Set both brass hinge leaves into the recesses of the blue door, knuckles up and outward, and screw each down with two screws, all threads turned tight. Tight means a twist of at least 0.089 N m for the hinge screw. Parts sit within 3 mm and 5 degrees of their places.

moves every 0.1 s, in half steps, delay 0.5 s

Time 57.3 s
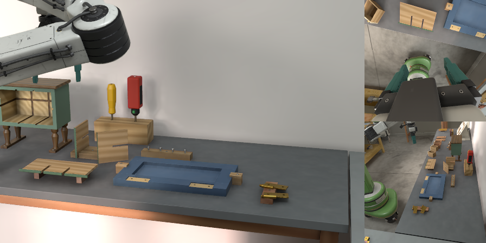C517 R421583614500600500599500514094e460543540

hold
B502500498
B507500494
B515500487
B522500481
B528500476
B532500472
B536500469
B538499467
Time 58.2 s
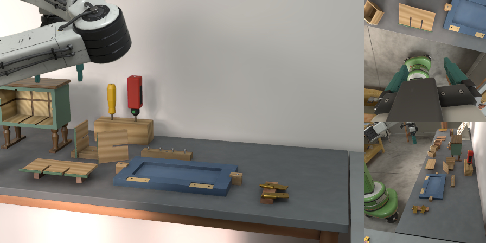C517 R424583616500600500599500512094e461543541

B539499466
B538500467
B536500469
B533500472
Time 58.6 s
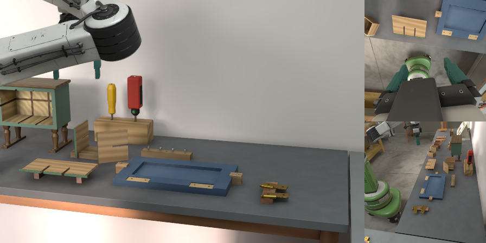C517 R434583625500600500600500505094e465543546

B528500476
B522500481
B516500486
B509500493
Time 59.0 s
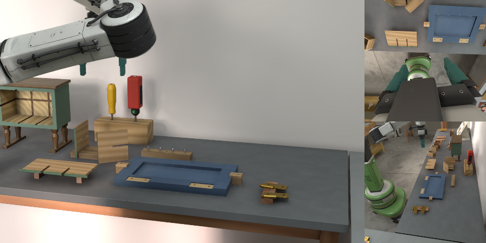C517 R451583637500600500600500493094e473543556

hold
hold
hold
hold
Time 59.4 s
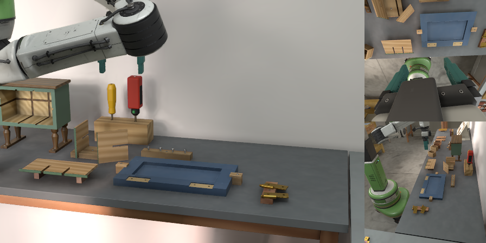C517 R460583642500600500599500487094e478543560

R509506496500500500480e494488489
R525516488e488482475
R544530480e490500466
R562542471
R578550466
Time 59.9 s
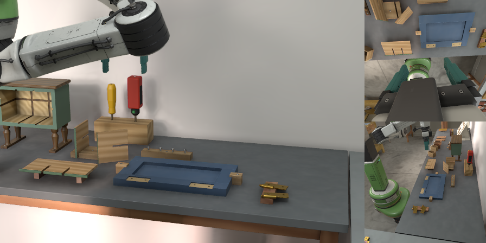C517 R461583643500600500599500487094e478543561

R584554463
R584556463
R585558461e494544468
R587558461e493538472
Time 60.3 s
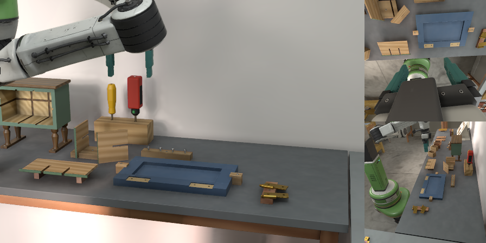C517 R468587640500600500599500487093e477544554

R587558461e494536478
R584556463
R585556461
R587556461
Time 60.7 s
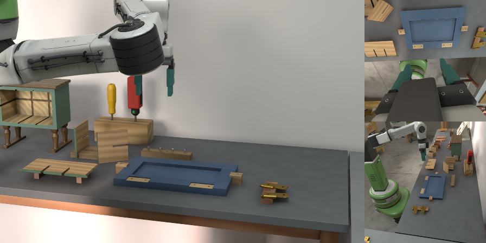C517 R485599632499600500599501487074e476555547

R586556463
R586556463e501526504
R586556463e504520511
R586556463
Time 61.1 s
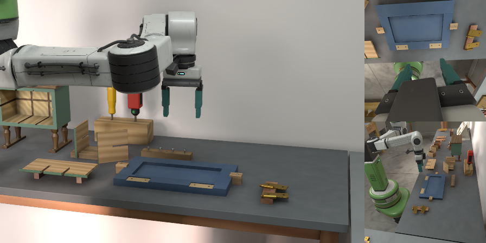C517 R504612624499600500599501487074e475563543

R586556463
R586556463
R586554465
R581552468
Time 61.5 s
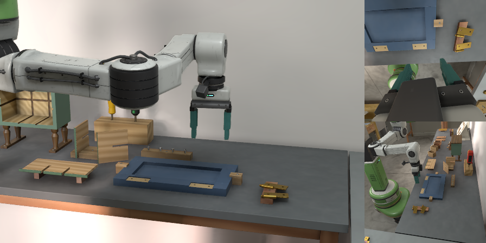C517 R522624615499600500599501487074e475570544

R573546471
R553534477
R533520486
R517508497
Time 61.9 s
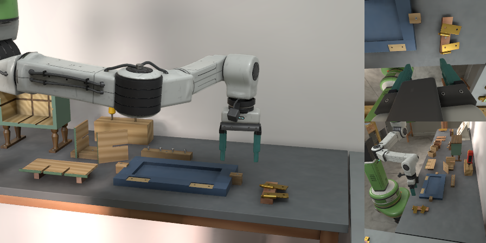C517 R541637607499600500599501487074e477576551

R506502501
hold
hold
hold
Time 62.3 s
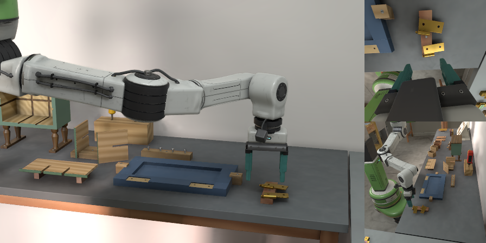C517 R554646601499600500599501487074e480580560

hold
hold
R500510500500500500476
R498522500
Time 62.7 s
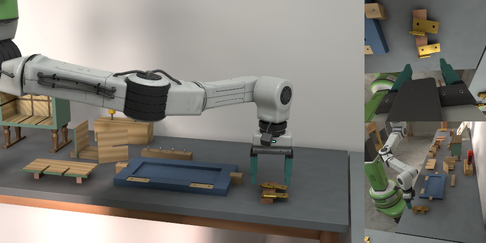C517 R555646601500600500599500487074e480580560

R496532499
R496534499500502500500
R498532500
R500526500
R500518500
R500514500
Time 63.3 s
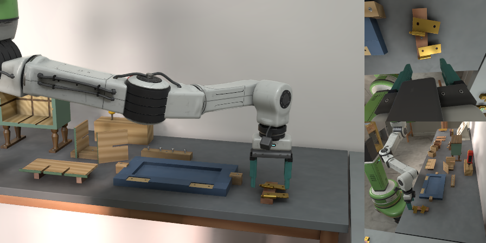C517 R555650601500600500599500487067e479582561

R500510500
hold
hold
R500498500500500498478
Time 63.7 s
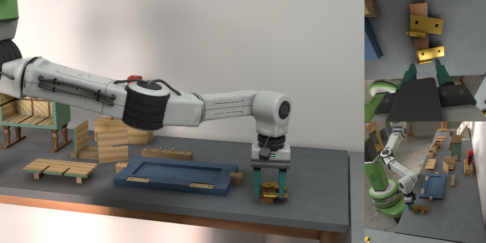C517 R555656601499600500599501486050e479585562

hold
hold
hold
hold
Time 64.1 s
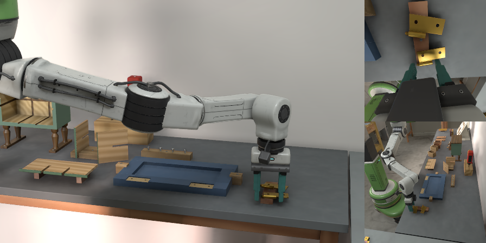C517 R555658601500600500599500486050e479586562

hold
hold
hold
R500486500
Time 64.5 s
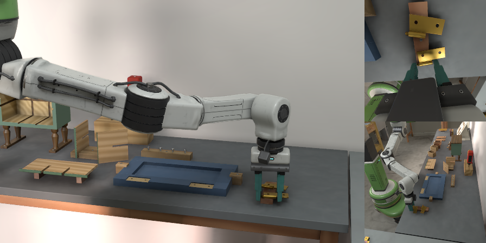C517 R555658601500600500599500486038e479586561

R496474499
R479458502500502500500e498476469
R458454506500504502500e489476451
R429466511500506502500e483490438
R408490515500508500500e474506430
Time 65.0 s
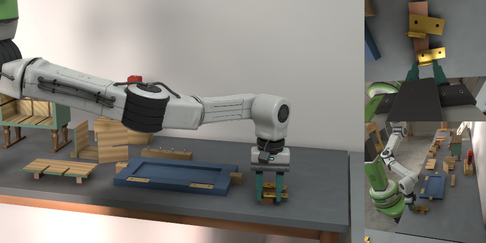C517 R555657601500600500599500486038e479586561

R395500517500510500500
R393502518502510502500
R393504518502508502500
R395508517500508502500e473520460
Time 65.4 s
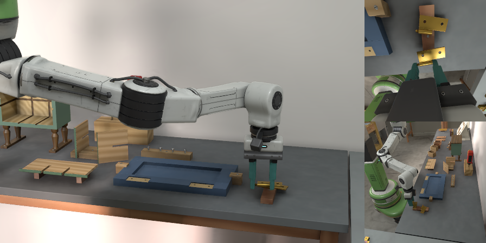C517 R546649602500600500599500483038e477582552

R403518516e477518469
R418524515e480522478
R441522509e484522487
R462516505e489514492
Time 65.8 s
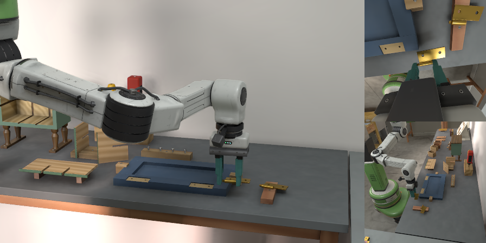C517 R527648605501600500597499477038e472585541

R483508503
hold
hold
hold
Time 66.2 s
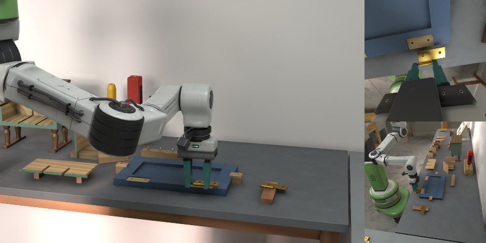C517 R506653609500600500597500475038e465591533

hold
hold
hold
R500500508502502502500
R502500521501502504500
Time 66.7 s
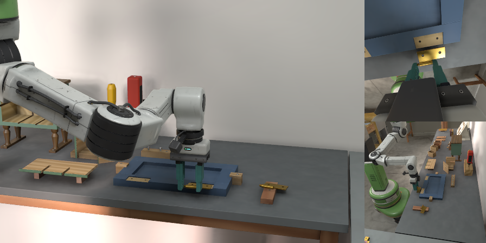C517 R504654609500600500597500475038e465591533

R505502529501500504500
R506502532501500506500
R504504523501502504500
R502506513502502502500
R503506505
R504504503
R504504501500500498500
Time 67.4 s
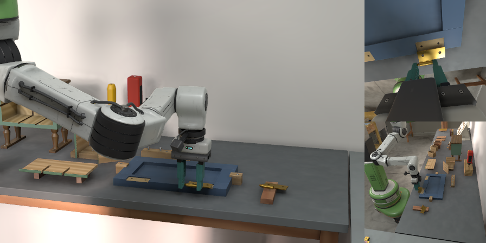C517 R505654614497600501597503474038e468592538

R502502500499500496500
R502504500497500493500
R500504500498498491500
hold
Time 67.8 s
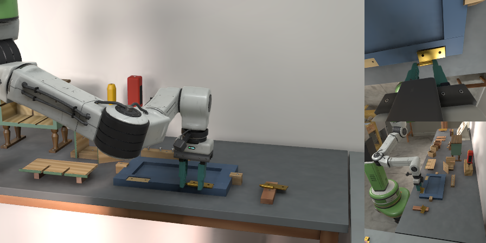C517 R506656616495600501596505473038e468593540

R500502502
hold
hold
R502502502500500500512
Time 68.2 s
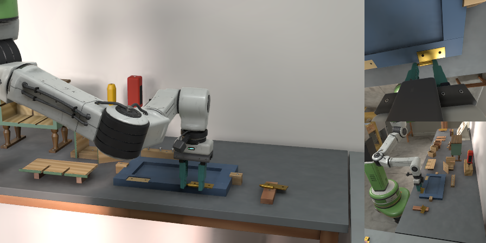C517 R506656616498600500596502473038e468593540

hold
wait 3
R498500502
hold
hold
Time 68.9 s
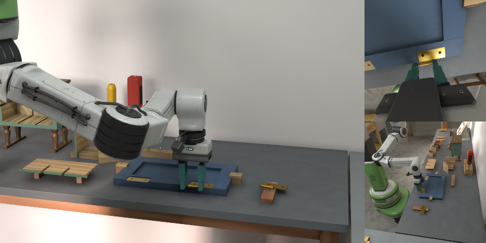C517 R506656616500600500596500473038e468593540

hold
hold
R500488502
R502474502
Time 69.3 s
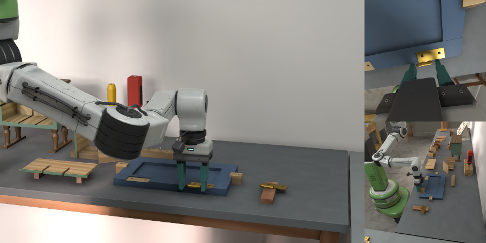C517 R506657616500600500596500473050e468593540

R518456501502502500500
R538452501502504500524
R567466500500506500500e522470524
R589486501500510500500e527474540
R601496503500510500500e529480552
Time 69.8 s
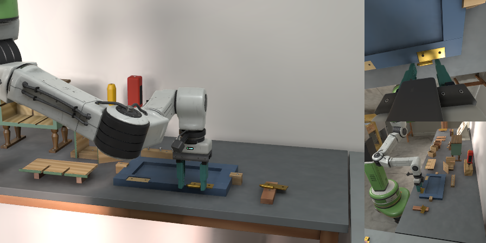C517 R506655617500600499596500474050e468593540

R603496503500510500500e527486560
R603496503500510500500e528484568
R601496503500510498500e527484574
R595496502500510498500e524482578
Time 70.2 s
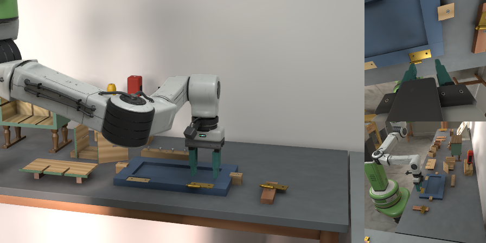C517 R519647617500600500595500469052e473587545

R585498502500510498500
R563498502
R538498501498504498500
hold
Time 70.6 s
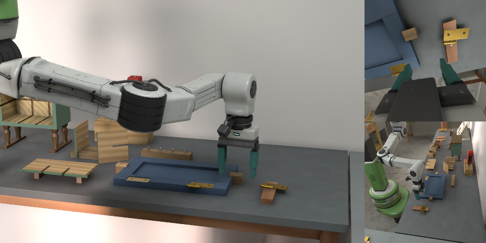C517 R541647618499600500593501462074e479583559

R506500499
hold
hold
hold
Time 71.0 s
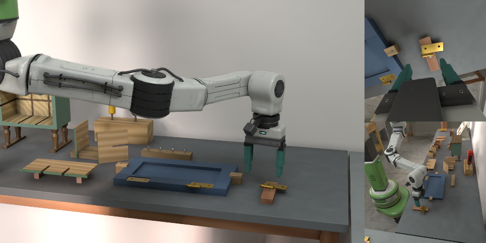C517 R554646618499600500591501458074e482581571

hold
hold
R498510500500500500476
R496522499
R496532499500502500500
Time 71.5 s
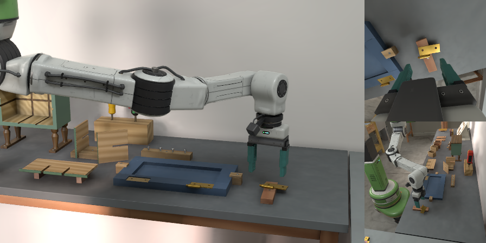C517 R556646618500600500590500457074e482580574

R496536497
R496532499
R498522500
R500518500
R500516500
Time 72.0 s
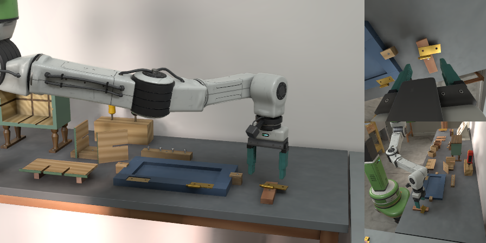C517 R555649618500600500590500457074e482583574

R500510500
hold
hold
R500498500500500500478
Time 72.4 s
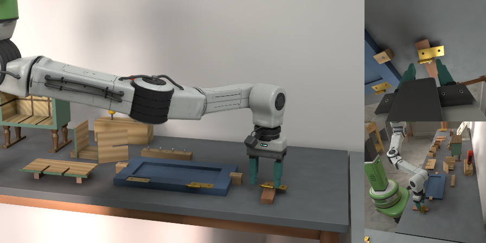C517 R555655618500600500590500457050e481585575

hold
hold
hold
hold
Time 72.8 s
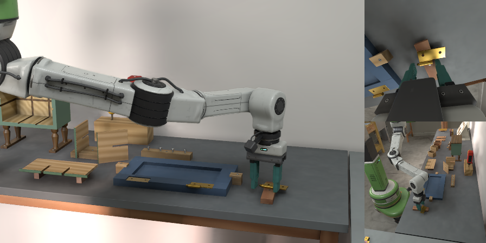C517 R555658618500600500590500457050e481587576

hold
hold
hold
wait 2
R500488500
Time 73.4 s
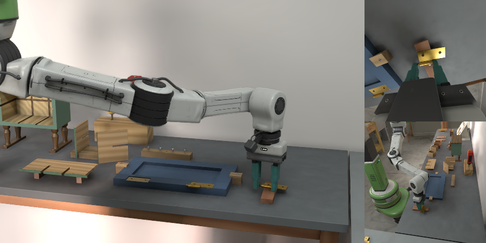C517 R555658618500600500590500457038e481587576

R496474499e503482486
R480458500
R459454500500498500500
R431468501500496500500
R408488501500494502500e481510419
R396500503502492502500e476516422
R393502504502492502500e476514432
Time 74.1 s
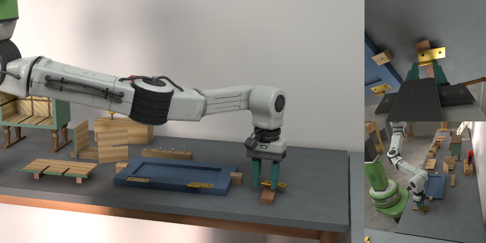C517 R554654618500600500590500456038e481584572

R393502504500494502500e475514440
R396500503500494502500e477514451
R396500503500492502500e476514455
R393500504500492502500
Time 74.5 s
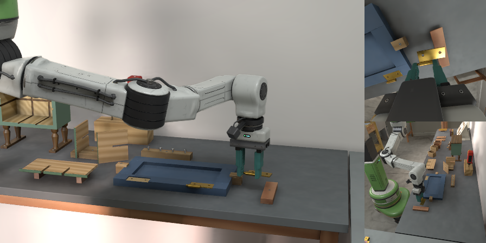C517 R538648618501600499592499460038e477585555

R393502504500492502500
R395502505500492502500
R395502505500494502500e482514476
R396500503500494500500e484512479
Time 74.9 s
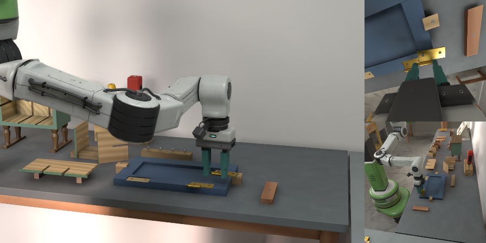C517 R516648619501600500593499464038e472588543

R394504502500492500500e485516485
R398510503500494502500e486522489
R408518503500496502500e487526495
R420522503e488528500
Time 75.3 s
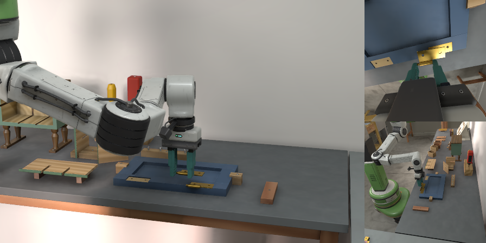C517 R494649620500600500595500470038e467592537

R442520503e491524502
R465514502e494516501
R484506501e498508502
Re500500498
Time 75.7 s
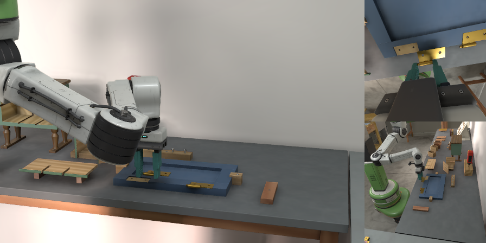C517 R472650620500600500597499474038e464596535

hold
hold
hold
hold
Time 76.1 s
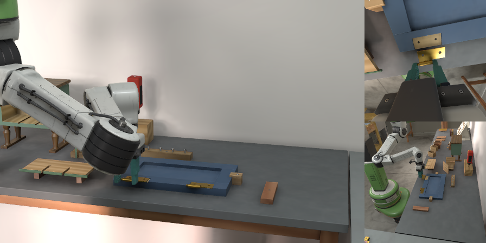C517 R461654621500600500597500475038e463600535

hold
R504500513502500502500
R506502523501500504500
R506504532501500506500
R507504530503500507500
R504504521
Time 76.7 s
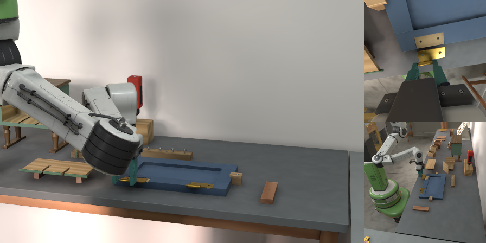C517 R460654621500600500597500475038e463600535

R502508509
R504506503
R504504501500500498500
R502504500499500496500
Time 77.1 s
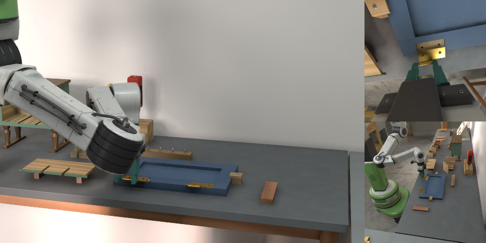C517 R462655626496600500597504475038e465601540

R502504500498500491500
R502504502
hold
R501502504
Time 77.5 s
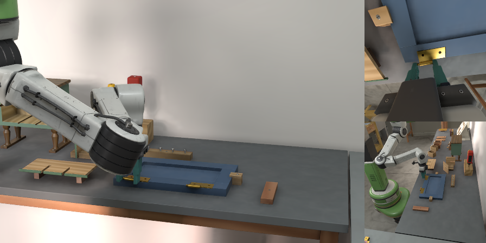C517 R462656628495600501597505475038e466602541

hold
hold
R502502502500498500512
hold
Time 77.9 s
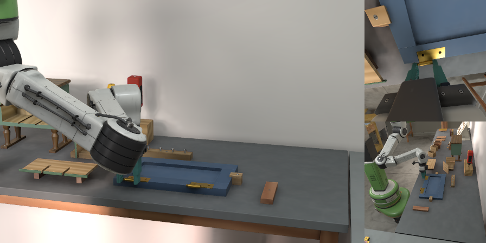C517 R463656628500600500597500474038e466602542

hold
hold
hold
hold
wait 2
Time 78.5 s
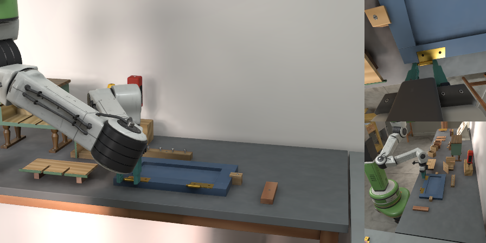C517 R463656628500600499597500474038e466602543

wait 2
R500488502
R503472505
R512456521
R525452539500500500470
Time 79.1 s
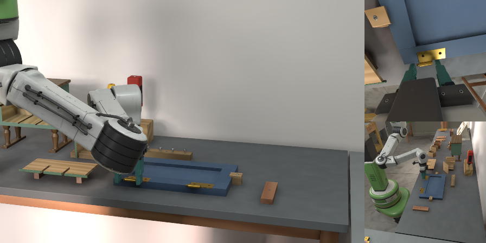C517 R463657628500600500597500475050e466602543

R543468565
R555486584
R558494592
R560494593502502498500e528480589
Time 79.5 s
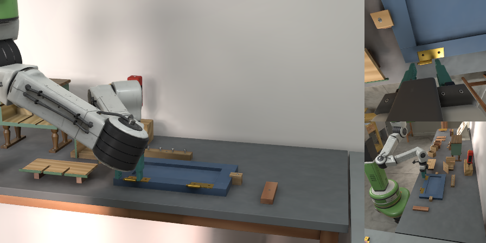C517 R464651630500600500597500475050e468599545

R560494593
R562494593
R560496593
R560496591500500498500
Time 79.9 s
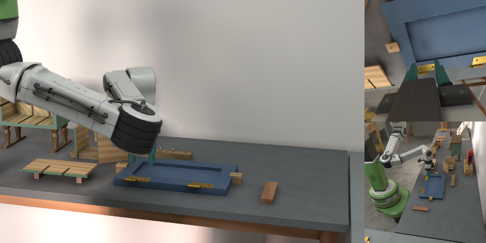C517 R474647646499600499597501475036e476596561

R561496589e503474594
R559496586e497472593
R549500572e491480580
R537508554e489492561
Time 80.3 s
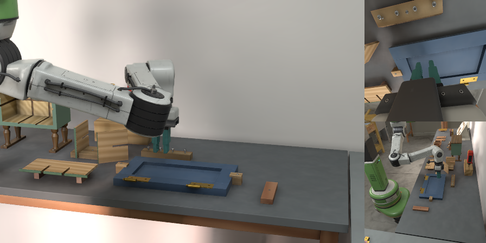C517 R486646664499600500597501474020e479593576

R523518531e491502537
R510522512
R502516500
hold
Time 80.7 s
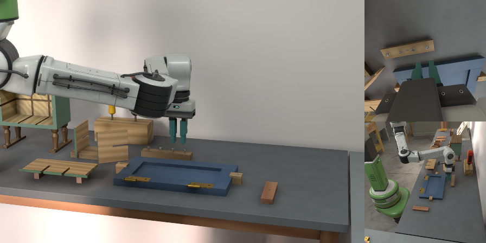C517 R499645684499600499597501474020e479587601

hold
R500500500
hold
hold
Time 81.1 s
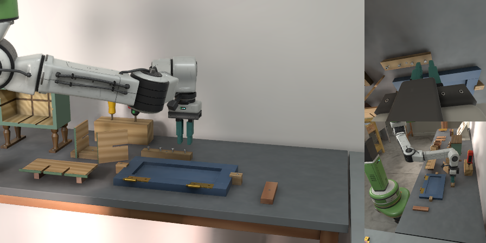C517 R502649688500600500597500474020e478587606

hold
R500506500500500500496
R500512500
R500518500
R500518500
R500518500
R500514500
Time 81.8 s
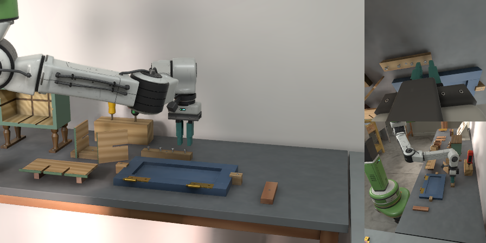C517 R502649688500600500597500474020e477588606

hold
hold
R500500500500500500490
hold
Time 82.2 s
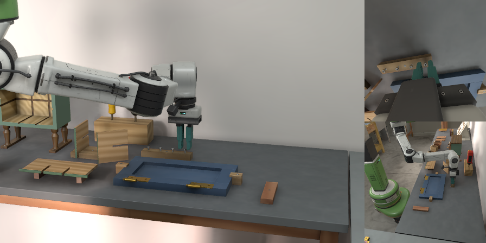C517 R502653689500600500597500474016e477590606

hold
hold
hold
hold
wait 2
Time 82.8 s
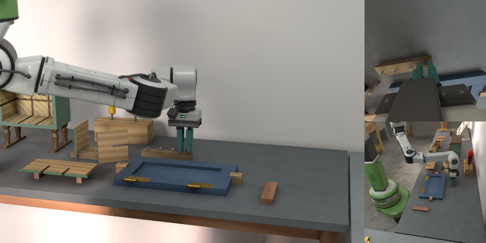C517 R502655689500600500597500474016e476591607

R498488500
R498476500
R501458496
R502450488e511472486
R510458455e517478454
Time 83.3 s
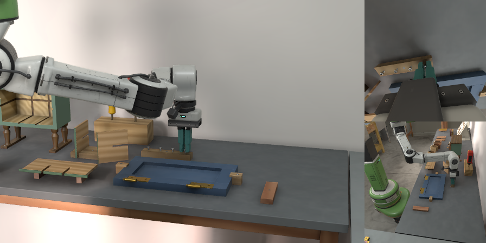C517 R502655689500600500597500474008e476591607

R519478420e517494420
R525492401e514504405
R524498397e508506404
R524500395e502508405
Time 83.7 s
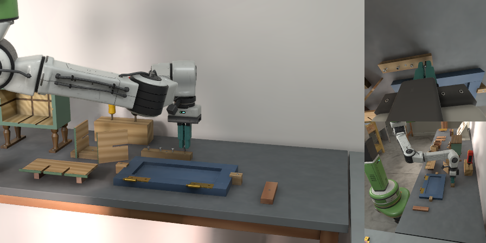C517 R502649688500600500597500474008e478587605

R524500395e497506408
R524500397e491504407
R524500397e488502412
R526500395e483502415
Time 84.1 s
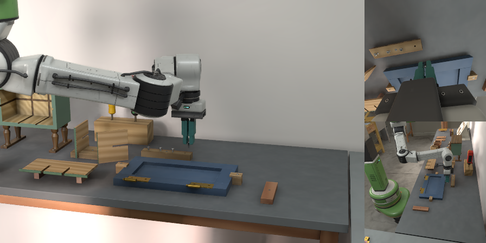C517 R506644671500600500597500474008e481587586

R526500397e481500419
R522500406e481498429
R517502422e481500441
R513512443e483506460
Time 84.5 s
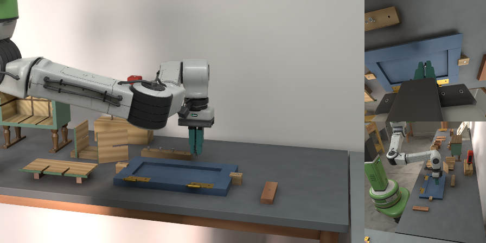C517 R511644649500600500597500474008e479588566

R509524465e488510477
R503528482
R501524494
R500516500
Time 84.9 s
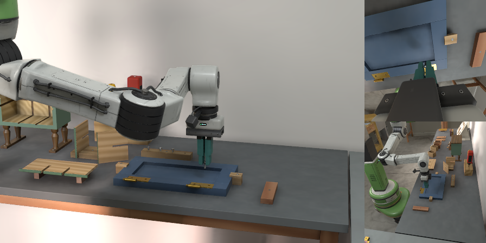C517 R516644630500600500597500474008e476588553

hold
hold
hold
R500502500
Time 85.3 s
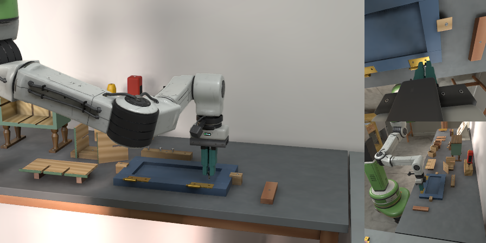C517 R517649621500600500597500474008e473590547

R500508500
R500510500
R500508500
R500506500
R500506500
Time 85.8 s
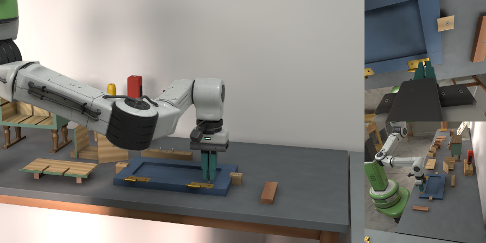C517 R517651621500600500597500474008e473591548

R500506500
R500506500
hold
R500500500
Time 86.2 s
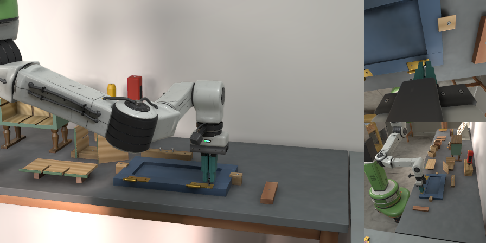C517 R517653621500600500597500474008e473592548

hold
hold
R500500500500500500512
hold
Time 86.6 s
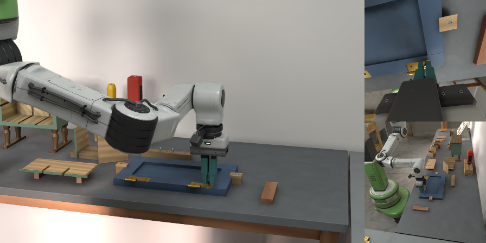C517 R517654621500600500597500474008e472593548

hold
hold
hold
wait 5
R500488500
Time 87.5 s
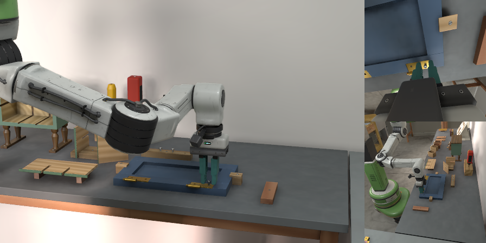C517 R517654621500600500597500474020e472593548

R500476502
R495460517
R487454536
R476470563e519484540
R468488584e522492557
R466498595e521500571
R466498595e518500575
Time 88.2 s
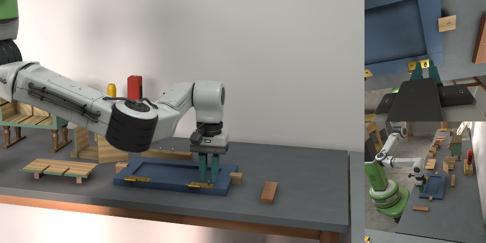C517 R517651622500600500597500474020e473591549

R466498595
R466500595
R466500595
R466498595e505496582
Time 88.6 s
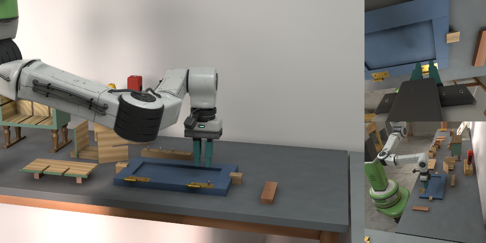C517 R512645636500600500597500474020e478589560

R464498595e502494586
R464498595e497494583
R467498591e492496584
R470500584e490492577
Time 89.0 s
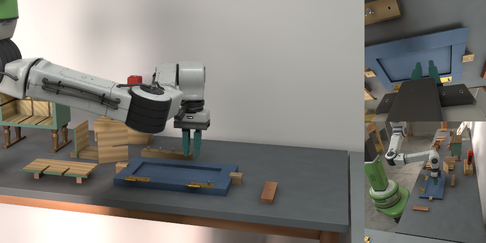C517 R505645657500600499597500474020e480590577

R475506569
R483512550
R489518528
R496522511
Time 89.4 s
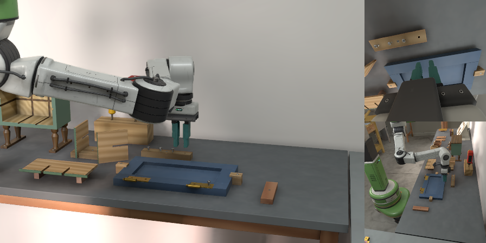C517 R497645677500600499597500474020e480588596

R500514500
hold
hold
hold
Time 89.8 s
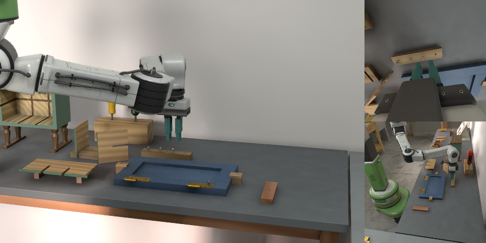C517 R492647691500600499597500474020e477588607

hold
hold
hold
hold
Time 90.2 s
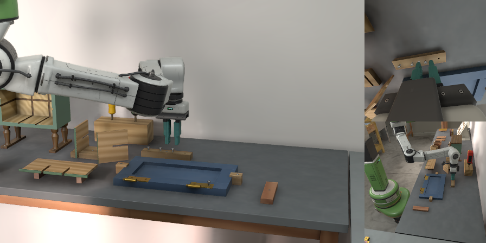C517 R492650691500600500597500474020e477590607

hold
R502506498500500500496
R502512498
R500518500
R498518500
R498516500
R500512500
hold
R500502500
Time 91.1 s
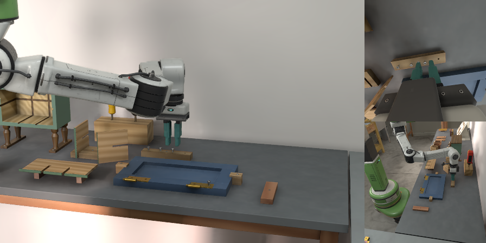C517 R492651691500600500597500474016e476591607

R500500500500500500490
hold
hold
hold
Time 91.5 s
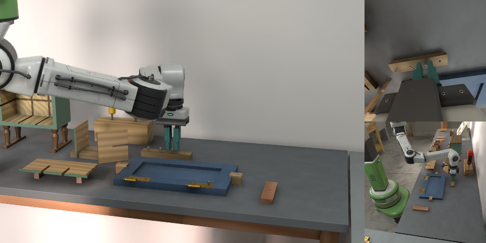C517 R492654691500600500597500474016e476592607

hold
hold
hold
hold
R500488500
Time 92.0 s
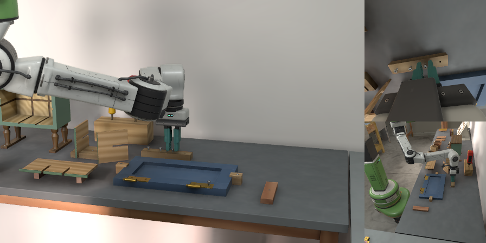C517 R492655691500600500597500474012e476592607

R500476500
R500458498
R502450488e511472484
R510460455e517478452
R519478420
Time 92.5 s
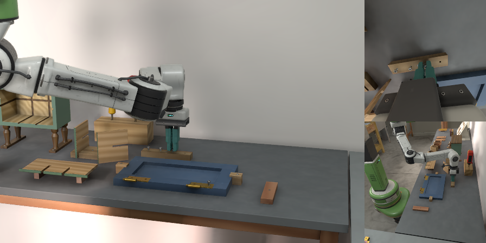C517 R492654691500600499597500474008e476592607

R523492399
R524498395
R524500395e502504401
R524500397e498500402
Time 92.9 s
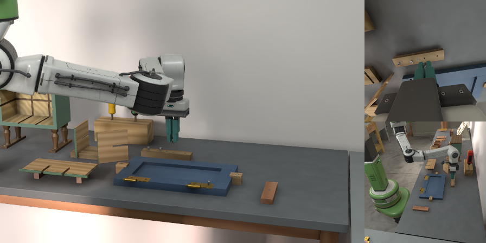C517 R493645687500600500597500474008e478588602

R526500397e491502405
R526500395e487502408
R524498395e483500409
R524500397e478500412
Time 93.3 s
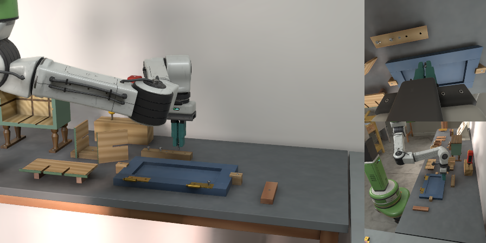C517 R498644665500600500597500474008e480589581

R522500406e478500425
R519502420e477500437
R513512443e481506458
R509522465e486508475
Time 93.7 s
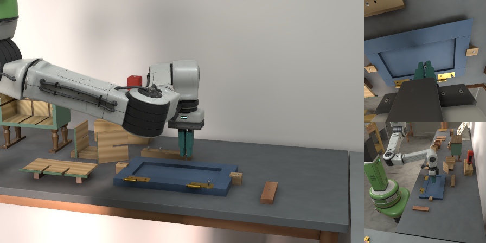C517 R503644643500600500597500474008e478590561

R503528484
R501526494
R500516500
hold
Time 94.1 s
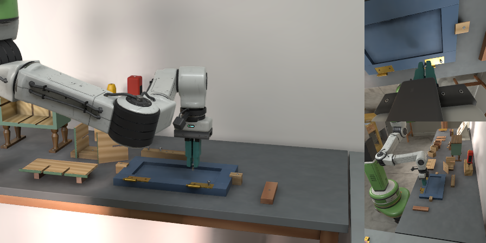C517 R507645626500600500597500474008e473590547

hold
R500504500
R500508500
R500510500
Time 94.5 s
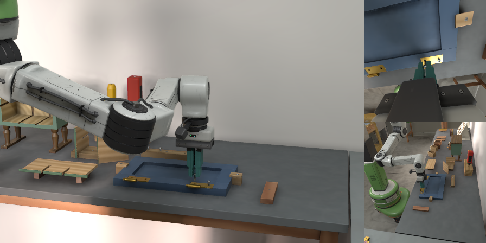C517 R508650623500600500597500474008e471593546

R500508500
R500506500
R500506500
R500506500
R500506500
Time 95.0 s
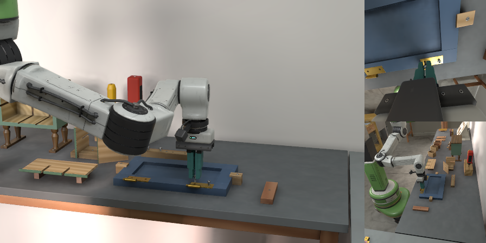C517 R508652623500600500597500474008e471594546

hold
hold
R498502500
R498498500
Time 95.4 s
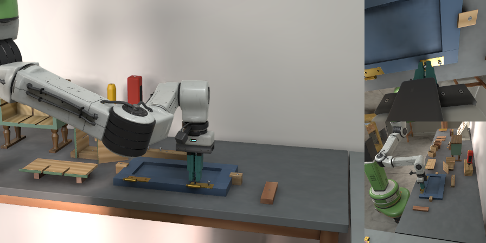C517 R508653623500600500597500474008e471594546

hold
R500502500
R500504500
R500506500
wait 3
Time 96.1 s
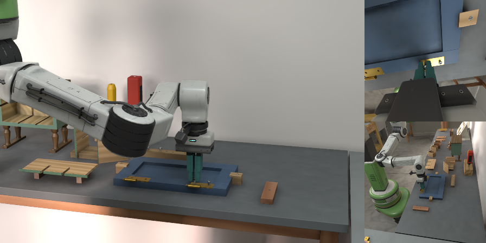C517 R508653623500600500597500474008e471594546

R502498498500500500512
hold
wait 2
R500500500
hold
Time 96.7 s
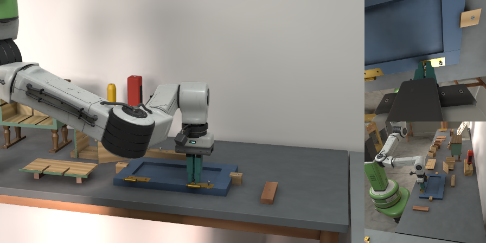C517 R508654624500600500597500474008e471595546

hold
hold
hold
R500488500
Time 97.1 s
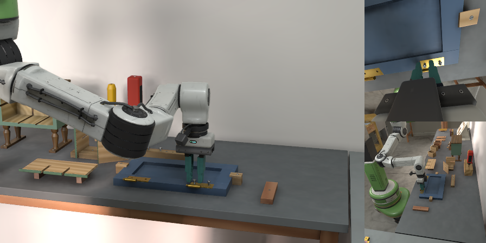C517 R508654623500600500597500474020e471595546

R497474504
R493460517
R487456536
R478470563e522484543
R468490584e525492562
R464498595e523500573
R465498597e520502579
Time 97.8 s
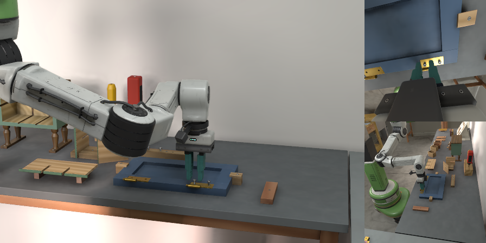C517 R508651624500600500597500474020e471594546

R465500597e515502580
R466500595e511502581
R466498595e508500585
R466500595e504498586
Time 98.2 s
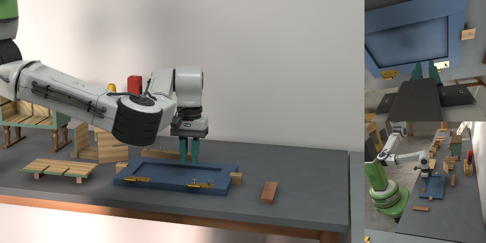C517 R503645636500600500597500474020e476591555

R466498595e500496587
R466498595e494498586
R467500591e490498586
R468500584e487496579
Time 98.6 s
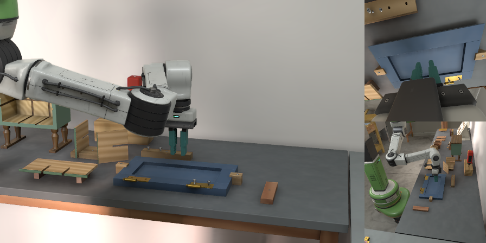C517 R496645657500600499597500474020e479591573

R475504569e486498563
R480510551502500498500e489498547
R489518528
R496522509
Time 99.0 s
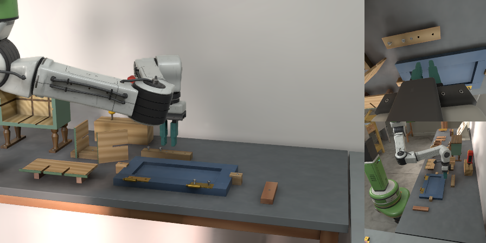C517 R488645680499600499597500474020e479590597

R500516500
hold
hold
hold
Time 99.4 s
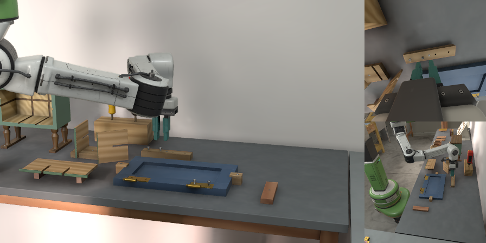C517 R483647693500600500597500474020e476590608

hold
hold
R500506500500500500496
R500512500
R500518500
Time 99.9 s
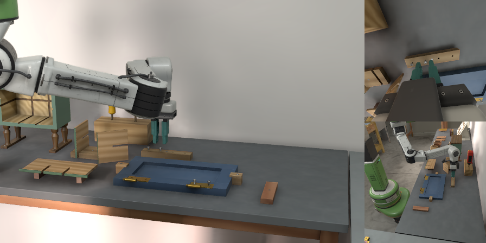C517 R482650694500600500597500474020e476591608

R500518498
R500516498
R500512500
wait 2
R500500500500500500490
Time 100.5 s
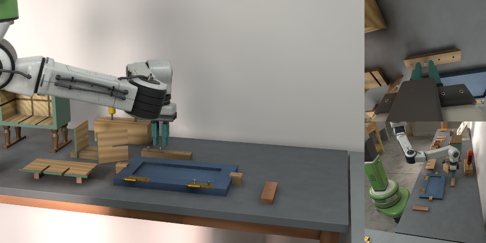C517 R482653694500600500597500474019e475593608

hold
hold
hold
hold
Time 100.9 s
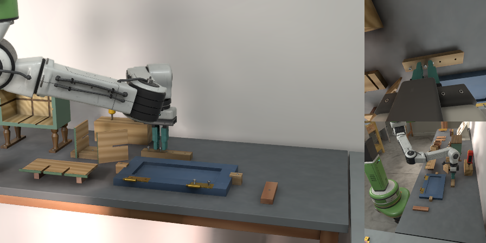C517 R482655694500600500597500474016e475594608

hold
R500488498
R500474498
R499456496
R497448485
R493460450e517484450
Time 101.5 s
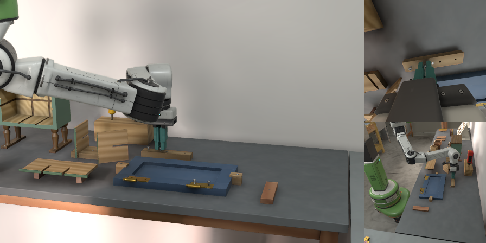C517 R482655694500600500597500474008e475594608

R488480412e519500412
R486494392e514512395
R484500389e506514391
R484502389
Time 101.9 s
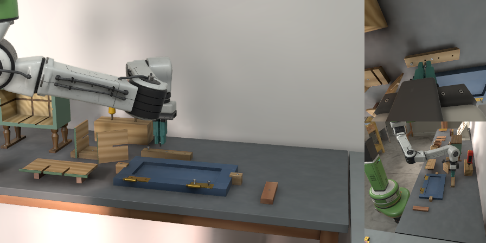C517 R482648693500600500597500474008e476592607

R485500387
R485500387
R484500389e479506394
R485502397e476502402
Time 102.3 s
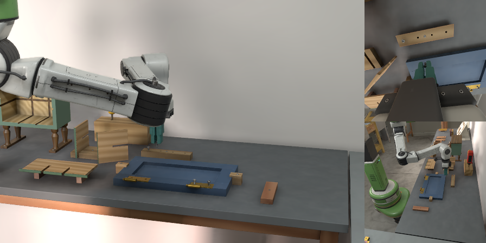C517 R480644672501600501597500474008e480592586

R488502410
R490512435
R494522458
R496530479
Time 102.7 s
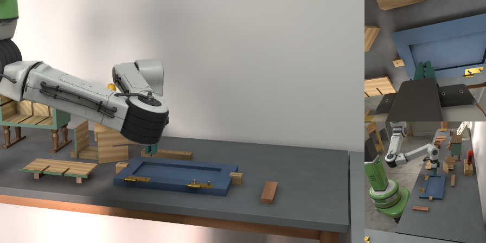C517 R477644651500600501597500474008e477595568

R499528494
R500516500
hold
R500500500
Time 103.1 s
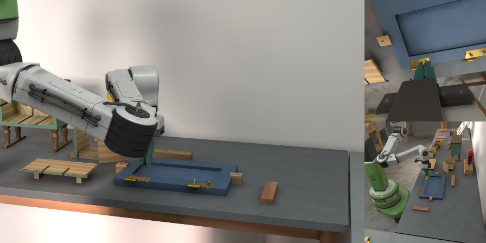C517 R474646633500600501597500474008e471597548

hold
hold
hold
R500504500
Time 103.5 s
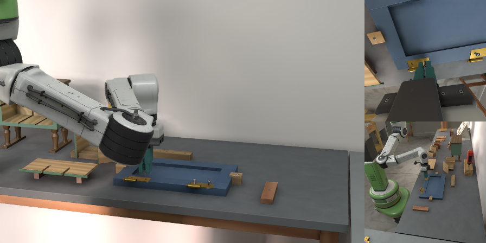C517 R474650633500600500597500474008e470599547

R500508500
R500508500
R500508500
R500508500
R500506500
R500506500
R500506500
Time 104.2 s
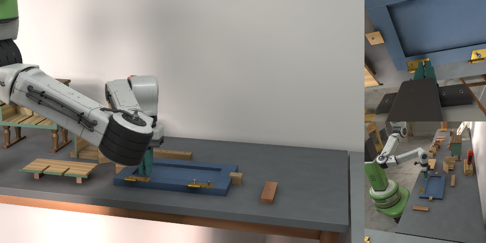C517 R474652633500600500597500474008e469600547

hold
R500500498
hold
hold
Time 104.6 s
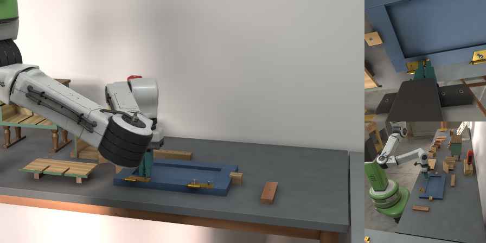C517 R474653633500600500597500474008e469600547

R500500498498502500512
hold
R500500498500500500500
hold
hold
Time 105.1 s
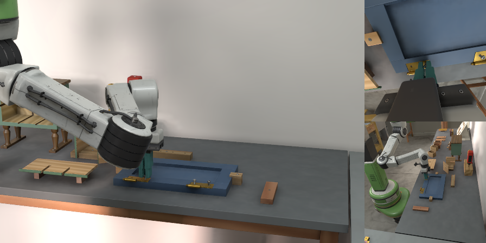C517 R474654633500600500597500474008e469601547

hold
hold
hold
hold
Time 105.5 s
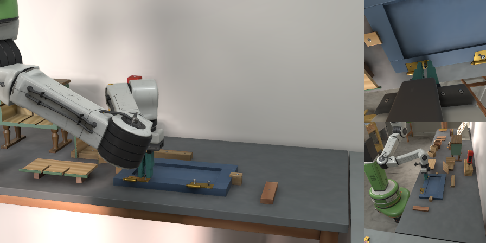C517 R474654632500600500596500474020e469601547

R500488500
R501474504
R501460518
R499456538
R498470567e532480567
R497488591e532488589
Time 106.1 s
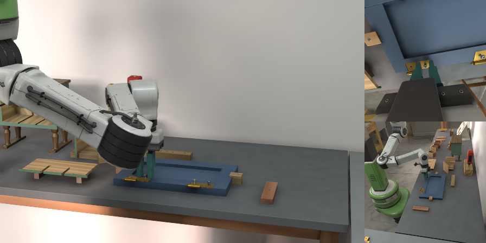C517 R474653633500600500596500474020e469600547

R497498601e526494601
R497500601e520494601
R499500602
R499498602
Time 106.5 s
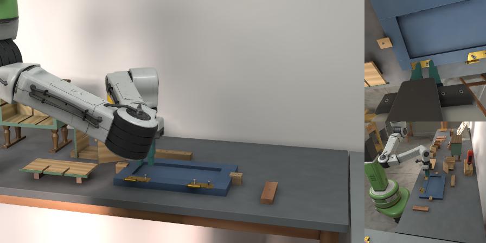C517 R474645641500600500596500474020e474596555

R497498601
R497498601e498484599
R498498597
R499498589
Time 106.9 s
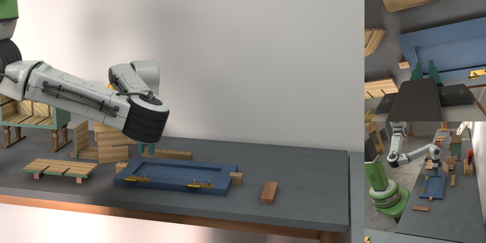C517 R474645663500600500596500474020e478595577

R498506573
R500512553
R501518529
R502522511
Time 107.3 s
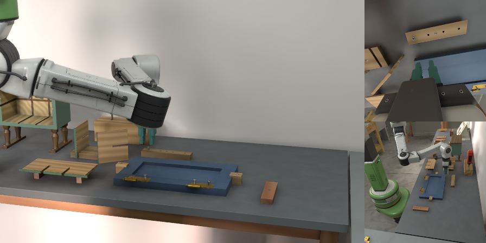C517 R473645684500600499596500474020e478592599

R500516502
hold
hold
hold
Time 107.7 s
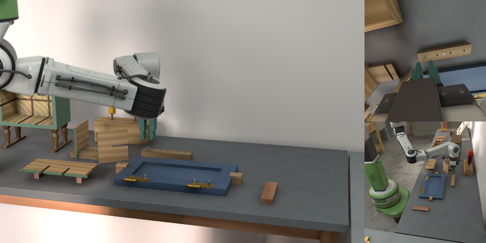C517 R473647696500600500596500474020e475592610

R500506498500500500496
R500512498
R500518500
R500518500e498504498
R500516500
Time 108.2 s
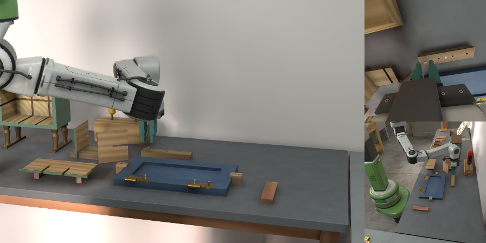C517 R473650696500600500596500474020e474593611

R502512500
R500506500
hold
R500500500500500500490
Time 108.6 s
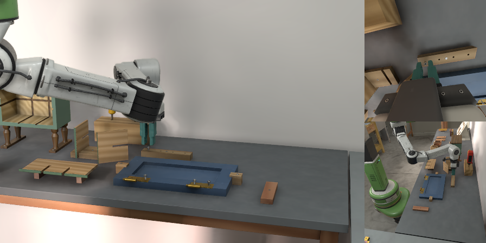C517 R473653696500600500596500474016e474595610

R500500500
hold
hold
hold
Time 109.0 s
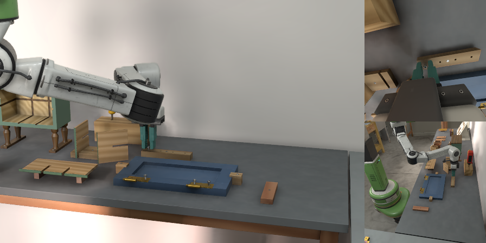C517 R473655696500600500596500474016e474595610

hold
hold
hold
R500488500
R500474500
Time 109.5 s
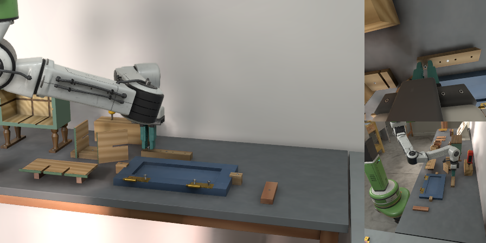C517 R473655696500600500596500474008e474596610

R499456496
R497446483
R494460448e519486451
R488482412e522500417
R485494393e515514397
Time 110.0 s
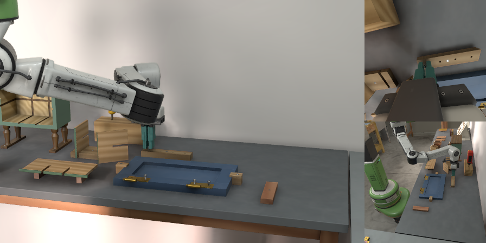C517 R473653696500600500596500474008e474594610

R484498389e508518394
R485502387e502516392
R485502387e502494392
R485500387e501476388
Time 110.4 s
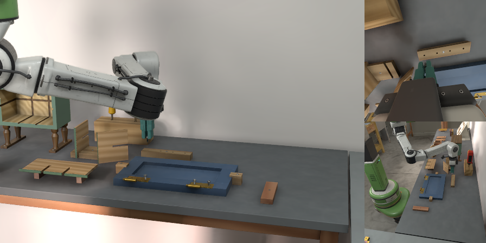C517 R472645689500600500596500474008e478592600

R486500390e492480391
R487502398e482494399
R488504410
R490512433
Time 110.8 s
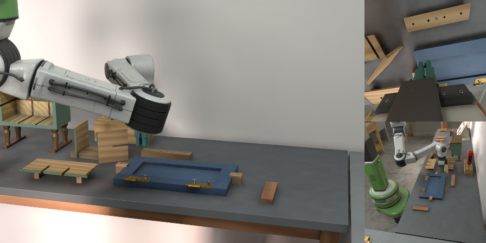C517 R469644665500600501597500474008e479594577

R494522458
R495528481
R499526494
R500518500
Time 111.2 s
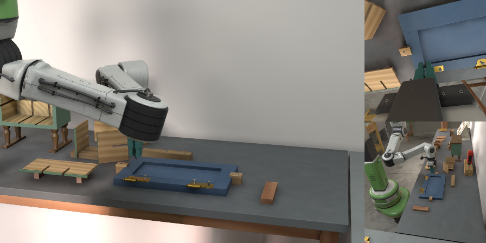C517 R466644643500600501596500474008e475592556

hold
hold
hold
R500504500
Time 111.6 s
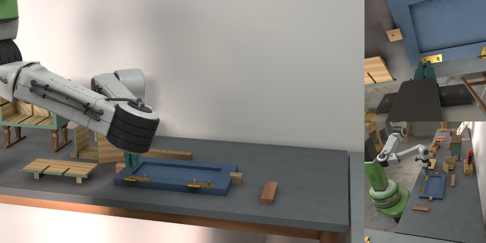C517 R464649635500600500597500474008e472595550

R500508500
R500508498
R500506498
R500506500
R500508500
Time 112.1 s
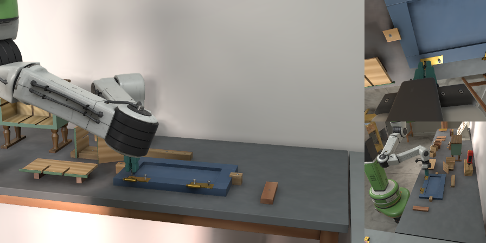C517 R465651635500600500596500474008e472596550

R500508500
R500506500
hold
hold
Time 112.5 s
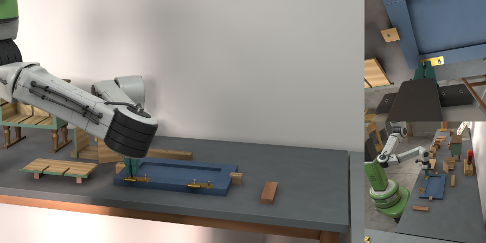C517 R465652635500600500596500474008e472597550

R498502498
R498498498
hold
R500502500
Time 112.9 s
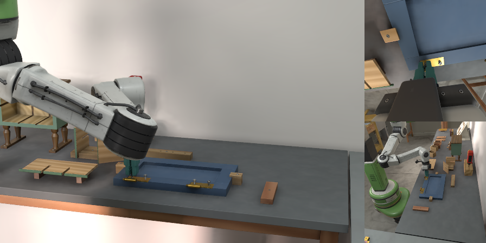C517 R465653635500600500596500474008e472597550

R500506500
R500506500
hold
hold
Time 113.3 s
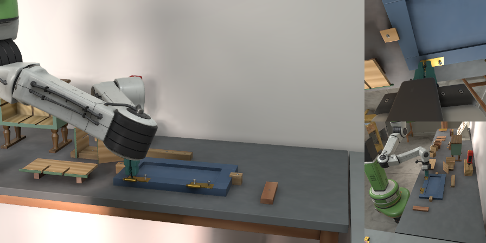C517 R464653635500600500596500474008e472597550

R502498500500500500512
hold
hold
hold
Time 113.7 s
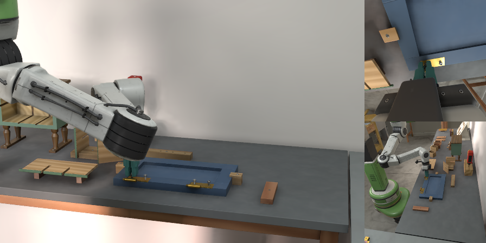C517 R464654635500600500597500474008e471598550

hold
hold
hold
hold
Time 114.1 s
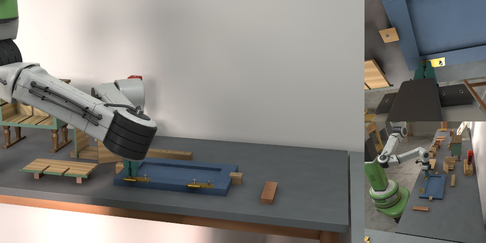C517 R465654635500600500596500474017e471597550

R498500500
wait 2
R500500500
hold
R500498500
R500486500
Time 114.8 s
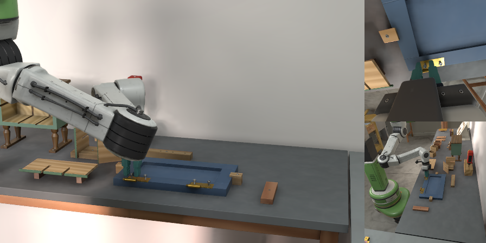C517 R464654635500600500597500474020e471597550

R499472504
R499452518
R499436538500500500540
R496434562500500500540e534460569
R497442583500500500540e535458594
R494446595500498500540e534444598
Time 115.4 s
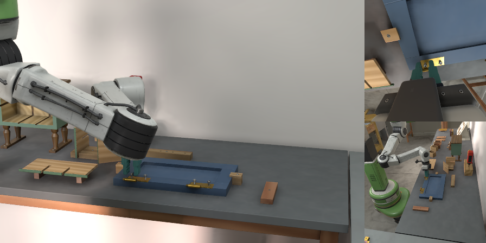C517 R464651636500600500597500474020e472596550

R494446595500498500540e529430597
R495444593500500500540e518436597
R494444595e509454595
R494444595e501462594
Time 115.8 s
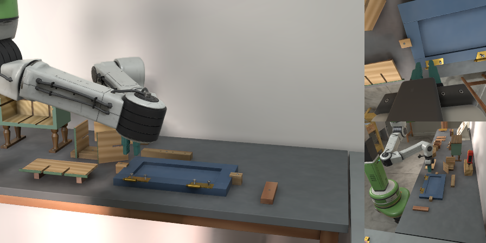C517 R464638648500600500597500474020e479588564

R497444593502498500500e495462591
R497446593
R494446595
R494444595
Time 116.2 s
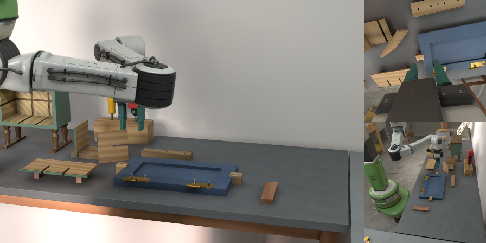C517 R463628666500600499597500474048e483578580

R495444593
R495446593500498498500e465458589
R494450595e457458590
R496460599e448466590
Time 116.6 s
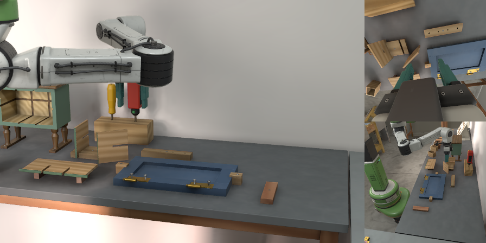C517 R462616686499600500597501475065e482570601

R495474601e438476594
R496484599
R496500589
R498504567
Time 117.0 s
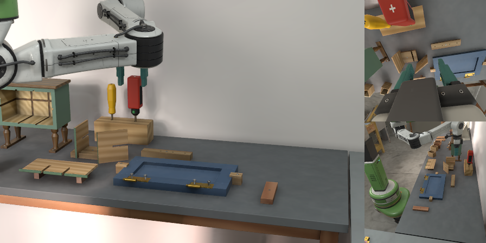C517 R460603709500600499597500476065e473559626

R500506541
R503504519
hold
hold
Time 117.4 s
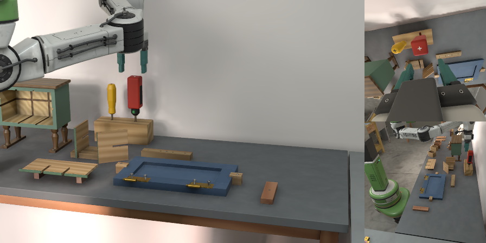C517 R459599730500600499597500476065e458556645

hold
hold
hold
hold
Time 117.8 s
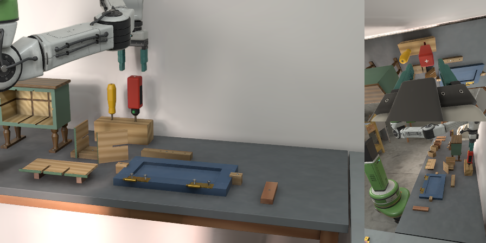C517 R459600735500600499597500476065e452556651

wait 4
R504510499
R504524499
R504542501
R504554501e507526497
R502562500e507528495
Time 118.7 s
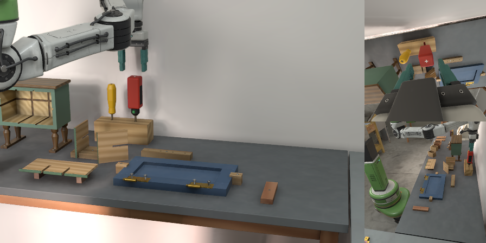C517 R459600735500600500597500476065e453556651

R500560500502500500493e509530494
R498552500
R500538500
R500530498
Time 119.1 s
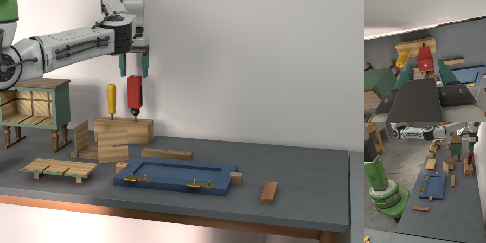C517 R460609735500600499597500476065e454560650

R502522500
R500512500
hold
hold
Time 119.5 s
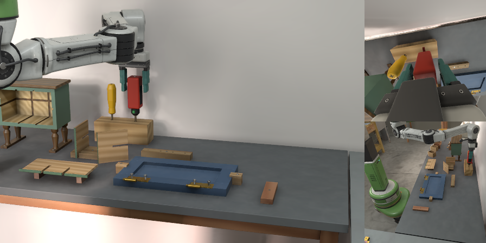C517 R460620735500600500597500476065e455566649

R500498498500500500474
hold
hold
hold
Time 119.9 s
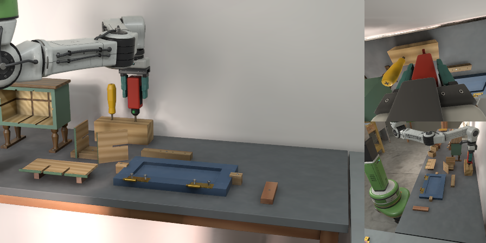C517 R460623735500600500597500476058e455568649

hold
hold
R500486500
R500470500
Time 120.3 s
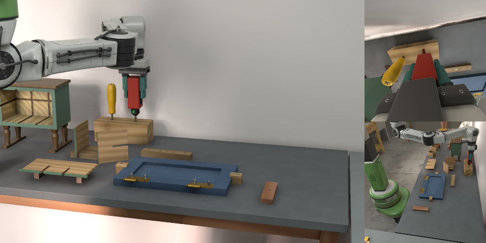C517 R460623735500600500597500476046e455568649

R500448500
R500432500
R500426500e495456505
R500424498e493452507
R502418488e501452496
R505414472e515456483
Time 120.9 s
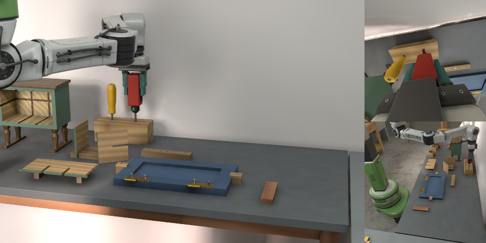C517 R460618735500600500597500476046e455566649

R513432441500500500500e546470448
R521466410e570474411
R526482393e575472394
R525486391e565480394
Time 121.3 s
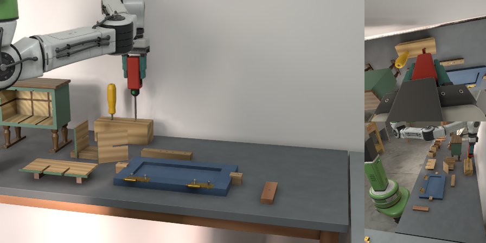C517 R460602734500600500597500476046e454556649

R520490392e556490397
R519494390e547482393
R517498389e536468387
R513508388e529480389
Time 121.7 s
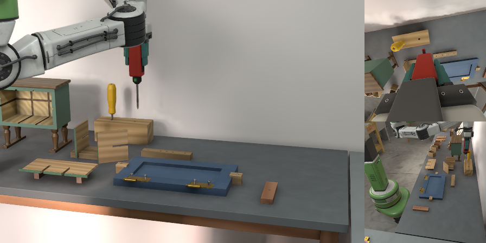C517 R464593721501600501597499476046e463551639

R505516389e526502395
R500522392e520510394
R494532393e514514395
R489538396
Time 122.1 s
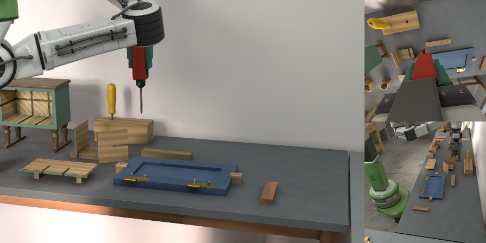C517 R468591695501600501597500476046e477545610

R489538398
R488538400
R489536408e492524413
R490532423e488514424
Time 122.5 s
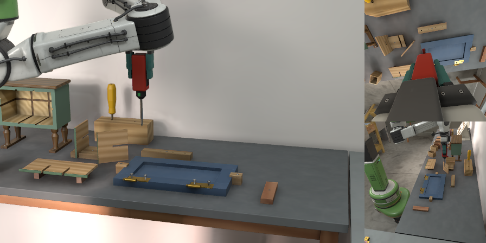C517 R469596671501600500597500476046e482547587

R493526440
R494522454
R498518467
R500516478
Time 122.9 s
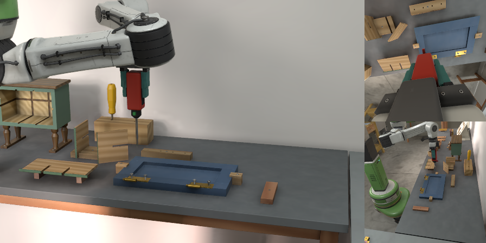C517 R466604650501600500597500476046e481553566

R500508488
hold
R500498500
hold
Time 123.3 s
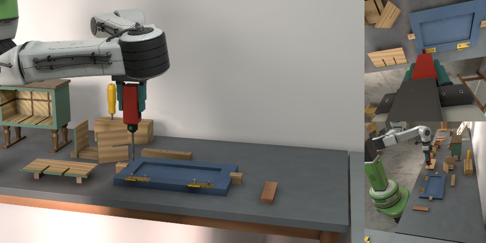C517 R465610640500600500597500476046e479556555

R500498498
R499502494
R496508489
R496514487
R496516487
R498514491
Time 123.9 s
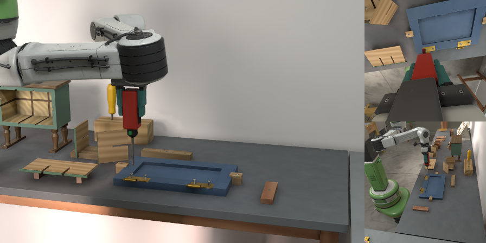C517 R465611638500600500597500476046e479557553

R501512496
R500512498
R500512500
R500512500
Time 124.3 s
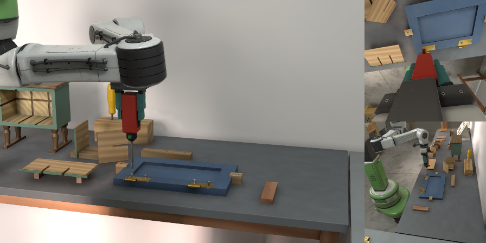C517 R465615636500600500597500476046e478560551

hold
hold
hold
R500512500
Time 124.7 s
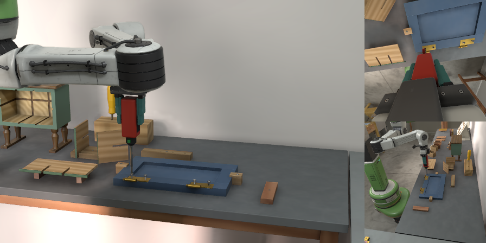C517 R464616635500600500597500476046e478561550

hold
R500512498
R500512498
hold
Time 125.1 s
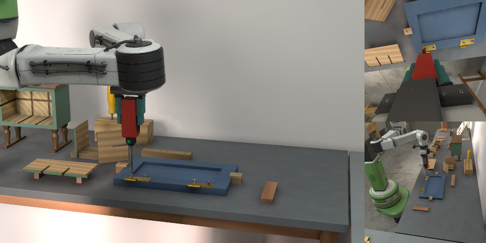C517 R464617635500600500597501476046e478561550

R500512500
hold
hold
hold
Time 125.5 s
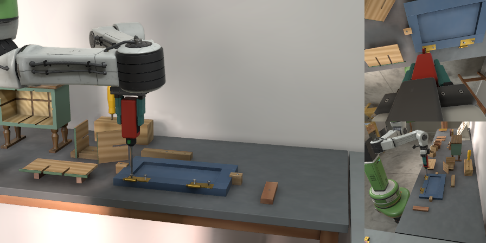C517 R464617635500600501597501476046e478561550

R502510500
hold
R500510498
hold
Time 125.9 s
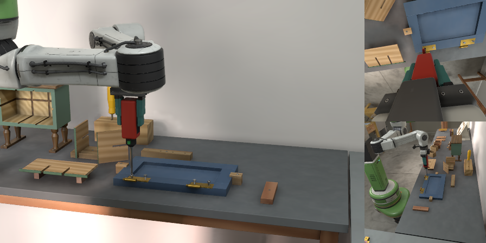C517 R464617635500600500597500476046e478562550

hold
hold
R500508500
R500508500
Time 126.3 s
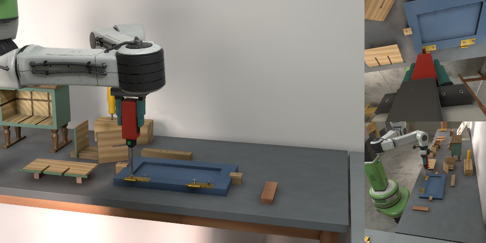C517 R465618635499600500597501476046e478562550

hold
R502508498
hold
R500508500
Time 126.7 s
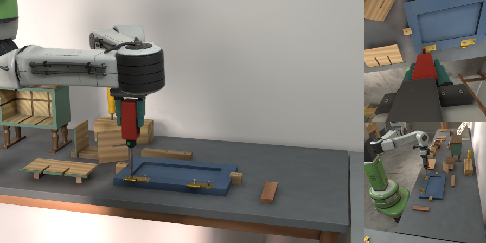C517 R464618635500600501597500476046e478562550

R500508500
hold
R500508498
hold
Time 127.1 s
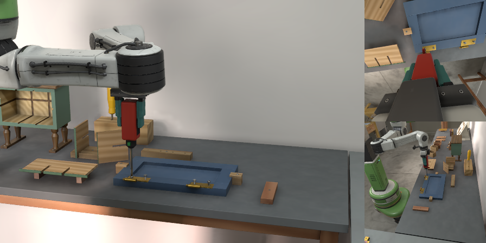C517 R465618635499600501597501476046e478563550

hold
hold
hold
hold
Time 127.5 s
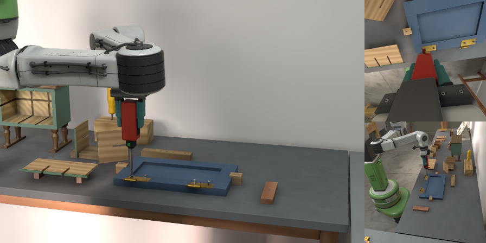C517 R464619635500600500597500477046e478563550

hold
R502508500
hold
hold
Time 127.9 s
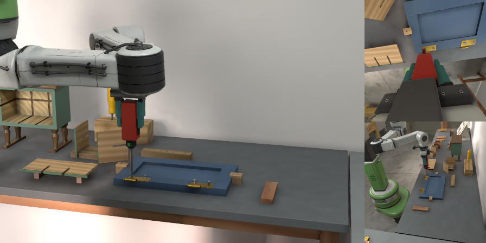C517 R464619635500600501597500478046e478563550

hold
hold
R500504498
R500498498
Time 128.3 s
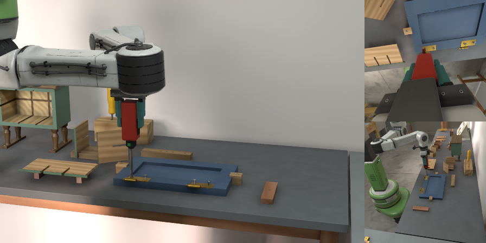C517 R464619635500600500598500478046e478563550

R500496500498498500500
R500492500498494500500
R500484498
R502474498
R506466499
R515462497500502500500
R536472491500506500500e493478482
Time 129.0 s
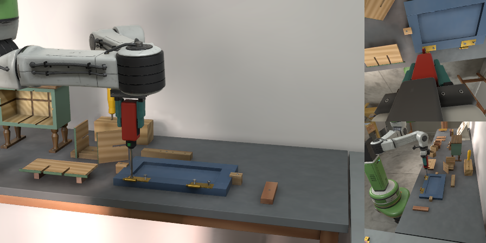C517 R464619635500600500598500479046e478563550

R551488487500508500500
R541504489
R519510495
R506508499
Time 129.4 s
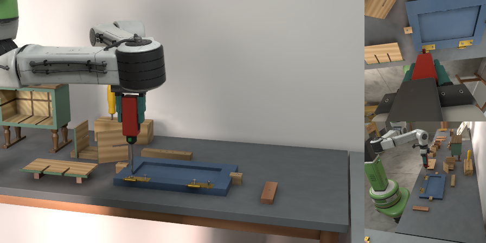C517 R465614635500600500598500480046e478560551

hold
hold
hold
R498506500
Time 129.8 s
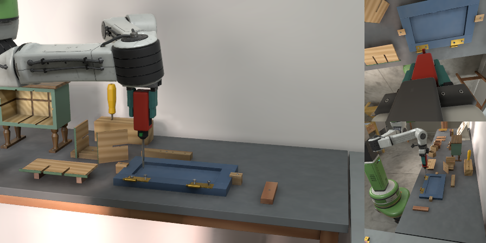C517 R474612633499600500597500476046e477558547

R498514500
R500516500
R500512500
R500512500
R500512500
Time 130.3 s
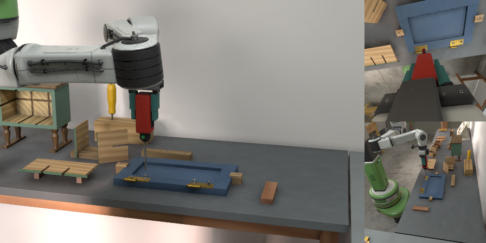C517 R474613633500600500597500476046e477559547

R500514500
hold
hold
R500514498
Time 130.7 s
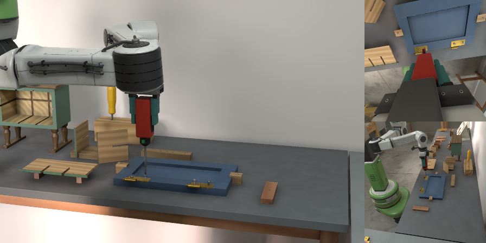C517 R474616633500600500597500476046e477561547

hold
R500514500
R500514500
hold
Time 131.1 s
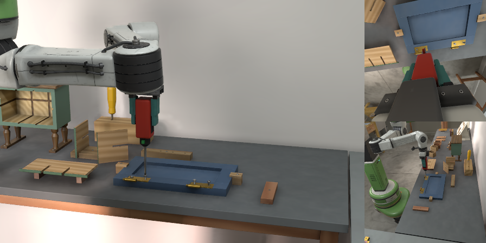C517 R474616633499600500597500476046e477561548

hold
R498514500
hold
hold
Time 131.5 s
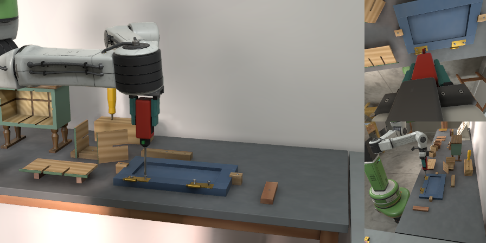C517 R474617633499600500597501476046e477562548

R500512498
R500512498
R500512500
hold
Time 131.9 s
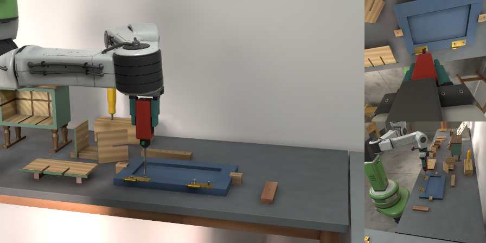C517 R474617633500600500597500476046e477562547

hold
hold
R500510498
R500510500
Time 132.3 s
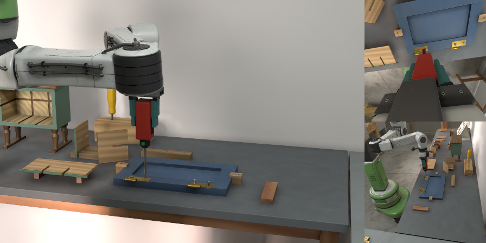C517 R474617633499600500597501476046e477562547

R500510500
R500510500
hold
R500510498
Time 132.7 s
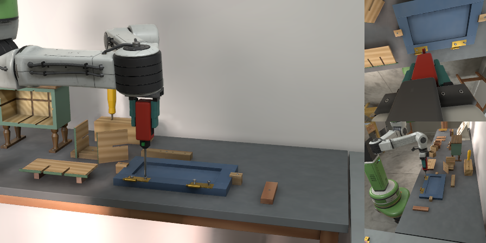C517 R474618633499600500597500476046e477563547

hold
R500510500
hold
hold
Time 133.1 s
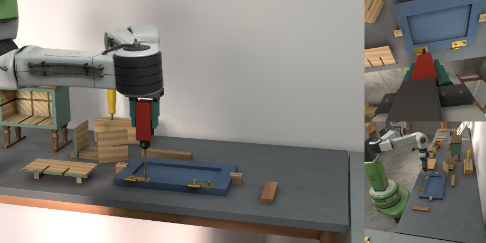C517 R474618633499600500597501476046e477563547

hold
R500510498500502498500
hold
hold
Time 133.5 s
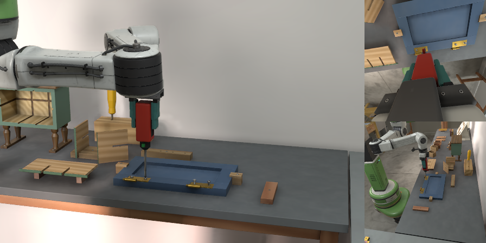C517 R474619633499600500597500477046e477563547

R500510500
hold
hold
R500504500
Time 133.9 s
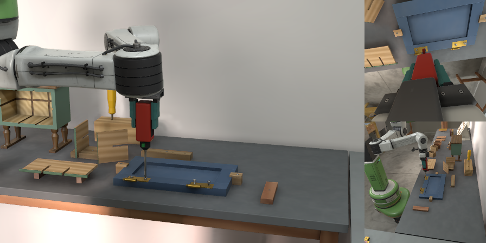C517 R474619633499600500597500477046e477563547

R500498500
R500496500500500498500
R500492498500494500500
R500484498
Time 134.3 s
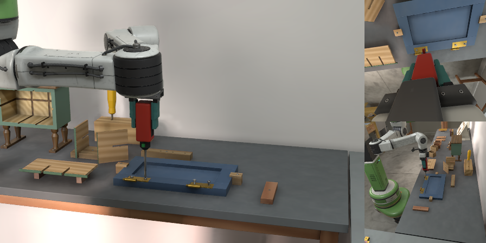C517 R474619633500600500598500478046e477563547

R502472498
R513464498
R530462493e496472491
R558472482500502500500e493482484
R586488475500504500500e493494484
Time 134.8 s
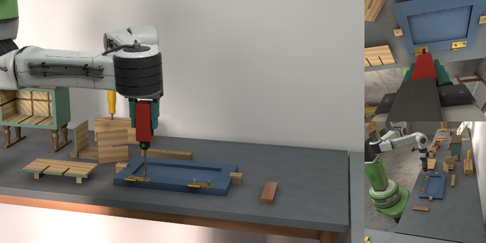C517 R474618633500600500598500480046e477563547

R599498474500504500500e494502487
R599498474500504498500
R588496476500504498500
R573500479
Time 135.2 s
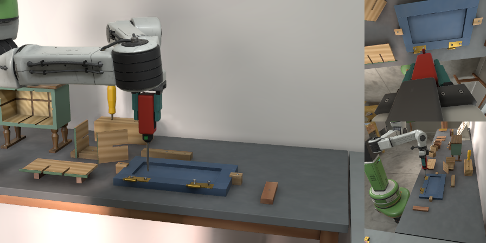C517 R479611632500600500598500480046e476558546

R547506487
R524510492
R509508498
hold
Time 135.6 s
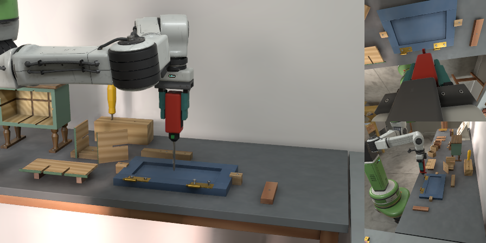C517 R497611627500600500597500478046e475559544

R498498500500502500500
hold
R500496500500500500500
hold
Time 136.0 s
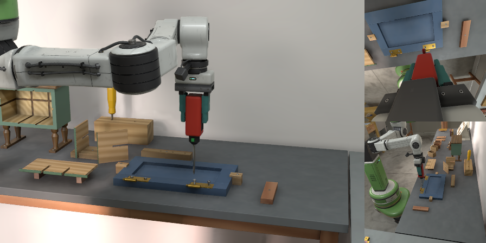C517 R508613624500600500597500477046e476561544

R500498500
R498506500
R498514502e500500500
R498516502
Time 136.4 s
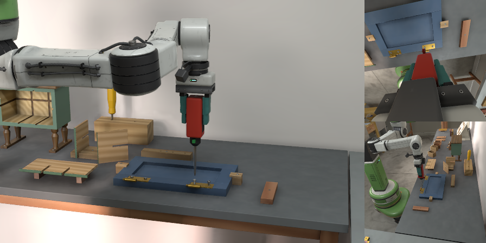C517 R508613624500600500597500476046e476561544

R500514500
R500512500
R500512498
hold
R500514498
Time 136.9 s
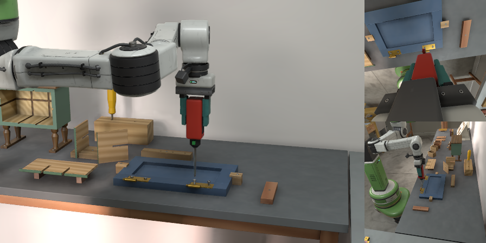C517 R508615624500600500597500476046e476562544

hold
R500514500
hold
hold
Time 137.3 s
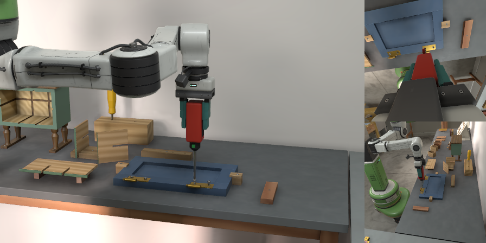C517 R508616624500600500597500476046e476562544

R500514498
hold
hold
R500512500
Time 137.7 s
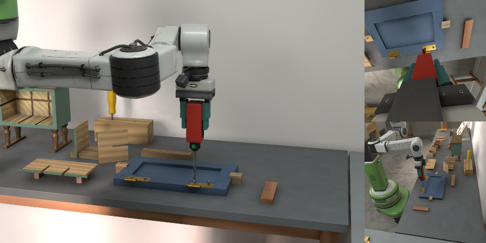C517 R508616624500600500597500476046e476563545

R500512500
hold
R500512498
hold
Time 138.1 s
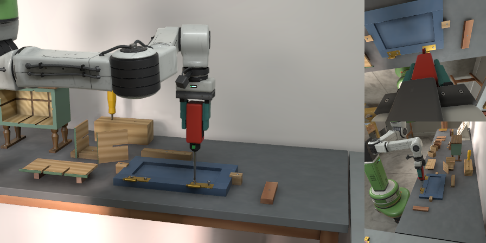C517 R508617624499600500597501476046e476563544

hold
R500512500
hold
hold
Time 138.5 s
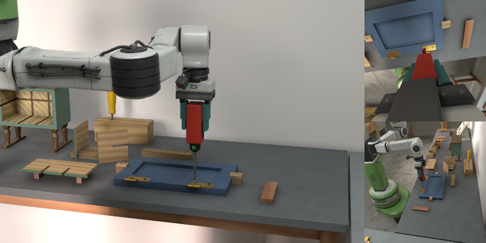C517 R508617624499600500597500476046e476563544

hold
hold
R500510498
hold
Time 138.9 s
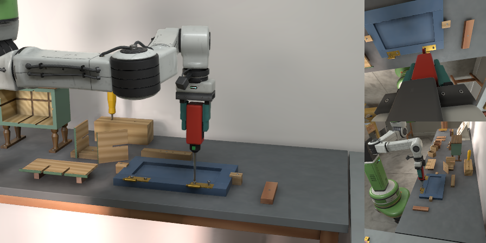C517 R508618624499600500597501476046e476563544

R500510500
R500510500
hold
R500510498
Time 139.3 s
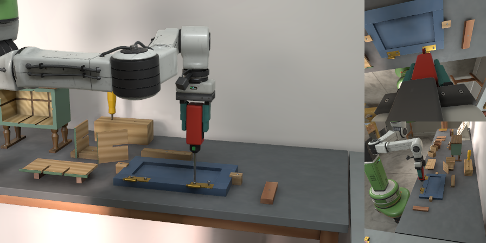C517 R508618624499600500597501476046e476564545

hold
R500510498
hold
hold
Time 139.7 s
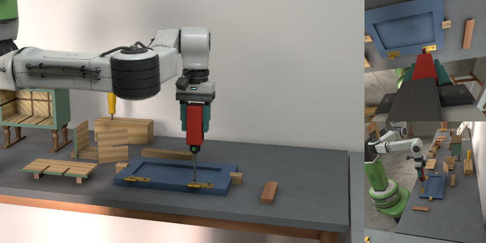C517 R508618624499600500597500476046e476564545

R500510500
hold
hold
hold
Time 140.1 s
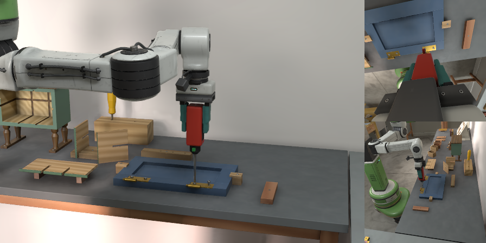C517 R508619624499600500597501476046e476564544

hold
hold
hold
R498504498
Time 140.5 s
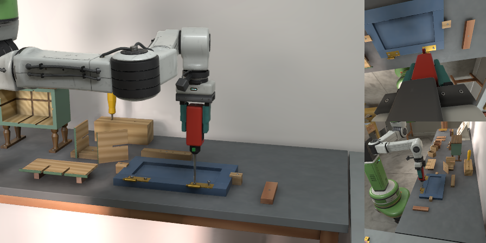C517 R508619624499600500597501477046e476564545

R500498498
R500496498500500500500
R500492500500494500500
R500484500
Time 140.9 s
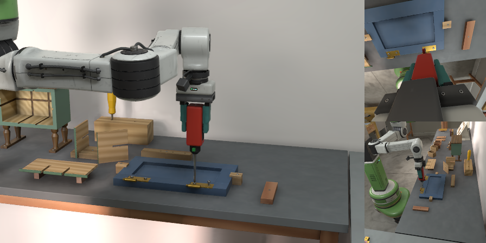C517 R508619624499600500598501478046e476564545

R500474500
R507464497
R517462495500502500500
R534472490500504500500
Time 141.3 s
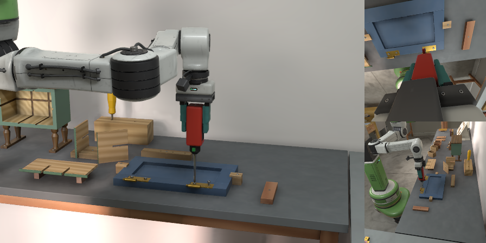C517 R508619624500600500598501480046e476564544

R549488489500508498500e504488511
R540502491
R520510494
R507508497500500500500
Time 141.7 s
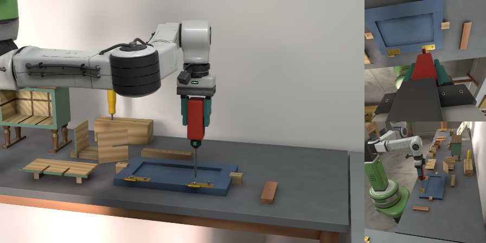C517 R510612623500600500598500480046e476561545

hold
hold
hold
hold
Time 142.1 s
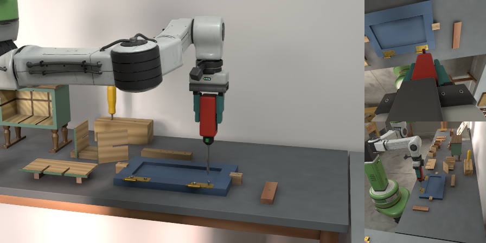C517 R517612621500600500597500476046e476560546

R498506500
R498514500
R498516498
R500514498
R500512500
R500512500
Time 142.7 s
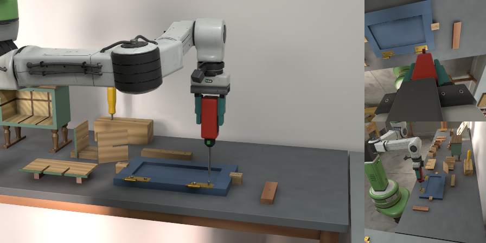C517 R518613621500600500597500476046e476561546

R500514500
hold
hold
R498514500
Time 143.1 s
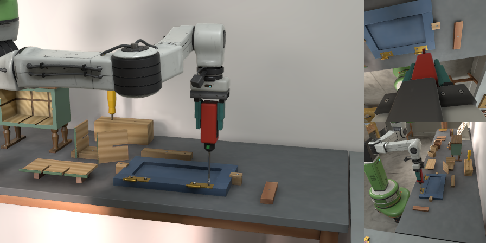C517 R517616621500600500597500476046e476563546

hold
hold
R500514500
hold
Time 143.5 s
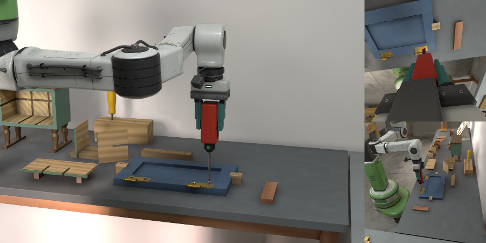C517 R518616621500600500597500476046e476563546

hold
R498514500
hold
hold
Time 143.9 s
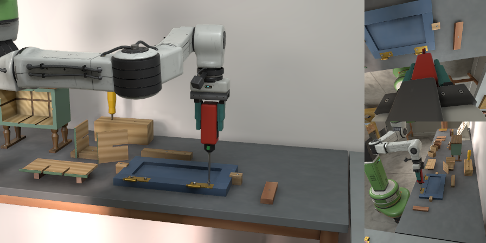C517 R517617621500600500597500476046e476563546

hold
R500512500
hold
R500512500
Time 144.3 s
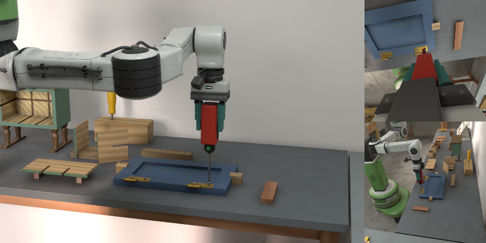C517 R517617621500600500597500476046e476564546

hold
hold
R498512500
hold
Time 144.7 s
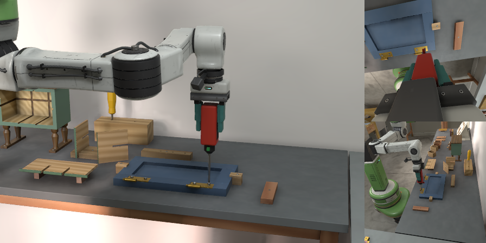C517 R518617621500600500597500476046e476564546

hold
hold
hold
R500510500
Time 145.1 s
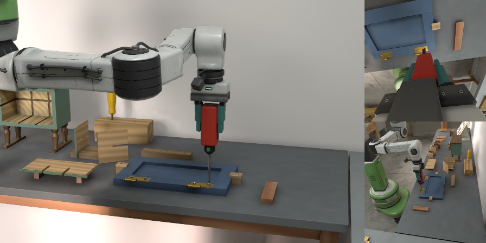C517 R518618621500600500597500476046e476564546

R500510500
hold
R498510500
hold
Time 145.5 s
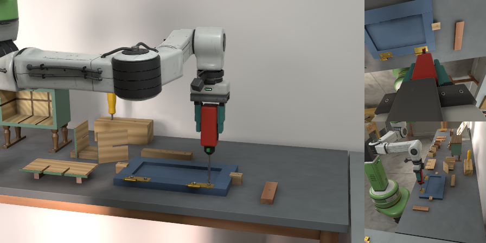C517 R517618621500600500597500476046e476564546

R500510498
hold
R500510500
hold
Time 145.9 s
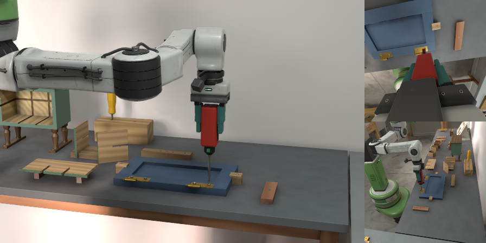C517 R518618621500600500597500476046e476564546

hold
hold
hold
hold
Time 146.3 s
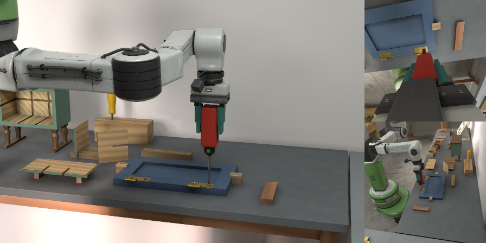C517 R518619621500600500597500477046e476565546

hold
hold
R498504500
R498498500
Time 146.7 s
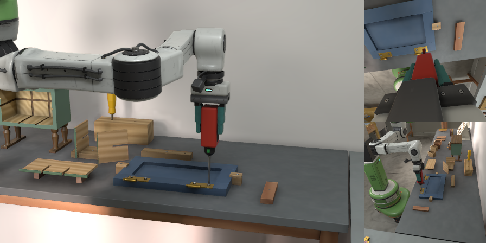C517 R518619621500600500597500478046e476565546

R500496498500500500500
R500492498500496500500
R500484500500496500500
R498472502e503478507
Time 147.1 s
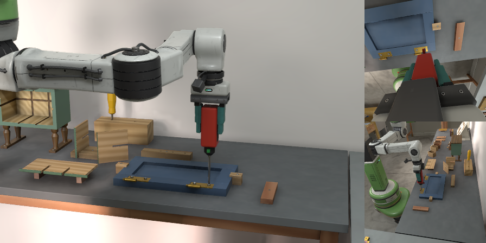C517 R517619621500600500598500478046e476565546

R494458511e504468511
R487456524e505470515
R474462552e513476537
R461472576e518482554
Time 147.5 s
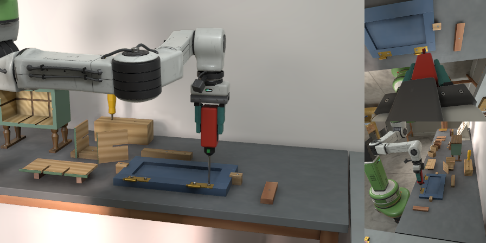C517 R517619621500600501598500480046e476565546

R454478591500502500500e520482567
R452478591
R452478591
R454476591500502500500
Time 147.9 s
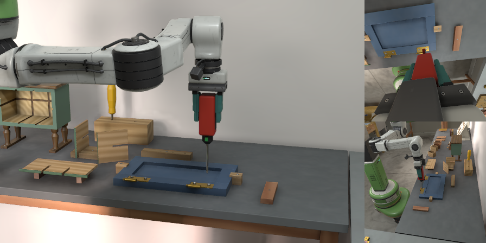C517 R516611625500600500598500480046e477560547

R454476591e510482579
R454478591e505480580
R452478591e501480582
R452478591500502500500e498486587
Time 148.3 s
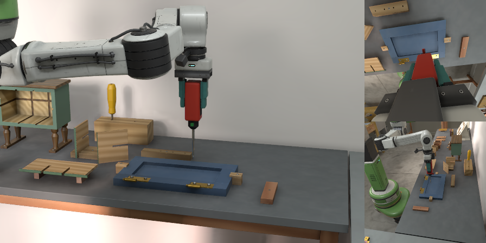C517 R505606646500600500598500479046e481556564

R452476591e494488588
R454478591502502500500e488482585
R454480591
R454480593500502498500
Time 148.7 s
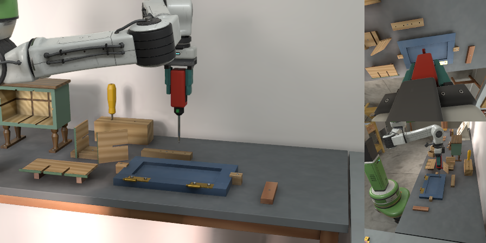C517 R495601666500600500598500478046e483552582

R452484593
R452488593
R454492591502500500500e463494589
R454496593e455492587
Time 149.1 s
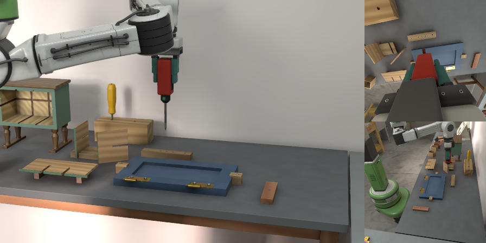C517 R485597686499600500597500477046e480549601

R454496593
R452498593
R455500585
R461504578
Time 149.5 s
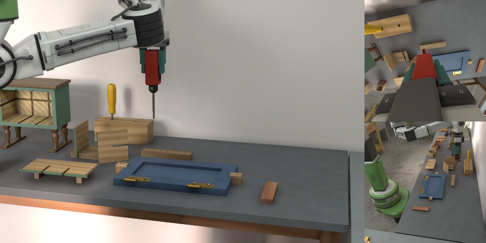C517 R475595706500600499597500476046e473548621

R470514560
R480524539
R492528519
R497524506e500508502
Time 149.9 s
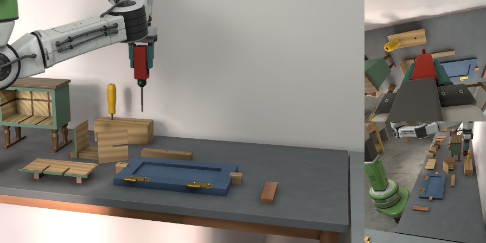C517 R465595726500600500597500476046e461549641

R500512498e505500497
hold
R500498500
hold
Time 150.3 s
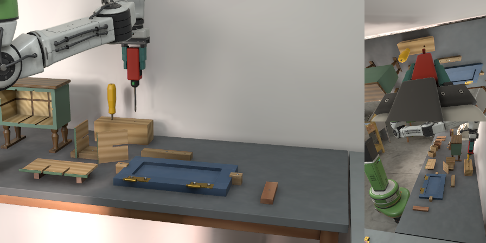C517 R460600735500600500597500476046e453552650

hold
R500506500
R500518500
R500526498
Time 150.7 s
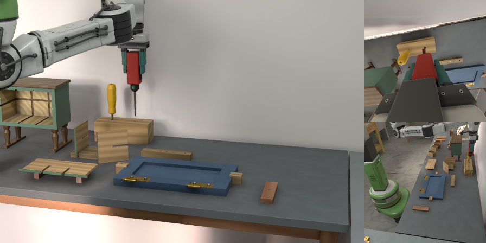C517 R460602735500600500597500476046e453552650

R500528498
R500532500
R500536500
R500542498
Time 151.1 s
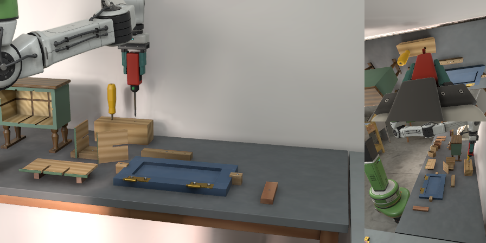C517 R460604735500600500597500476046e453553650

R500546498e505520497
R500540500
R500526500
R500516498
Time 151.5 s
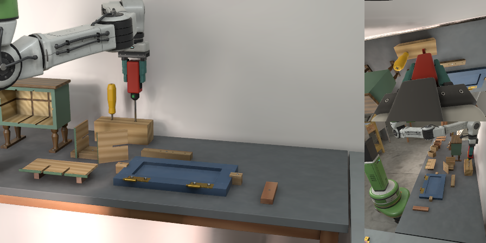C517 R460612735500600500597500476046e454558650

R500514500
R500508500
hold
hold
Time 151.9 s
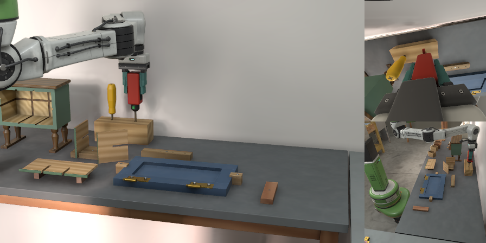C517 R460621735500600500597500476046e455562649

R500498500500500500520
hold
hold
hold
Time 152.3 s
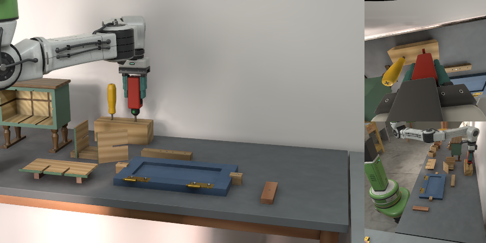C517 R460623735500600500597500476046e455564649

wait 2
R500498498
R500486498
R500470500
R500442500
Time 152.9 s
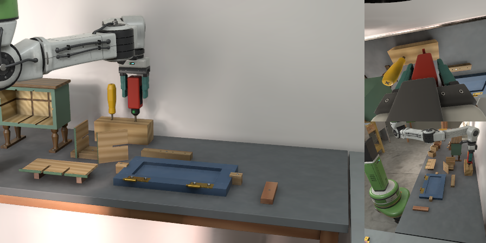C517 R460623735500600500597500476065e455563650

R498418498e496454499
R496402491e499442494
R494406478e510448481
R488436447e540462449
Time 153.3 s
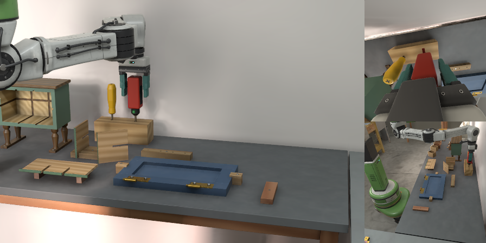C517 R460621735500600500597500476066e455563649

R479470415e566480419
R478490402e568490409
R477496408e554490419
R483498430
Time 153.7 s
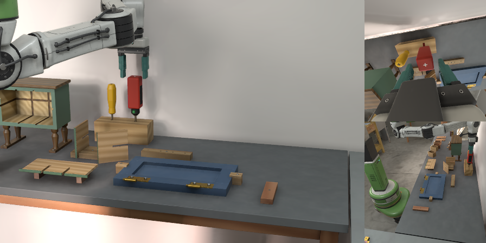C517 R459601733500600500597500476066e455552648

R488498455
R494500478
R498502491
hold
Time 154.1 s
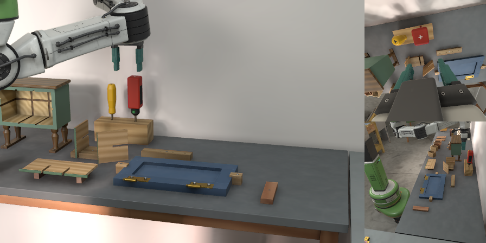C517 R455597715501600500597500476066e468548630

hold
hold
hold
hold
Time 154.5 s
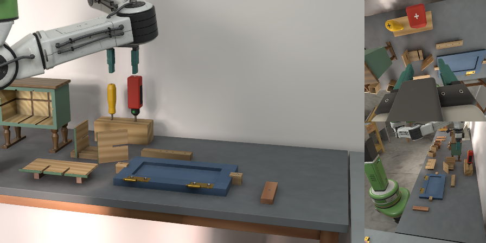C517 R453597709500600500597500476066e471548625

hold
hold
hold
hold
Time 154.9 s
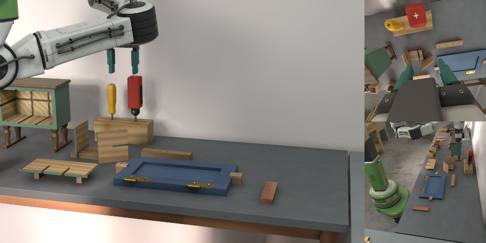C517 R454597708500600500597500476066e471548625

hold
hold
hold
hold
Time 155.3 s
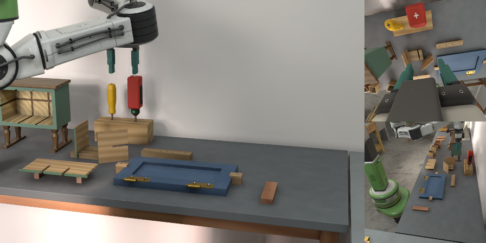C517 R454597708500600500597500476066e471548625

done
